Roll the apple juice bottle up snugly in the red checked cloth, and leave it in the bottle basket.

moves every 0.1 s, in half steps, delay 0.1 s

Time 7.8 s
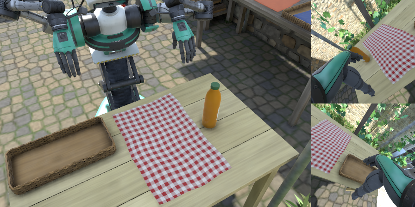C544 R411649460500600500536500407096t515488623i521606624m504606625r487607622l472604602e329617524 L516661494500600501465500594096t515512623i521394624m504394625r487393622l472396602e553653577

hold
L500490500
L500476500
L500464500
L499462502
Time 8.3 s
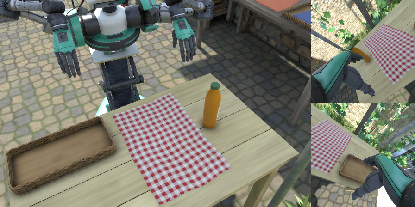C544 R412649460500600500536500407096t515488623i521606624m504606625r487607622l472604602e329617524 L516657493500600501465500594096t515512623i521394624m504394625r487393622l472396602e552651576

L499470502
hold
hold
hold
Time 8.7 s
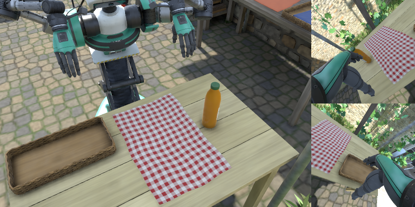C544 R412649460500600500536500407096t515488623i521606624m504606625r487607622l472604602e329617524 L516654494500600501465500594096t515512623i521394624m504394625r487393622l472396602e551650575

hold
B504500501
B510499503
B517499505
R502502494 B523498507
B529498509
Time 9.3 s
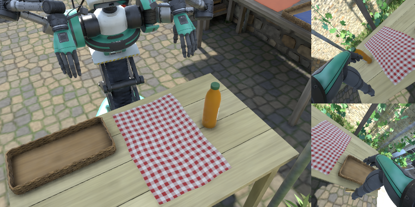C544 R414649456500600500537500407096t515488623i521606624m504606625r487607622l472604602e331617517 L518654491500600500464500593096t515512623i521394624m504394625r487393622l472396602e553650571

B534498511
B538498512
B540498512
B542498513
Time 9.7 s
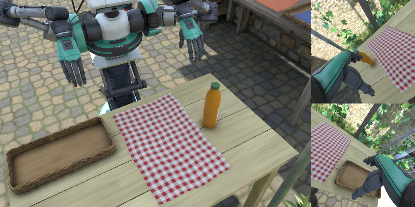C544 R422649443500600500539500408096t515488623i521606624m504606625r487607622l472604602e338617501 L526654480500600500461500592096t515512623i521394624m504394625r487393622l472396602e558650561

B542498513
B541497513
B537497511
B534498510
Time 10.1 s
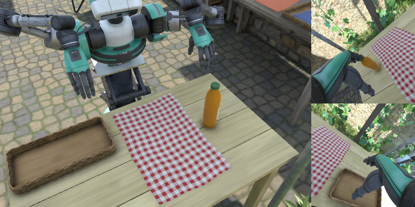C544 R433649426500600500543500410096t515488623i521606624m504606625r487607622l472604602e346617482 L535654468500600501458499591096t515512623i521394624m504394625r487393622l472396602e564650550

B529499509
B524499508
B518499506
B511499503
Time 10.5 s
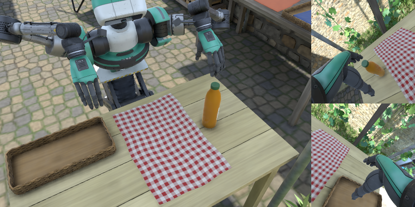C544 R441649415499600500545500411096t515488623i521606624m504606625r487607622l472604602e352617471 L542654459500600501456499590096t515512623i521394624m504394625r487393622l472396602e568650544

hold
hold
hold
hold
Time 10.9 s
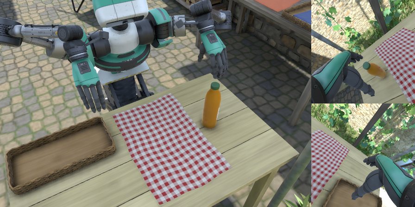C544 R441649415500600500545500411096t515488623i521606624m504606625r487607622l472604602e352617470 L542654459500600500456500590096t515512623i521394624m504394625r487393622l472396602e569650543

hold
hold
hold
hold
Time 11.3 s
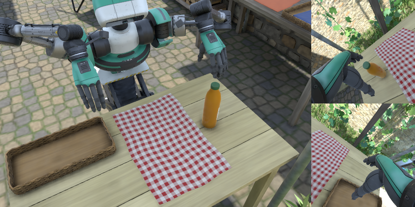C544 R441649414500600500545500411096t515488623i521606624m504606625r487607622l472604602e352617470 L542654458500600501456500590096t515512623i521394624m504394625r487393622l472396602e569650543

hold
R496500499
R488502499500500503500
R477506497501498506500e490502510
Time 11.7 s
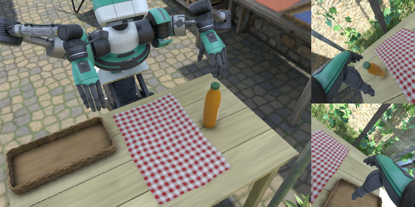C544 R441649414500600500545500411096t515488623i521606624m504606625r487607622l472604602e352617470 L542654459500600501456500590096t515512623i521394624m504394625r487393622l472396602e569650543

R467508497501496506500e485504516
R457510494501494506500e480508520
R448514495502494507500e476512521
R440518496504492511500e473514522
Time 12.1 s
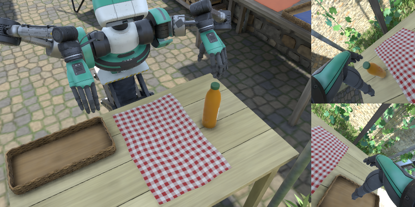C544 R432651413495600501548503412096t515488623i521606624m504606625r487607622l472604602e348619473 L542654459500600501456500590096t515512623i521394624m504394625r487393622l472396602e569650543

R434524499504490511500e470518525
R430528501507488511500e466524527
R429534506508484509500e466530527
R434540509509480507500e466534527
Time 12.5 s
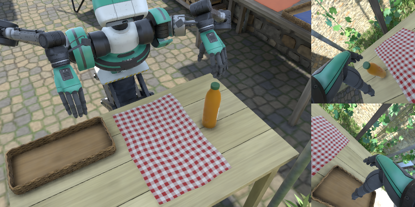C544 R420656414489599504553509416096t515488623i521606624m504606625r487607622l472604602e341624479 L542654459500600501456500590096t515512623i521394624m504394625r487393622l472396602e569650543

R439546513511474506500e465538526
R445550518512470504500e467544522
R454552523510466503500e468548518
R465558528510462500500e472552513
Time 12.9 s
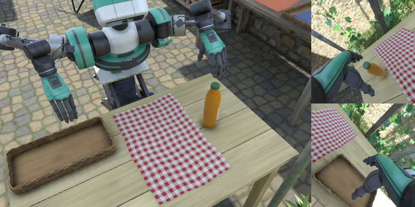C544 R408665417485598508568517428096t515488623i521606624m504606625r487607622l472604602e335633483 L542654459500600501456500590096t515512623i521394624m504394625r487393622l472396602e569650543

R477556530510458497500e475552509
R490560533511454496500e482554501
R501558534509450495500e485558493
R511556534506448492500e490554490
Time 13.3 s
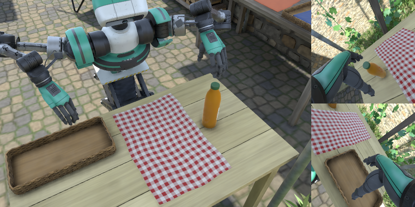C544 R404677423484598510586519452096t515488623i521606624m504606625r487607622l472604602e330644484 L542654459500600501456500590096t515512623i521394624m504394625r487393622l472396602e569650543

R520548536505446491500e493550487
R526546538503446490500e499544482
R529540538501446488500e500542480
R532536538501448488500e502540478
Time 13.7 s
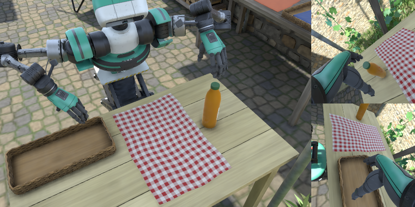C544 R409688431488599507599512492096t515488623i521606624m504606625r487607622l472604602e330653481 L542654459500600501456500590096t515512623i521394624m504394625r487393622l472396602e569650543

R533530536499450489500e504532478
R531528535499454489500e507524478
R529524531497458490500e506522479
R526518528497462490500e508516481
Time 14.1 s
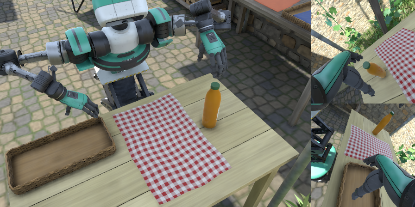C544 R415693437494600503598506521096t515488623i521606624m504606625r487607622l472604602e331659477 L542654459500600501456500590096t515512623i521394624m504394625r487393622l472396602e569650543

R522516527498466493500e506512482
R516512522498472493500e506508487
R512508517499478494500
R510506513499484494500
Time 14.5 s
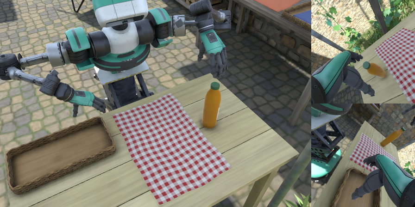C544 R419696442498600500590501543096t515488623i521606624m504606625r487607622l472604602e332660474 L542654459500600501456500590096t515512623i521394624m504394625r487393622l472396602e569650543

R507504508500488497500
hold
R502500501
hold
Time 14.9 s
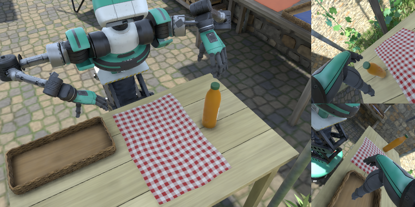C544 R420697443500600500587500549096t515488623i521606624m504606625r487607622l472604602e332661473 L542654459500600501456500590096t515512623i521394624m504394625r487393622l472396602e569650543

hold
L500500503499500502500
L509506512495498506500
L517512524492496514500
L526520538486494522500
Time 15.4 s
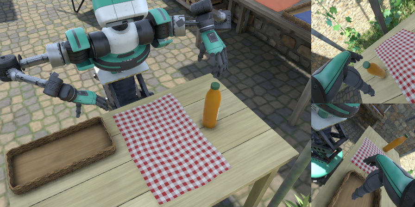C544 R420697443500600500587500549096t515488623i521606624m504606625r487607622l472604602e332661473 L544656461494600497454500589096t515512623i521394624m504394625r488393622l472396602e569652547

L532526550481494528500
L535530556478492531500
R499498502 L535530556477492533500
L535530553477492533500
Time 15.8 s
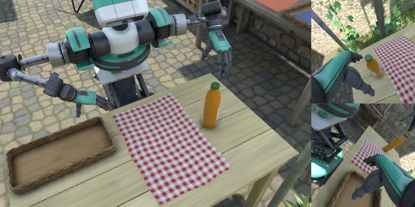C544 R420697443500600500587500549096t515488623i521606624m504606625r487607622l472604602e332660473 L549661470476596483450503587096t515512623i521394624m504394625r488393622l472396602e568658571

L534532550480494532500
L534534547480494532500
L533538542480492532500
L532540533478492531500
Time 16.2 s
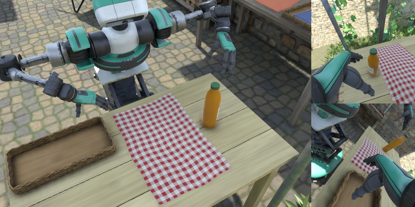C544 R420697443500600500587500549096t515488623i521606624m504606625r487607622l472604602e332660473 L555667479457584468445503584096t515512623i521394624m504394625r488393622l472396602e558657595

L531544522478492531500
L531550506478492531500
L529556492478492531500
L526564467478492531500
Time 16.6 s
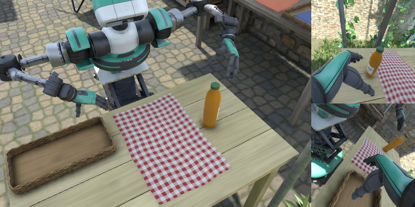C544 R420697443500600500587500549096t515488623i521606624m504606625r487607622l472604602e332660473 L560676480442567454440503580096t515512623i521394624m504394625r488393622l472396602e552658603

L522572446481492531500
L515576426483494528500
L512572420483494525500
L508560428485494519500
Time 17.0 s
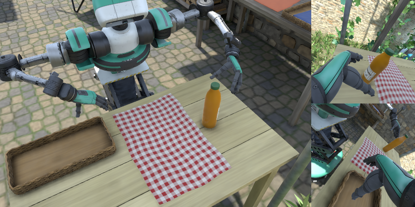C544 R420697443500600500587500549096t515488623i521606624m504606625r487607622l472604602e332660473 L563690467433548444436501577096t515512623i521394624m504394625r488393622l472396602e559661594

L508546445489496514500
L502524468494498508500
hold
hold
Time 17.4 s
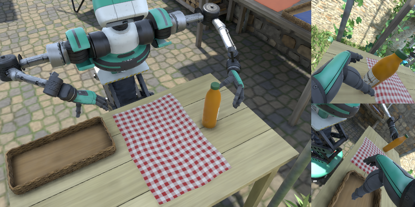C544 R420697443500600500587500549096t515488623i521606624m504606625r487607622l472604602e332660473 L564696459431540440435500576096t515512623i521394624m504394625r487393622l472396602e563663587

hold
L500500500
L497502498t500498501i500502501m500503500r500503500l500502501
L481510482t500496501i500505501m500505500r500505500l500503502
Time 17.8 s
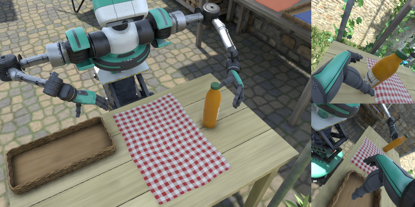C544 R420697443500600500587500549096t515488623i521606624m504606625r487607622l472604602e332660473 L564696459431540440435500576096t515512623i521395624m504394625r488394622l472396602e563663587

L459518465t500496501m500505500r500505500
L444524451t500494501i500506501m500505500r500505500
L441526449t500494500i500505500m500505500r500505500l500503502
L451524456500502500500t500495500i500505500m500505500r500505500l500503502
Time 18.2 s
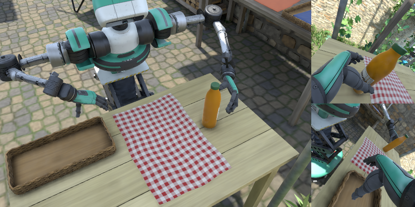C544 R420697443500600500587500549096t515488623i521606624m504606625r487607622l472604602e332660473 L554701451431541440435500576089t515505625i521402626m504401625r488401622l472399604e566664580

L460518466t500496500i500504500m500505500r500505500l500503502
L475510480t500495500i500504500m500505500r500505500l500503502
L484506488t500495500i500504500m500505500r500505500l500504502
L494502495t500495500i500504500m500505500r500505500
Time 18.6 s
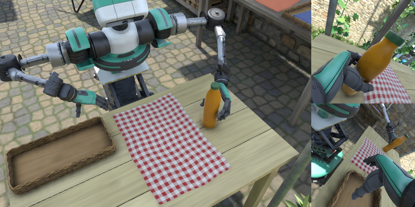C544 R420697443500600500587500549096t515488623i521606624m504606625r487607622l472604602e332660473 L548703446430540441435500576077t515499624i521408626m504407625r488407622l472404607e568665575

Lt500495500i500504500m500505500r500505500l500505502
Lt500495500i500504500m500505500r500505500l501504502
Lt500495500i500504500m500505500r500505500l501504502
L500500500t499501500i500504500m500505500r500505500l500505501
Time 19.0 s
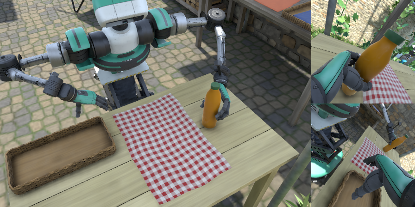C544 R420697443500600500587500549096t515488623i521606624m504606625r487607622l472604602e332660473 L548703446430540441435500576066t516494624i521413626m504414625r488414621l473410609e568665575

Li500504500m500505500r500505500l500504500
Li500504500m500505500r500505500l500505500
Li500504500m500505500r500505500l500505500
Li500504500m500505500r500505500l500505500
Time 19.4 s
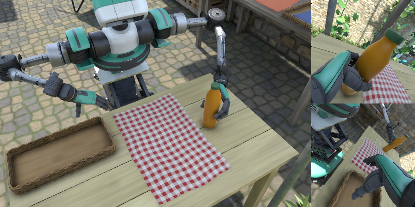C544 R420697443500600500587500549096t515488623i521606624m504606625r487607622l472604602e332660473 L548703446430541441435500576063t515496624i521417626m504419625r488419622l473416609e568665575

Li500505500m500505500r500505500l500505500
Li500505500m500505500r500499500l500505500
Li500505500m499500500r500499500l500505500
Li500505500m500499500l500505500
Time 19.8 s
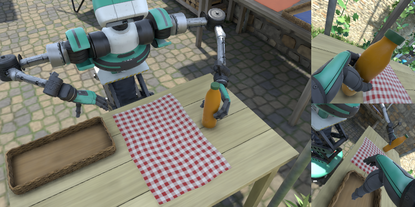C544 R420697443500600500587500549096t515488623i521606624m504606625r487607622l472604602e332660473 L548703446430541441435500576060t515497624i521424626m504422626r488420622l473423609e568665575

Li500505500l500505500
Li500506500l499500500
Lt501493500i500503499m500502499r500501500l500501500
Lt501478499i500509498m500506499r500502500
Lt502464496i500515496m500509498r500504500l500502500
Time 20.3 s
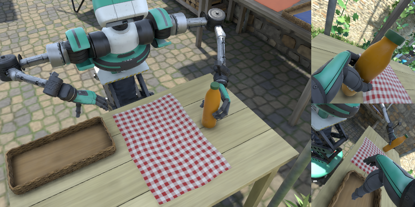C544 R420697443500600500587500549096t515488623i521606624m504606625r487607622l472604602e332660473 L548703446430541441435500576057t515496624i521427625m504423625r488420622l472424609e568665575

Rt500502501i500498501m500497500r500497500l500498501 L500496500501500498500t502462494i500518495m500509498r500505499
Rt500508501i500492501m500492500r500492500l500494503 L500480500504500495500t502462493i499521494m500512497r500505499l500503500
R500498500t500511501i500489501m500488500r500488500l500492504 L500460500506500492500m500513497l501504500
Rt500512500i500487500m500488500r500488500 L497438498508502486500r501506499
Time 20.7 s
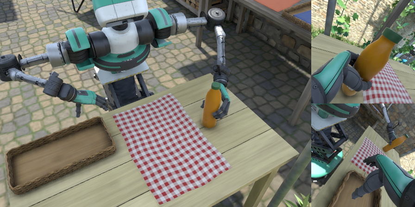C544 R420697443500600500587500549092t515493624i521600626m504601625r488601622l472601604e332661473 L548702446431543442436500577050t514491624i521428625m504423625r487421621l471424609e568664575

Rt500512500i500489500m500488500r500488500l500496502 L491418498514504478500t502467494i500519495m501513497r501506499l502504500e503478500
R499500502t500513500i500488500m500488500r500488500l501493503 L482414496519504472500e507472488
Rt500514500i500488500m500488500r500488500l501488503 L474436495523502467500i500516496r500506499
Rt500513500i500488500m500488500r500488500l501484502 L462472493524504466500
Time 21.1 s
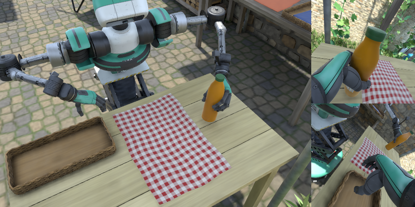C544 R420697443500600500587500549058t515510624i521583625m504584625r488584622l473590609e332660473 L545688445439562450438502578046t514489624i521432624m504426625r488422621l472425609e568659573

Rt500502500i500499500m500499500r500494500l500490500 L457488489523504464500
Rt501512498i500494499m500497499r500495500l500493500 L455498490523504464500
Rt500501500i500497500m500496500r500497500l499500500 L455502490523504464500
Rt500503500m500495500l500497500 L453502491523504467500
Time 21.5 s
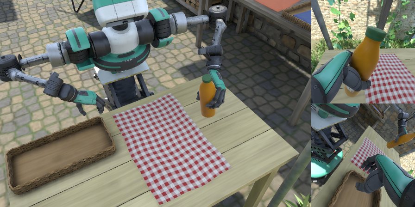C544 R421697443500600500587500549044t516519624i521577625m504579625r488577622l473579609e332660473 L539689444453579461440504580046t515489624i521431624m504426625r487422621l472426609e570654564

Rm500500501 L455502490523504467500e498460432
Rt501513498i500493499m500498499l500498500e500504500 L452504490524506466500e497454424
Rt499500500i500499500m500499500 L452504490524506466500e487452419
Rt500498500i500501500m500498500 L452508490524504466500e481452417
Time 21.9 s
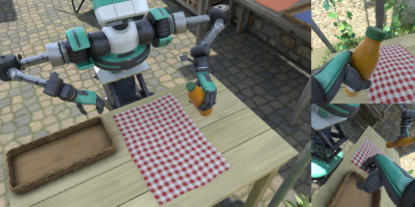C544 R421697443500600500587500549032t516526623i521571625m504575625r488575622l472577609e332661473 L529692442475594478444504583046t515489624i521431624m504426625r487422621l472426609e569647549

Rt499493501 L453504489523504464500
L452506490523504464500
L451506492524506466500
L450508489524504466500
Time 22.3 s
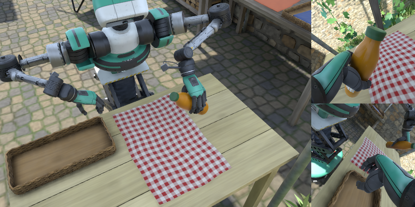C544 R421697443500600500587500549040t515519624i521574625m504575625r488575622l472577609e332661473 L521694441498600494448504585046t516489624i521431624m504426625r487422621l472426609e563638532

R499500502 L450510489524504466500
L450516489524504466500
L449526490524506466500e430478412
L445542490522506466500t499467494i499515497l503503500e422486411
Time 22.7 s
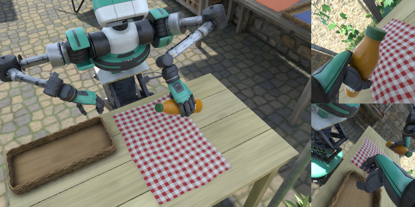C544 R420697443500600500587500549040t515519624i521574625m504575625r488575622l472577609e332661473 L514698439519598508451502587046t516489624i521431624m504426625r487422621l472426609e551632514

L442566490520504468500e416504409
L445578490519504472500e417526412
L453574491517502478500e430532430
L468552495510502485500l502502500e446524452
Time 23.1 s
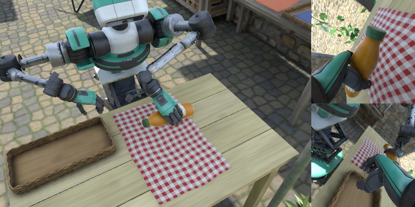C544 R420697443500600500587500549040t515519624i521574625m504575625r488575622l472577609e332661473 L503713437541589522454499589046t516489624i521431625m504426625r487423621l473426609e535636497

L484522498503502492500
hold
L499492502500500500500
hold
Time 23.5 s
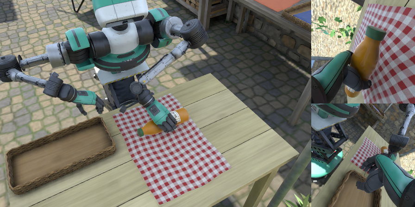C544 R420697443500600500587500549040t515519624i521574625m504575625r488575622l472577609e332661473 L501717437544587523454500589046t516489624i521431625m504426625r487423621l473426610e531637494

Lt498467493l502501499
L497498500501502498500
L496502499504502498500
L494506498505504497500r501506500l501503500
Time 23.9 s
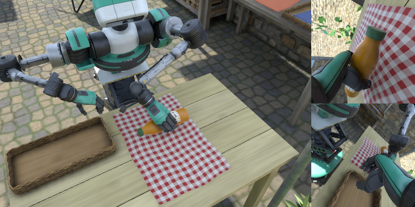C544 R420697443500600500587500549040t515519624i521574625m504575625r488575622l472577609e332661473 L501717437545586523455499589046t515489624i521431625m504426625r487422621l473425609e530638494

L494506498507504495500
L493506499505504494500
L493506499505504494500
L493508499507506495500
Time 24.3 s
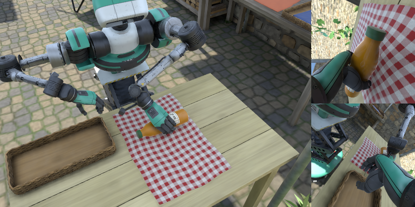C544 R420697443500600500587500549040t515519624i521574625m504575625r488575622l472577609e332661473 L500719437548584525457497590046t515489624i521431625m504426625r488423622l473426609e528639492

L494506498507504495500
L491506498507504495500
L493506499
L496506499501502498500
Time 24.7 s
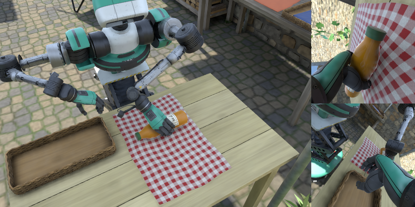C544 R420697443500600500587500549040t515519624i521574625m504575625r488575622l472577609e332661473 L499722436552581528460495591046t515489624i521431625m504426625r488423622l473426609e525641490

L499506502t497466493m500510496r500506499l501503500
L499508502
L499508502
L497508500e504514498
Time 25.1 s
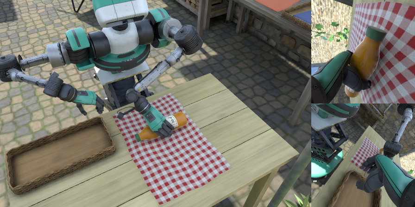C544 R420697443500600500587500549040t515519624i521574625m504575625r488575622l472577609e332661473 L499724436553580527460495592046t515490624i521432624m504426625r488423622l473426609e525642490

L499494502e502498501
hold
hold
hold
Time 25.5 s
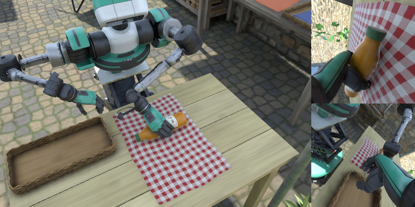C544 R420697443500600500587500549040t515519624i521574625m504575625r488575622l472577609e332661473 L499724436553581527460495592046t515490624i521432625m504426625r488423622l473426609e525642490

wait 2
L500498500t499479498i500508498m500506498r500504499l500502500
Lt500496500i500501500m500501500r500501500l500501500
Lt500501500i500499500m500499500r500499500l500499500
Lt499501500i500498500m500498500r500498500l500498500
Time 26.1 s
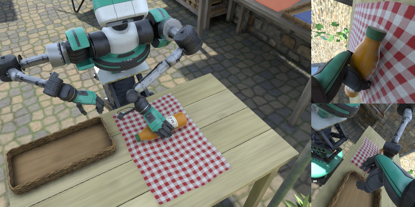C544 R420697443500600500587500549040t515519624i521574625m504575625r488575622l472577609e332661473 L499724436553581527460495592049t516492624i521431624m504426625r488423622l472426609e525642490

Lt499500500i500497500m500498500r500497500l500497500
L500498500t498500500i500497501m500498500r500497500l500496500
Lt498504500i500488501m500490500r500493500l500489500
Lt498510500i500477500m500485500r500488500l501487500
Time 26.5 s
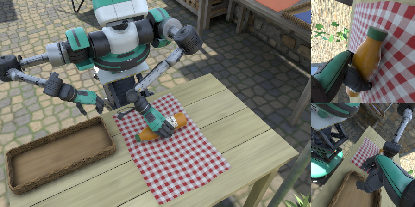C544 R420697443500600500587500549040t515519624i521574625m504575625r488575622l472577609e332661473 L499724436553580527460495592056t516495624i521427625m504421625r488419622l472420609e525642490

Lt499515500i500471499m500481500r500484500l501485498
Lt500509500i501474497
Lt501501500i501481496m500494500l500493497
Lt501495500i501500500
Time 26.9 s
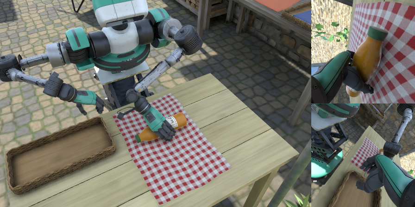C544 R420697443500600500587500549040t515519624i521574625m504575625r488575622l472577609e332661473 L499724436553581527460495592093t515508624i521397624m504404625r488404622l473406607e525642490

Lt500496500i500508502
Li500510503l499497499
Li500506502
Li500505501
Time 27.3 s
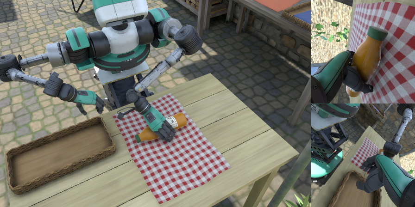C544 R420697443500600500587500549040t515519624i521574625m504575625r488575622l472577609e332661473 L499724436553581527460495592086t515503624i521401625m504403625r488403622l472404606e525642490

hold
Li500504501
Lt500497500i500504500m500501500r500501500l500501501
L499482502502502501500t500491500i500508500m500507500r500506500l500506503
L499456502502504501500t500487500i500512500m500512500r500511500l500510503
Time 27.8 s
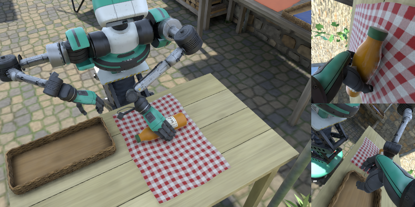C544 R420697443500600500587500549040t515519624i521574625m504575625r488575622l472577609e332661473 L499724436553581527460495592082t515501624i521405625m504404625r488403622l472403606e525642490

L502424501500506503500t500487500i500512500m500512500r500511500
L503404502501510506500t500499500i500512500m500512500r500511500l500510501e521448532
L503402515503518510500t500504500i501500500m500512500r500512500l500511500
L504414531503528512500t500492500i500502500m500502500r500506500l500506500
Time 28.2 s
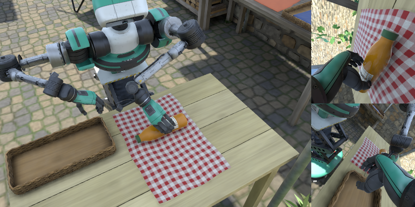C544 R420697443500600500587500549040t515519624i521574625m504575625r488575622l472577609e332661473 L499709436552582525466493594057t515491624i521420625m504419625r488417622l472416609e530633496

L508444545505536517500t500499500i500501500m500501500r500501500l500501500
L511472554506542518500t500493500i500505500m500503500r500503500l500502500
L511490557506544518500t500496500i500505500
L511492557505542519500i500505500
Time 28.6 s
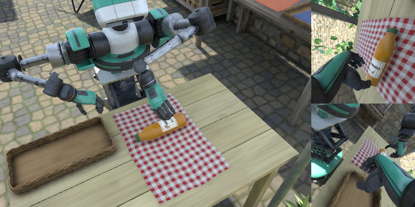C544 R420697443500600500587500549040t515519624i521574625m504575625r488575622l472577609e332661473 L500699445548587515492488599051t515488624i521421626m504423626r488422622l472421609e546630510

L512494555507542521500t500495500i500504500e572514587
L514492557507542521500m500501500
R509504507 L513492558507542521500t501485498i500508499m500504499
R520514516 L513494558507542521500t500498500i500501500m500499500
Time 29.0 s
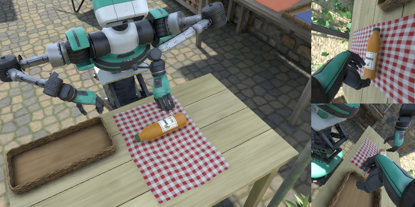C544 R420697443500600500587500549040t515519624i521574625m504575625r488575622l472577609e332661473 L502698456538592505523485596042t515482624i521425626m504426625r488425622l472423609e560634528

R536522528 L512496555507542521500m500499500
R547528534 L512498555505544519500
R552532541 L511504557506544518500
R552534541 L510514559508544519500
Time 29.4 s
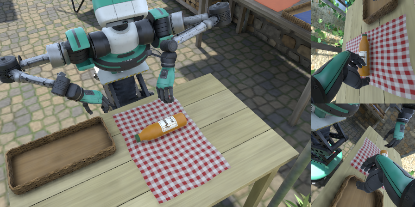C544 R428701448500600500587500549040t515519624i521574625m504575625r488575622l472577609e335661469 L504698467526597499553487584039t515480624i521426625m504426625r488425622l472423609e568644547

R552534541 L506528561508542519500
R553534539 L503540564507542521500
R553534539 L502552565507542521500
R553534539 L501558564507544521500
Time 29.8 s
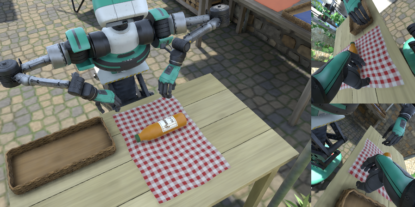C544 R439708457500600500587500549040t515519624i521574625m504575625r488575622l472577609e339662461 L504704480512599498576492564040t515480624i521426625m504426625r488425622l472423609e570654562

R544528535 L498554554505538517500
R535522527 L498544544504530511500
R520512516 L499526527502518507500
hold
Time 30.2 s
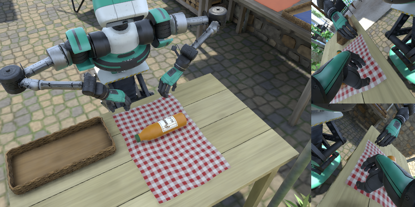C544 R447714463500600500587500549040t515519624i521574625m504575625r488575622l472577609e345664455 L503713490501600500590499544040t515480624i521426625m504426625r488425622l472423609e569660570

R502500501
hold
L500500500
R498508499499500502500 L498508499
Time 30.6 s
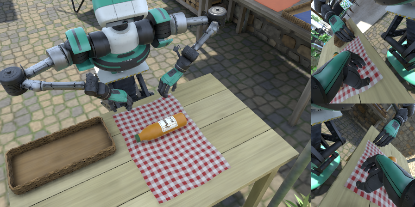C544 R448714463500600500587500549040t515519624i521574625m504575625r488575622l472577609e345664455 L503714491500600500590500543040t515480624i521426625m504426625r488425622l472423609e569660570

R496528499499498502500 L497530498501500498500
R496544499 L498546496
R496546499 L500546497
R498538499 L501538498500498500500
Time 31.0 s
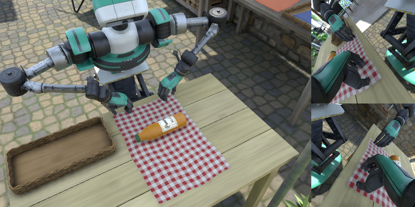C544 R447721463500600500587500550040t515519624i521574625m504575625r488575622l472577609e345666455 L503721490500600501590499543040t515480624i521426625m504426625r488425622l472423609e569661568

R500528500 L500528500
R499520502 L499520502
R499514502 L499512502
R498510499
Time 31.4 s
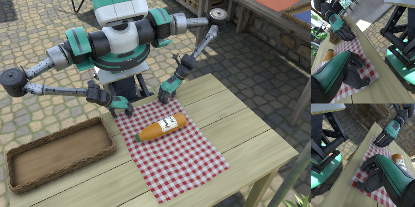C544 R447724463500600499587500549040t514519624i521574625m504574625r488575622l472577609e345667455 L503725490500600500590500544040t515481624i521427625m504426625r488425622l472423609e569662568

R498508499 L502508501i500498500m500499500
Rt501501500
hold
Ri501501501 Li501498501m499499501
Rt501501501m500501501
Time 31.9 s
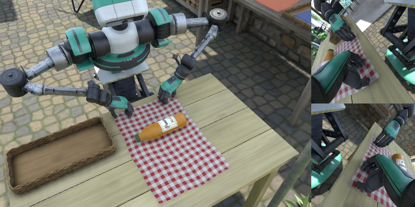C544 R447724463500600500587500549040t515519624i521574625m504574625r488575622l472577609e345667455 L503725490500600500590500544040t515481624i521427625m504426625r488425622l472423609e569662568

hold
Rt501502500i500499500m500499500r500498500l500499500 L500508500t501499500i501500500m500501500r500502500l500502500
R502508501t500506500i500495500m500495500r500495500l500495500 L498508499t500495500i500504500m500505500r500506500l500505500
R503508502r500495500 L497508498l500506500
R503508502i500495500m500495500r500495500l500495500 L496508499m500505500r500506500l501505500
R503508502t500506500i500494500m500494500r500495500l500495500 L496508499t500495500i500504500m500505500r500506500l501505500
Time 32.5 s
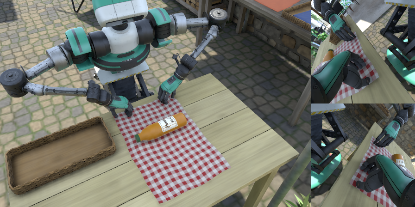C544 R448724463500600500587500549034t515522625i521571626m504571626r488570622l472572609e345667455 L502725490500600500590500544034t515478624i521429625m504430625r488430622l472428609e569662567

R505508504t500506500i500494500m500495500r500495500l500495500 L496508499i500504500m500505500r500506500l500505500
R505508504t501506500i500494500m500495500r500495500l500495500 L494508498t501495500m500505500r500506500l500505500
R505508504t501507500i500494500m500494500r500495500l500495500 L495508496t501494500i500503500m500505500r500506500l500505500
R505508504t501507500i500494500m500494500r500495500l500494500 L495508496i500503501m500505500r500506500l500505500
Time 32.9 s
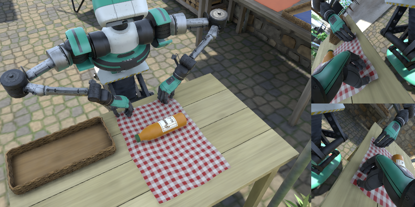C544 R449724464500600499587500549024t514526625i521566626m504564626r488564622l472567609e346667454 L501725489500600500590500544028t514477625i521434625m504435625r488437622l472434609e570662565

R505508504t500507500i500493500m500494500r500495500l500494500 L495508496t501493500i500503501m500505500r500506500l500505500
R504510501t500508499i500493499m500494499r500495500l500494500 L494508498t501492499i500504500m500505500r500506500l500505500
R504510501t500508499i500493499m500494499r500495500l501494500 L496508499t500493499i500504500m500505500r500506500l500505500
R504510501t501508499i500493499m500494499r500494500l501494500 L495508496t500493499i500504500m500505500r500506499l500505500
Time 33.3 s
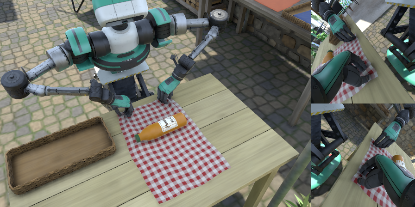C544 R450724465500600499587500550010t514533625i521559626m504556625r488557622l472558609e347668453 L500725489501600500590499544015t515470624i520439625m504441625r488445622l472441609e570662564

R505508504m500495500r500494500l500494500 L495508496t500495500i501504500m500505500r500506499l500505500
R505508504t501506500i500499500m500496501r500494500l500495500 L497508498t500496500i501503500m500505500r500506500l500505500
R505508504t501501499m500495500r500494500l500494500 L496508499t500496500i500503500m500505500l500505500
R505508504m500494500r500495500 L496508499t500494500i500503501m500505500l500505500
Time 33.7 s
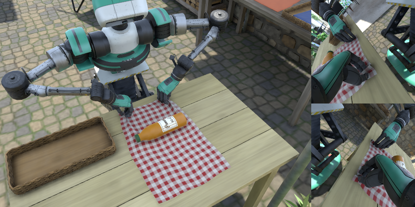C544 R451724465500600499587500549004t514535625i521556626m504552626r488551622l472552609e348668452 L499725488500600500590499544008t515467625i521444625m504446625r488452622l472446609e570661563

Rt501509498i500496499m500498499 L497508498t501493500i500503501m500505500l501504500
R502508501t503523493i500490497m500496497 Lt501492499i500504500m500505500
Rt504535485i499484493m501494495 L498508499t501491499i500505499m500504500
Rt505537482i499482492m501491495 Lt501490499i500505499
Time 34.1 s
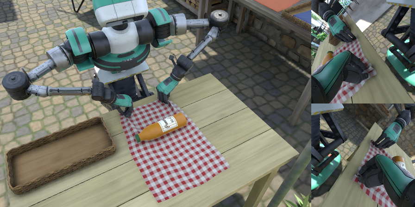C544 R451724466500600499587501550000t515539624i521554625m504550625r488547622l472549609e349668451 L499724488501600500590499544001t514465625i521448625m504451626r488453622l473451609e570661562

R500502500t505534482 L500502500t501495499i500505499m500501499
R498492499 L500494500t501489497i500502499m500503498
R501476496i503482492 L502478497t503476491i499509496m501507496
R503460492 L502460494t505464484i498515493m501511495
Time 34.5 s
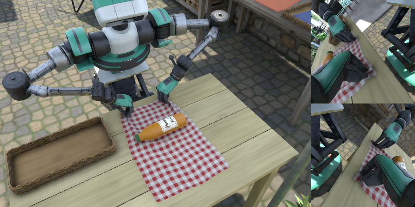C544 R451723466500600500587500550000t512541624i517554625m504550625r488547622l472549609e349668452 L498724488501600501590499544000t514463626i521450625m503451626r488453622l473451609e570661562

R506452489 L505452491t505461480i498519491m502512494
R508456486 L506456487
R506470489 L507470488
R504486495
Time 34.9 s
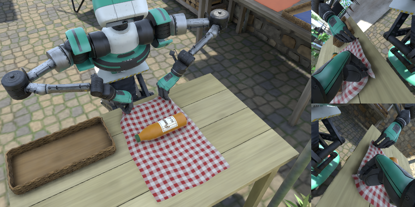C544 R453715463500600500587500550000t514543623i519554625m504549625r488547622l472549609e350666450 L499715486501600500590499544000t514460625i520449626m502453625r488453622l473451609e570659561

hold
hold
hold
hold
R507490485 L506488487
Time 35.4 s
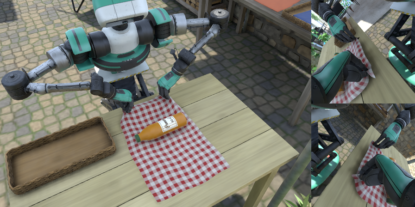C544 R453714463500600500587500550000t514543623i519554625m504549625r488547622l472549609e350666450 L500714485501600501590499544000t514460625i520449626m502453625r488453622l473451609e570659561

R515478468 L512474471
R525464449 L523460452
R529458437e534488473 L529454441499500502500e500476462
R536456429e538486471 L533454432
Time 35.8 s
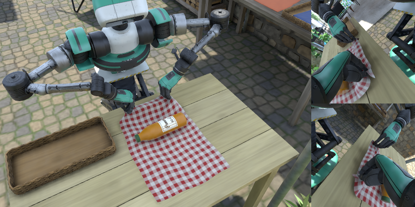C544 R456709456500600500587500550000t514543623i519554625m504549625r488547622l472549609e355665446 L503709479501600501590499544000t514460625i520449626m502453625r488453622l473451609e570656556

R537462427500502500500 L536460429500496500500
R539472424500506500500 L538472426500494500500
R539484421500508500500 L539484424500492500500
R543490419498508499500 L542490421500492500500
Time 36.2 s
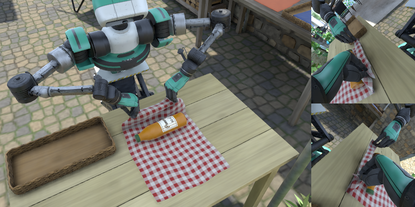C544 R463702441500600500588500547000t514543623i519554625m504549625r488547622l472549609e364664441 L510702464500600501589500546000t514460625i520449626m502453625r488453622l473451609e569653546

R543494419498508499500e549496477 L542494421498490499500
R543496419498510499500e550494478 L541498422498490499500
R542500421500510500500e552496480 L541500422497490500500
R541508422500510500500 L542508424499492502500e485498448
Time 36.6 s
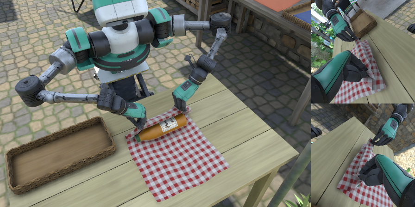C544 R472701424500600500591500542000t514543623i519554625m504549625r488547622l472549609e374663436 L518701448500600501586500551000t514460625i520449626m502453625r488453622l473451609e567653535

R541518425498508499500 L541520425500492500500
R535540436497506500500 L533542439498494499500
R524562453497504500500 L525564456
R514572473 L514570476
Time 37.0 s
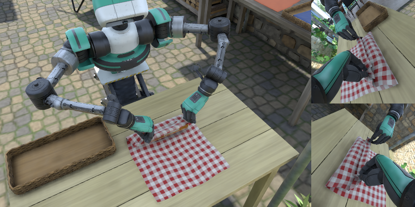C544 R480708409499600501593500537000t514543623i519554625m504549625r488547622l472549609e384666433 L526709433500600500583500555000t514460625i520449626m502453625r488453622l473451609e564656526

R507566488 L507564488
R501552496 L500550497
R500536500 L499538502
R499520502 L499522504
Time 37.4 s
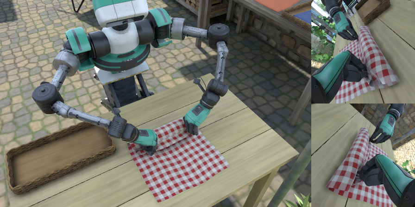C544 R481719408500600500593500537000t514543623i519554625m504549625r488547622l472549609e386670434 L527718432500600500583500555000t514460625i520449626m502453625r488453622l473451609e564660524

hold
hold
hold
L499502502
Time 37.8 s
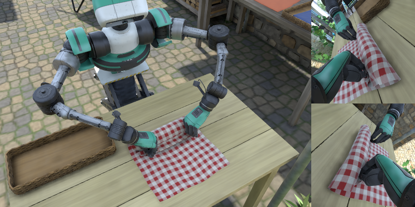C544 R481720408500600500593500537000t514543623i519554625m504549625r488547622l472549609e385671434 L527720432500600500583500555000t514460625i520449626m502453625r488453622l473451609e564661524

R500498500t505525488i501487495m500497498r499505501l498505501 Lt505469486i499514494m502505497r499495501l498496501
R501498498t502495502i502512503m499521504r498523505l494522503 L500500500t502500500i501487503m500484503r496476505l494477503
Rt501458503i502537502m500546503r496550502l497545498 Lt501538501i502460502m500455503r496449502l497455498e500492500
R501498498t500448501i501543500m500550501r499548500l502544494 L501498498t502552499i502453500m501447500r499452500l500454493
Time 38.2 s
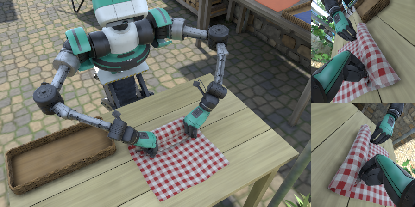C544 R481720407500600500593500537014t515537625i520565628m503567629r485569627l467570613e386671434 L527720432500600500583500555013t515464626i520436629m502437628r484431627l467429612e564660524

R501498498t500450498i500542496r501533497l504528493 Lt501551497i501463497m502461498r503468497l504469491
R502496497i500527494m501518497r504514497l503512495 L501496498t501526495i500478495r504486497l503487494
R501496498i500511497m500508498r502508497l502507497 L501496498t500508498m501491498r502492497l502493496
R501496498i500501500m500505499l501507496 Lr501494498l501494497
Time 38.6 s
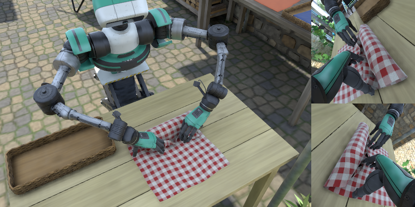C544 R481720407500600500593500537096t515488623i521609623m504604626r487603623l471599605e386671433 L527720431500600500583500555096t516512623i521399626m504397626r487397623l472400605e564660523

R501488498l500506497e500488500 L501484498499496502500m500496499
R500474500500504500500 L500464500496488502500
R500452500501508498500 L502434501490478503500
R499436502501510498500l500502499 L499412504486470504500
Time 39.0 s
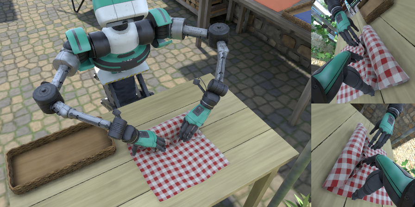C544 R481715407500600500594500535096t515487623i521605625m504606626r487607622l472603603e386668433 L527714431499600497579503561096t515512623i521397625m504393625r488393622l472397603e565657526

R495424496500512497500 L493406505485464506500
R487424490500516497500 L485418509485462506500e512464550
R476434479500522497500 L475442513485462506500e507462543
R465448470500526497500 L463462514485462506500
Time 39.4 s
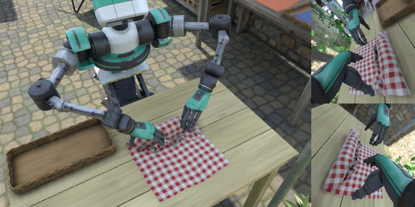C544 R479701405502600500597498524096t515487623i521605625m504606626r487607622l472604602e382663434 L525697432497599486561513579096t515512623i521397625m504393625r488393622l472396603e567650536

R458466462500528497500 L454482517485464506500
R454480459500528497500 L448496520485464506500
R452488455501528496500e461492510 L444502522485462506500
R452492455501526496500e463492512 L441504523487462507500
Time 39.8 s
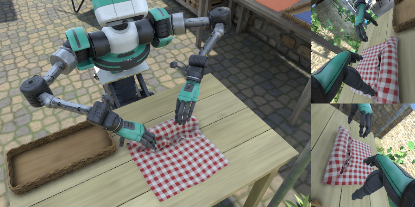C544 R469695395505600499600495503096t515487623i521605625m504606626r487607622l472604602e374661436 L514696436499597474535525590096t515512623i521397625m504393625r488393622l472396603e568646542

R450494453500526497500 L443504521485462506500
R452492455500528497500 L442502518485462506500
R449492455500528497500 L444506520484462508500
R451494456500528497500 L446508521484462508500
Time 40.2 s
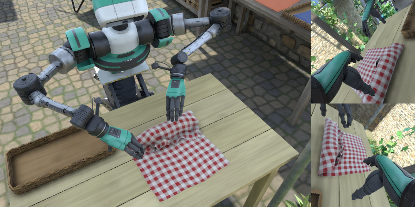C544 R459694386507600498598493484096t515487623i521604625m504606626r487607622l472604602e368661439 L502697440503593464510535593096t515512623i521397625m504393625r488393622l472396603e567648538

R452492455500528497500 L451518523485462506500
R452494455500528497500 L459530526485462506500
R455494457500524497500 L470540525485466506500e481524437
R463496466500520497500 L481540524488472503500
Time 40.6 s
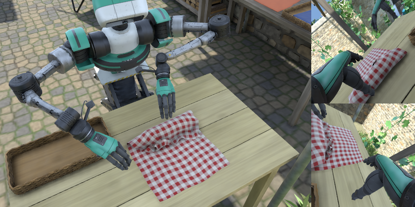C544 R451693378508600497594492468096t515487623i521604625m504606626r487607622l472604602e363661441 L496701444508590457488544589096t515512623i521397625m504393625r488393622l472396603e564652526

R476496479501514498500e491492505 L490530515493482502500
R489496491 L495514509
hold
L502502501500500500500
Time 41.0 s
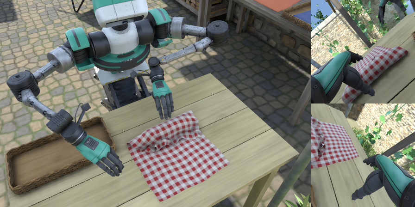C544 R448693375509600497592491462096t515487623i521604625m504606626r487607622l472604602e362660442 L494705446510589455481547586096t515512623i521397625m504393625r488393622l472396603e562655522

hold
hold
hold
hold
Lt514493502i501494498m500498500
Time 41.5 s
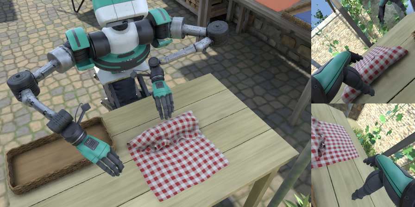C544 R448693376508600497592491462096t515487623i521604625m504606626r487607622l472604602e362660442 L495705446510588455481547586096t515512623i521397625m504393625r488393622l472396603e562655522

Lt543467499i502483492m500489497r499494498l499498499
Lt559436483i504469481m500469489r498482492l496494496
Lt544413462i505465473m501459480r497474487l492488491
Lt501412452m501471485r496472481l490486488
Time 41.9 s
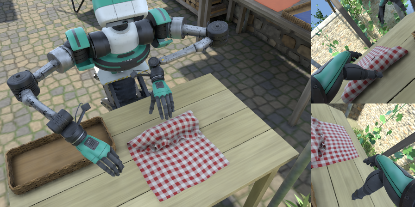C544 R448693375508600497592491462096t515487623i521604625m504606626r487607622l472604602e362660442 L495705446510588455481547586073t576456610i524371611m504365616r486377615l469392600e562655522

Li502486486m501486489r497484488l491485486
Li501495495m500493493r498491492
Lt489493497i501497496r499494493
Lt495498500i501497496l499497496
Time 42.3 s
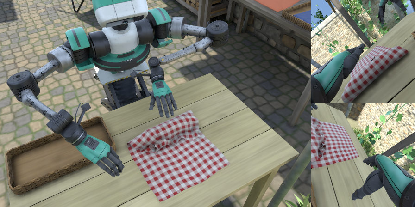C544 R448693375508600497592491462096t515487623i521604625m504606626r487607622l472604602e362660442 L495705446510588455481547586030t558397575i526358599m505348603r483358601l460378587e562655522

Li500497496
Li500499499
hold
Lt500499499
hold
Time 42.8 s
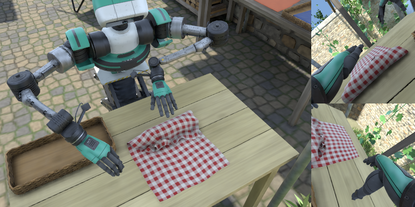C544 R448693375508600497592491462096t515487623i521604625m504606626r487607622l472604602e362660442 L495705446510588455481547586030t556396575i527356597m504347602r482356597l460378587e562655522

hold
L499502502
L496532505t501500500
L495566509
L494586511
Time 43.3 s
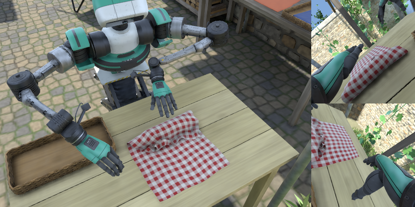C544 R448693376508600497592491462096t515487623i521604625m504606626r487607622l472604602e362660442 L494709447510589455481547586030t556396574i527356597m504347602r482356597l460378587e562658521

L494584511498498499500
L495566509t498499500
L498546506
L499526504
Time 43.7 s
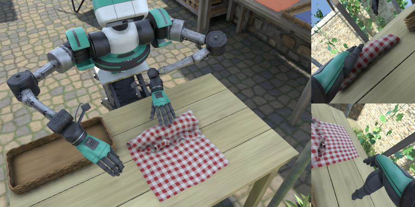C544 R448693375508600497592491462096t515487623i521604625m504606626r487607622l472604602e362660442 L493725449511588454480547586030t556396574i527356597m504347602r482356597l460378587e561668518

L500514500t500501500
L503508492t501501500
L509506482t500501500
L519506466t500499500l500499498
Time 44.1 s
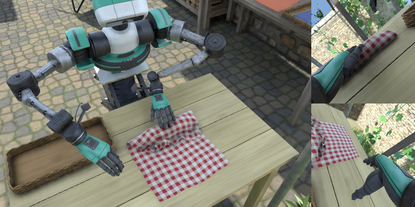C544 R448693376508600497592491462096t515487623i521604625m504606626r487607622l472604602e362660442 L494727448511588454480548586031t556396574i527356596m504347602r482356597l460377586e560669518

L527504453l500499498
L535502439l499499498
L540502427l499499498
L545502421l499499497
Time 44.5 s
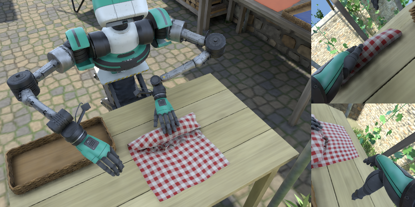C544 R448693376508600497592491462096t515487623i521604625m504606626r487607622l472604602e362660442 L499727438512588454480547586030t555396574i527356597m504347602r482356597l460377585e561668518

L543502419l500499497
L545504421t500501502l500499498
L545506421l500499499
L545508421t501502503l500499499
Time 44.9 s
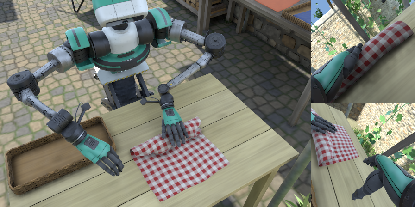C544 R448692376508600497592491462096t515487623i521604625m504606626r487607622l472604602e362660442 L508727420511588453480548585028t555394572i527356597m504347602r482356597l460378586e560668517

L545510421503500500500t501502504
L545510421l500499498
L545510421t501503503
L545510421t500501502
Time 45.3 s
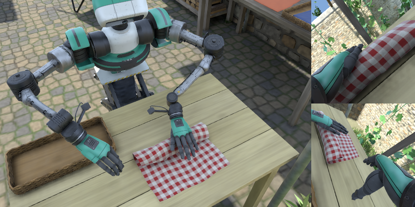C544 R448693376508600497592491462096t515487623i521604625m504606626r487607622l472604602e362660442 L516726406510588454480547586030t555396575i527356597m504347602r482356597l460377585e557668512

L542508421t502502501l500499499
L537504430
L533502439
L523502455t501500499l499498498
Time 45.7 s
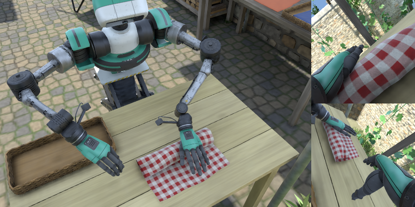C544 R448693376508600497592491462096t515487623i521604625m504606626r487607622l472604602e362660442 L524727391510589455480546587031t556398576i527356597m504347602r482356597l460377585e551669506

L515498468t501499499
L508482483
L502464494t499499499
L495442509
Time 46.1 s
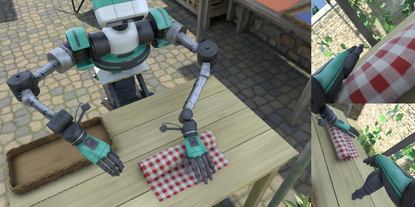C544 R448693375508600497592491462096t515487623i521604625m504606626r487607622l472604602e362660442 L527725385511588454480547586031t557397575i527356597m504347602r482356597l460377585e550669504

L487432523t499499499
L476446547
L463474570
L455498584
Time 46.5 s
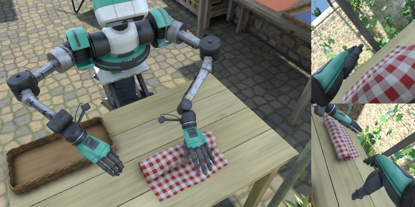C544 R448693375509600497592491462096t515487623i521604625m504606626r487607622l472604602e362660442 L522714394511588454480547586030t556396574i527356597m504347602r482356597l460377585e555664509

L453504585
L452506587
L453506585
L459506575
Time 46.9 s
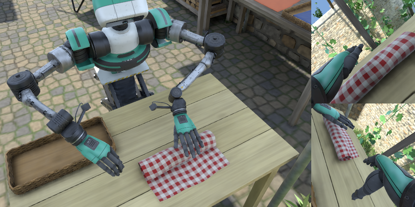C544 R448693375508600497592491462096t515487623i521604625m504606626r487607622l472604602e362660442 L514714409511588454480548586030t556396574i527356597m504347602r482356597l460377585e560667517

L468508557
L481506534
hold
hold
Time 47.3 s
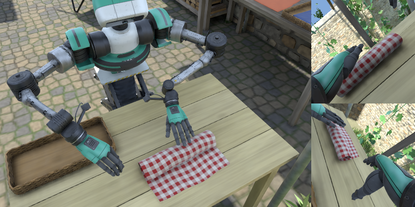C544 R448693376508600497592491462096t515487623i521604625m504606626r487607622l472604602e362660442 L509715419511588454480547586030t556396574i527356597m504347602r482356597l460377585e561668519

hold
hold
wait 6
L502520501
L502546501
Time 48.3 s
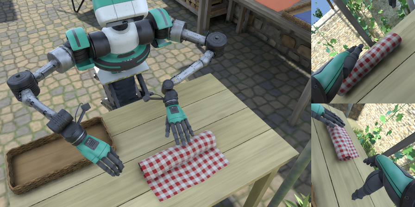C544 R448693375508600497592491462096t515487623i521604625m504606626r487607622l472604602e362660442 L509716418511588454480547586030t556396574i527356597m504347602r482356597l460377585e561669519

L502556501
L500544500
L500526500500502500500
L500514500
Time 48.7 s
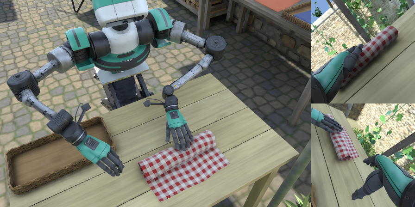C544 R448693375508600497592491462096t515487623i521604625m504606626r487607622l472604602e362660442 L509726419510588454481547586030t556396574i527356597m504347602r482356597l460377585e560674519

L505506494
L508504483
L518504468
L526506454
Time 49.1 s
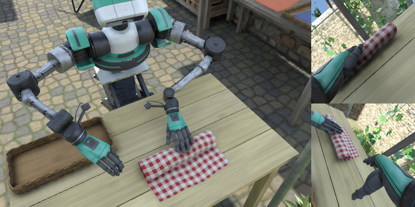C544 R448693376508600497592491462096t515487623i521604625m504606626r487607622l472604602e362660442 L510727416510588454481547586030t556396574i527356597m504347602r482356597l460377585e560674518

L534504438i500501500
L538502428
L541502422
L542502421
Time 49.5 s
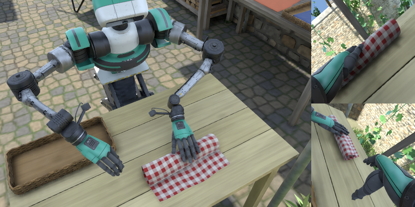C544 R448693376508600497592491462096t515487623i521604625m504606626r487607622l472604602e362660442 L517727404510588454481547586029t556395573i527357597m504347602r482356597l460376585e556675513

L543506422
L543508422t500502503
L543508422t501502503
L542508421t501503504
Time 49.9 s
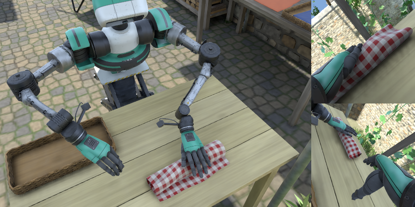C544 R448693376508600497592491462096t515487623i521604625m504606626r487607622l472604602e362660442 L526727386509588454481547586028t554394572i527357597m504347602r482356597l460377585e550676505

L538508428t502503504
L533510439t502503503
L524510453t503502502
L517510465
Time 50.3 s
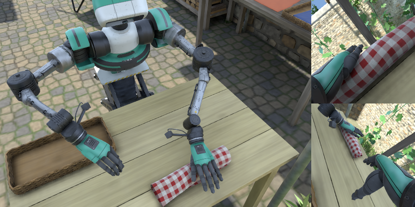C544 R448692376508600497592491462096t515487623i521604625m504606626r487607622l472604602e362660442 L533726373509588454481547586030t555397576i527357597m504347602r482356597l460377585e541675497

L509510479t502501500
L506508489t501500499
hold
L500506497t501500499
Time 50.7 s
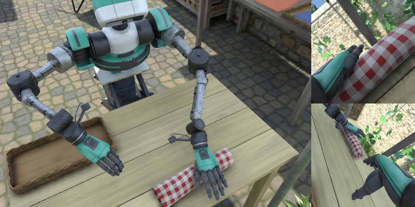C544 R448693376508600497592491462096t515487623i521604625m504606626r487607622l472604602e362660442 L535726370509589454481546586031t556397576i527357597m504347602r482356597l460377585e538675495

L498498499t501499499
L497488500
L497466500t500499499
L499444502
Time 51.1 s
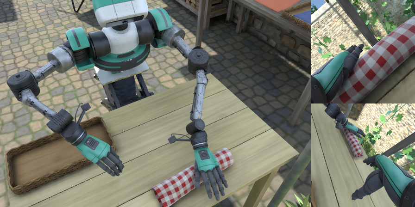C544 R448693375508600497592491462096t515487623i521604625m504606626r487607622l472604602e362660442 L534725370510588454481547586030t557397575i527357597m504347602r482356597l460377585e539674495

L498452503t499499500
L499478504t501500500
hold
L500500500t499500500
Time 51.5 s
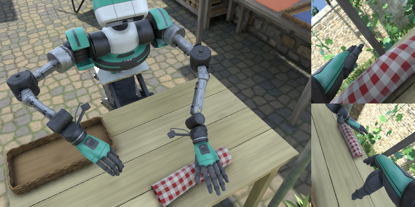C544 R448692376509600497592491462096t515487623i521604625m504606626r487607622l472604602e362660442 L534717371511588454481547586030t557396574i527357597m504347602r482356597l460377585e541671496

hold
hold
hold
L500500500
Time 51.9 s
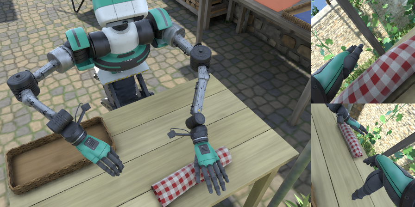C544 R448693375508600497592491462096t515487623i521604625m504606626r487607622l472604602e362660442 L534717371510588454481547586030t556396574i527357597m504347602r482356597l460377585e541671496

hold
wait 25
R522502502500506500500 L509484517
R545504505498512499500 L519470538
R574506510497518500500 L533452562
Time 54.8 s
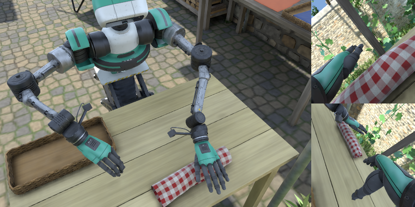C544 R452693376509600497591491459096t515487623i521604625m504606626r487607622l472604602e364660441 L536715374511588454481547586030t556396574i527357597m504347602r482356597l460377585e545669499

R590508512497522500500 L541446578e573464572
R599510514498524499500 L545444586e571460581
R599510514498524499500 L544450590e563466585
R598510511498524499500 L541458596e557474593
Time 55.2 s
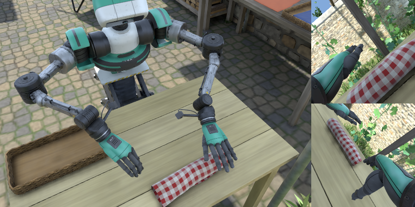C544 R470695378508600495583490445096t515487623i521604625m504606626r487607622l472604602e374659436 L544705390511588454481547586030t556396574i527357597m504347602r482356597l460377585e559663514

R598508511498524499500 L542460599e550478598
R598510511498524499500 L541466601e544480603
R598510511497524500500 L541468601
R598512511497526500500 L541468601
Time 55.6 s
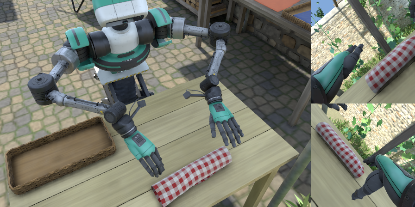C544 R490698380507599493573490433096t515487623i521604625m504606626r487607622l472604602e390657432 L552698409511588454481548586030t556396574i527357597m504347602r482356597l460377585e568659534

R598508511497526498500e598492498 L542466599
R597510513497524498500e603492505 L542466602
R598508511498524499500e604492516 L542468602
R598510511498524499500 L542468602
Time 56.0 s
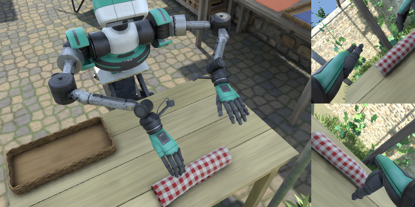C544 R510700382507599491561489421096t515487623i521604625m504606626r487607622l472604602e411656433 L561691429511588454481547586030t556396574i527357597m504347602r482356597l460377585e570658556

R595508511498524499500 L540470598
R581510510498520499500 L534474583
R561506507498516499500 L525478563
R532504502498510499500 L513488535
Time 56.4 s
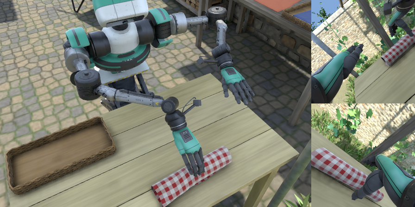C544 R526701384506599490549488414096t515487623i521604625m504606626r487607622l472604602e431657440 L568686446510588454481547586030t556396574i527357597m504347602r482356597l460377585e568660573

R510502500
hold
R500500500
hold
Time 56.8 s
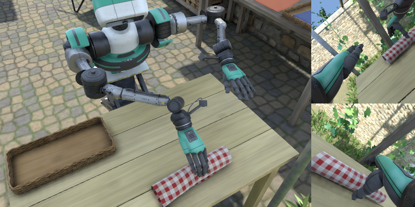C544 R528702383506599489547488413096t515487623i521604625m504606626r487607622l472604602e433657441 L568685447510588454481547586030t556396574i527357597m504347602r482356597l460377585e568660575

L502498501
hold
hold
hold
hold
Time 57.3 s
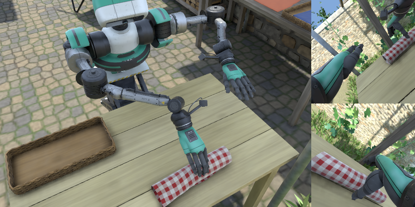C544 R528702384506599489547488413096t515487623i521604625m504606626r487607622l472604602e433657441 L568685447510588454481547586030t556396574i527357597m504347602r482356597l460377585e568660575

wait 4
R498530499500498500500t500510502i500496501m500496500r500496500l500497502
R501560496500496500500t500511502i500495501m500495500r500495500
R502584494500496500500r500495500l500497502
R503578492500496500500t500506500m500496500r500495500l500496502e511532506
R502564494500496500500t500504500m500496500r500495500e511526506
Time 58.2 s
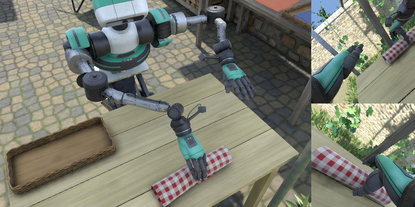C544 R528714383506599490549488414086t515498625i520596627m504602626r487601622l472601604e434664441 L568685447510588454481547586030t556396574i527357597m504347602r482356597l460377585e568660575

R502544494t500504500m500496500r500495500l500497502e508518506
R501528498500498500500t500506500i501509498m500496500r500495500
R501514498m500496500r500495500l500498501
Rt500505500m500495500r500495500l500495502
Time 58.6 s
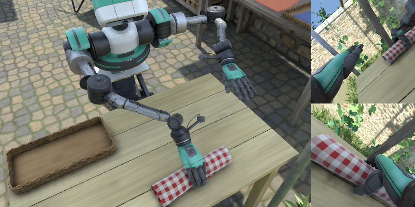C544 R529722382506599490551488415079t515504624i521598626m504597626r487595622l472596606e435667442 L568685447510588454481547586030t556396574i527357597m504347602r482356597l460377585e568660575

Rt500505500i500504499m500495500r500495500l500495502
Rm500495500r500495500
Rt500504500m500495500r500495500l500495501
Rt500504500m500495500r500495500l500493501
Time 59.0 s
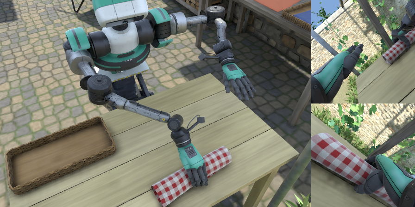C544 R529723382506599490551488415074t515508624i521604625m504591626r487589622l472592608e435667442 L568685447510588454481547586030t556396574i527357597m504347602r482356597l460377585e568660575

Rm500495500r500495500l500493501
Rm500495500r500495500l500493500
Rt500499500m500495500r500495500l500497500
Rm500495500r500495500l501499500
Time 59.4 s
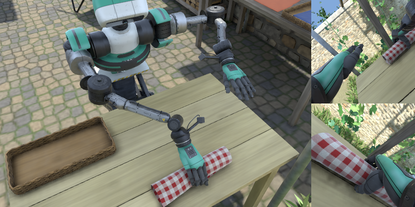C544 R529723382506599490551488415072t515507624i521604625m504584626r487584622l472586608e435667442 L568685447510588454481547586030t556396574i527357597m504347602r482356597l460377585e568660575

Rm500495500r500495500
Rt499500500m500495500r500495500
Rm500494500
Rt500501500r500495500
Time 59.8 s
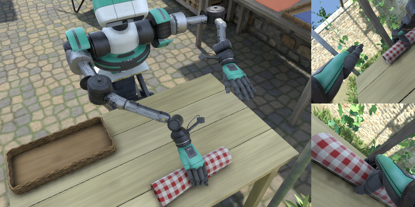C544 R529723382506599490551488415073t515505624i521604625m504581626r487582622l473586609e435667442 L568685447510588454481547586030t556396574i527357597m504347602r482356597l460377585e568660575

Rt500501500m500494499r501495500
Rm500494499r501495500
Rm500494499r500495500
Rm500494499r500495500
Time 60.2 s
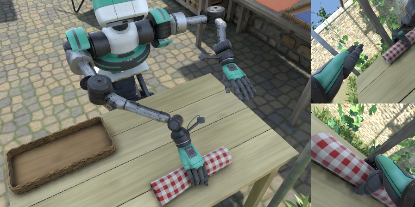C544 R529723382506599490551488415073t516503624i521604625m504579626r488580622l473586609e435667442 L568685447510588454481547586030t556396574i527357597m504347602r482356597l460377585e568660575

Rt500511500i500495501m500497499r500506500l500501500
Rt500525499i500488503m500494498
Rt501539495i499481504m500489497r500505499
Rt502539493i499482503m501486497r500501499l500497501
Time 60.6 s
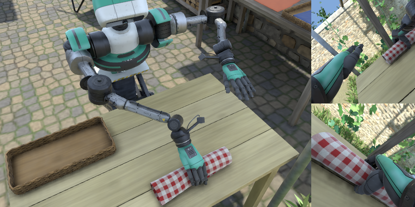C544 R529723382506599490551488415062t516511624i521594628m503583626r487585622l473588609e435667442 L568685447510588454481547586030t556396574i527357597m504347602r482356597l460377585e568660575

Rm501483496r500498500
Ri500486501
Rm501483496
Rt499505500i500508498m501497499r500501500l500502500
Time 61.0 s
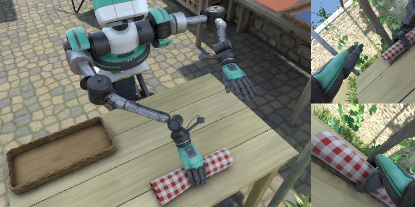C544 R529723382506599490551488415061t517511624i520591628m504583626r487585622l473586609e435667442 L568685447510588454481547586030t556396574i527357597m504347602r482356597l460377585e568660575

Rt499519498i500501500m501493498l500501500
Rt500532493i500492501m500489497
Rt501539491i500484502m500486497
hold
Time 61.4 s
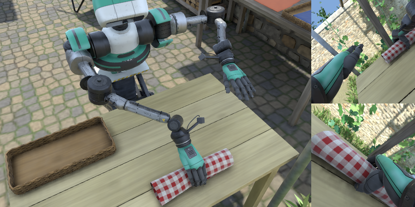C544 R529723382506599490551488415061t517513624i520594627m503585626r487587622l472589609e435667442 L568685447510588454481547586030t556396574i527357597m504347602r482356597l460377585e568660575

Ri500486501
Rt501537490
R498482506m501485497r500499500
R493460512t499513499i500503500m501496499r501500500l500500501
R488428521t500526495i500495500m501491498
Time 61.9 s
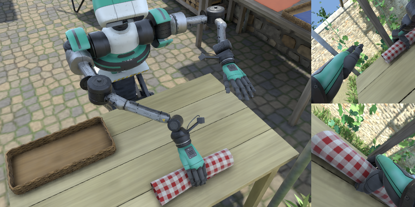C544 R528721383506599490551488415061t517513624i521594627m504585626r487587622l472590609e434666441 L569686447510588454481547586030t556396574i527357597m504347602r482356597l460377585e568660575

R481402528t502539489i500485501m501487497r500499500
R466388534
R443396534l500496501e425446472 L498498503
R418422527e405456471
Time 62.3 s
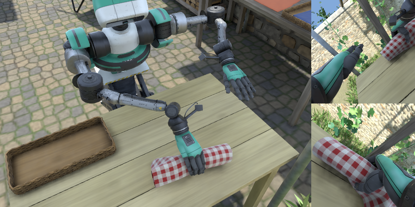C544 R522702388506599489551487415061t518514624i520593627m504587626r487586622l473591609e423656437 L569685447510588454481547586030t556396574i527357597m504347602r482356597l460377585e568660575

R398452519e390470475
R386472512l500497501e384486480
R382484511503498502500e382494489
R382488511i500485501e384496498
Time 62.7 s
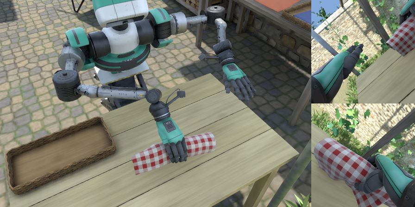C544 R504696391506599489551487415061t518514625i520593627m504587626r487586622l473590609e401653433 L568686447510588454481547586030t556396574i527357597m504347602r482356597l460377585e568660575

R383486510e384496508
R383488510503500500500e386502515
R382488511e387504524
R383490510e391508532
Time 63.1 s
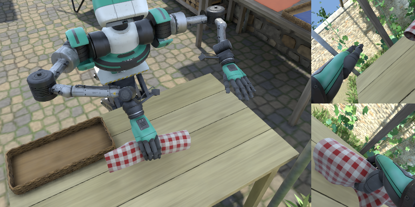C544 R478695393506599490552489415061t519514625i520593627m504587626r487586622l473590609e378653435 L568686447510588454481547586030t556396574i527357597m504347602r482356597l460377585e568660575

R383486510e394506541
R383488510502498501500e399512548
R382486511e403512556
R383488510e408516562
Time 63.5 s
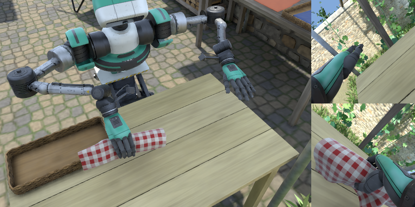C544 R458694395505599490552489415061t519514625i520593627m504587626r487586622l473590609e357655445 L568685447510588454481547586030t556396574i527357597m504347602r482356597l460377585e568660575

R383486510503500500500e412516570
R385488511e419518577
R385488511
R385496511502498501500
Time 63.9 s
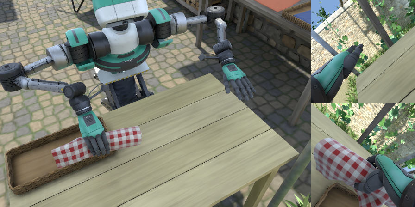C544 R435693397505599491552490415061t519514625i520593627m504587626r487586622l473590609e340659460 L568685447510588454481547586030t556396574i527357597m504347602r482356597l460377585e568660575

R385502511
R389514512
R393528513e458526586
R408538514e469526578
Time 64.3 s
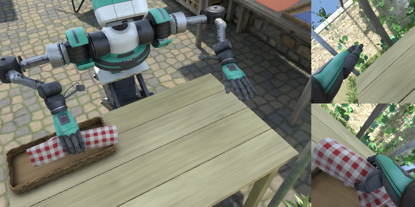C544 R412695399505600491553490416061t519514625i520593627m504587626r487586622l472590609e330663478 L568685447510588454481547586030t556396574i527357597m504347602r482356597l460377585e568660575

R429538513e480524561
R455524508e489510540
R479508504
hold
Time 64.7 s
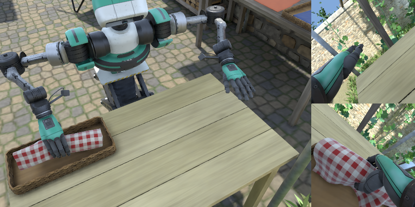C544 R399703401505600492553490416061t519514625i520593627m504587626r487586622l473589609e327666488 L568685447510588454481547586030t556396574i527357597m504347602r482356597l460377585e568660575

Rl500498501
hold
hold
Rl500498501
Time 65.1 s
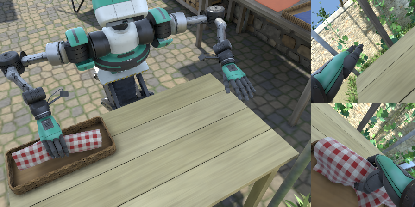C544 R399703401504600492553491416061t519514625i520593627m504587626r487586622l472591609e327666488 L568685447510588454481547586030t556396574i527357597m504347602r482356597l460377585e568660575

R502492504501500498500
hold
hold
hold
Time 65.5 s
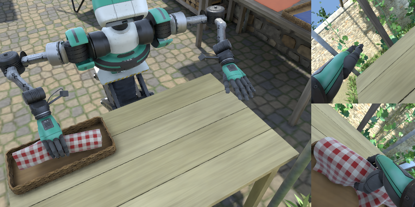C544 R399703401505600492553491416061t519513625i520593627m504587626r487586622l472591609e327666488 L568685447510588454481547586030t556396574i527357597m504347602r482356597l460377585e568660575

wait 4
R500494503
R499510502
R499528502
R494546508500502500500
R492550517
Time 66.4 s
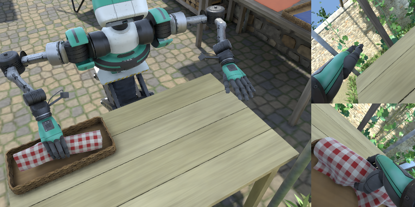C544 R399707401505600492553491416061t519513625i520593627m504587626r487586622l472591609e327666488 L568685447510588454481547586030t556396574i527357597m504347602r482356597l460377585e568660575

R487546526
R485536532
R484526533
R484520533e496508538
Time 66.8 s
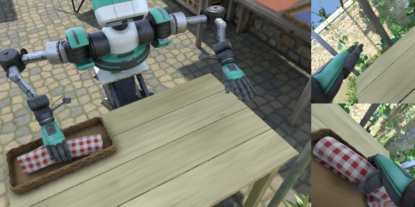C544 R396718407505600492552491415061t520514625i520593627m504587626r487587622l472590609e326666495 L568685447510588454481547586030t556396574i527357597m504347602r482356597l460377585e568660575

R487514526m500484497
R491510518
R496508512r500498500
R497510508t499538489
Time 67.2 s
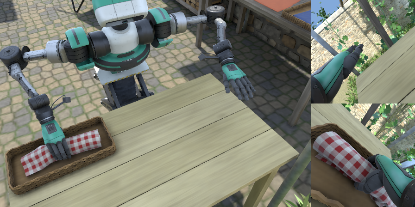C544 R394720410505600492552490415060t520515624i520594626m503587626r487587622l472590609e325667500 L568685447510588454481547586030t556396574i527357597m504347602r482356597l460377585e568660575

hold
Rt499538489
R498506503
hold
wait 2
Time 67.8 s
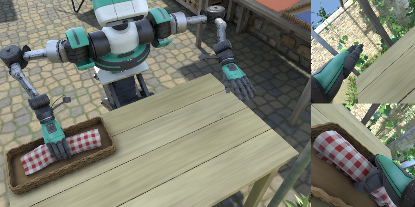C544 R394720410505599491552490415059t520516624i520594626m503586626r487586622l472590609e325667500 L568685447510588454481547586030t556396574i527357597m504347602r482356597l460377585e568660575

R500494500500500500500
hold
R500496500
Ri500483501
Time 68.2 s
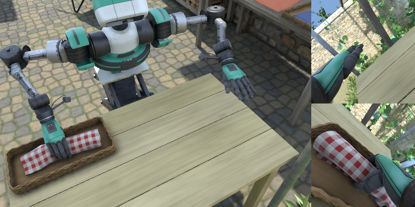C544 R394720410505600492552490415059t520515624i520594626m503586626r487586622l472590609e325667500 L568685447510588454481547586030t556396574i527357597m504347602r482356597l460377585e568660575

hold
R500494500
Rm501484497r500498500
hold
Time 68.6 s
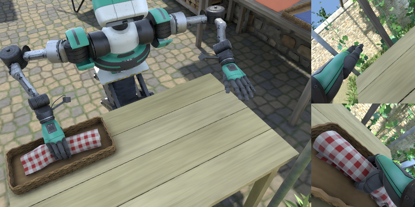C544 R394720410505600492552490415059t520515624i520593626m503586626r487586622l472590609e325667500 L568685447510588454481547586030t556396574i527357597m504347602r482356597l460377585e568660575

hold
R500500503
Rt498527495i501489501m501490499r500501500l500501500
Rt496502502i501498501m501503500r500508500l500506498
Rt496482501i501505500m501512500r500513500l500508497
R500498500t496478499i501506499m501513499r500512500l500508496
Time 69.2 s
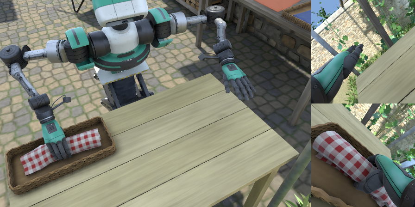C544 R394720410505599491552490415065t517512626i520595626m504590626r487593622l472595607e325667500 L568685447510588454481547586030t556396574i527357597m504347602r482356597l460377585e568660575

Rt497478497i501505499m500511499
Rt499491498i501503499m500504499l500503499
R499492502502500501500t500498500m500501500l501500500
R498482503i500499500
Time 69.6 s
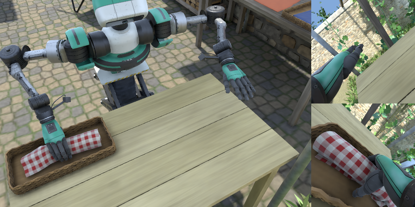C544 R394720410505600492552490415092t514493624i521601625m504600625r487600622l472600605e325667500 L568685447510588454481547586030t556396574i527357597m504347602r482356597l460377585e568660575

R498454503t501502500l500500501
R499428502
R500404503t500501500e500506500
R498394506e501510496
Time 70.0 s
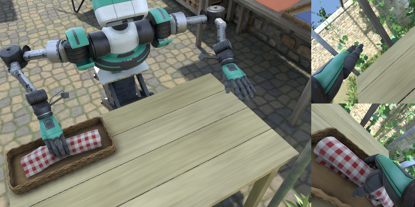C544 R393707411505600492552491415090t515495624i521600625m504600625r487600622l472598605e325667500 L568685447510588454481547586030t556396574i527357597m504347602r482356597l460377585e568660575

R494392511e501506493
R492396514e501504488
R489414517
R491440518
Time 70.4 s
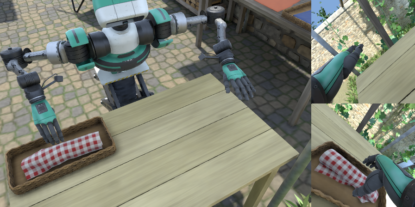C544 R392689413504600492552491415090t515494624i521600625m504600625r487600622l472598606e325668499 L568685447510588454481547586030t556396574i527357597m504347602r482356597l460377585e568660575

R494464511
hold
hold
hold
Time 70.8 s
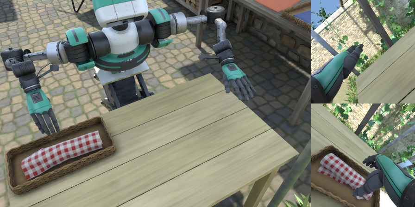C544 R391683415504600492552491415090t515494624i521600625m504600625r487600622l472598606e325668499 L568685447510588454481547586030t556396574i527357597m504347602r482356597l460377585e568660575

hold
hold
R500502497
hold
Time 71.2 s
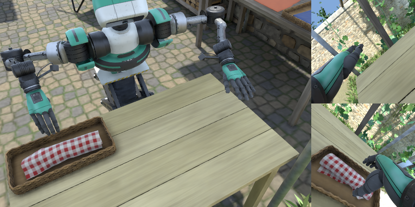C544 R391683415504600492552491415090t515494624i521600625m504600625r487600622l472598606e325668499 L568685447510588454481547586030t556396574i527357597m504347602r482356597l460377585e568660575

hold
hold
hold
hold
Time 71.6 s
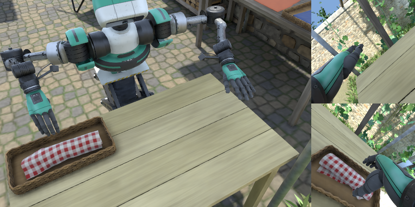C544 R391683414504600492552491415090t515494624i521600625m504600625r487600622l472598606e325668499 L568685447510588454481547586030t556396574i527357597m504347602r482356597l460377585e568660575

hold
hold
hold
hold
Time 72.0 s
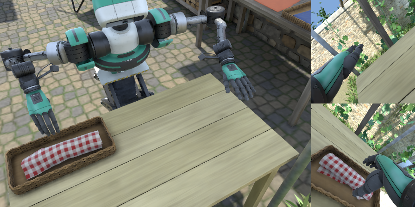C544 R391683414504600492552491415090t515494624i521600625m504600625r487600622l472598606e325668499 L568685447510588454481547586030t556396574i527357597m504347602r482356597l460377585e568660575

hold
hold
hold
hold
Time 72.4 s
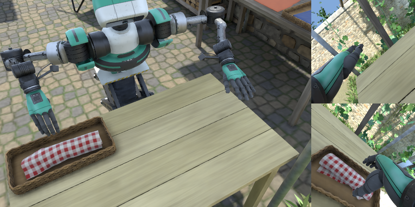C544 R391683414504600492552491415090t515494624i521600625m504600625r487600622l472598606e325668499 L568685447510588454481547586030t556396574i527357597m504347602r482356597l460377585e568660575

done
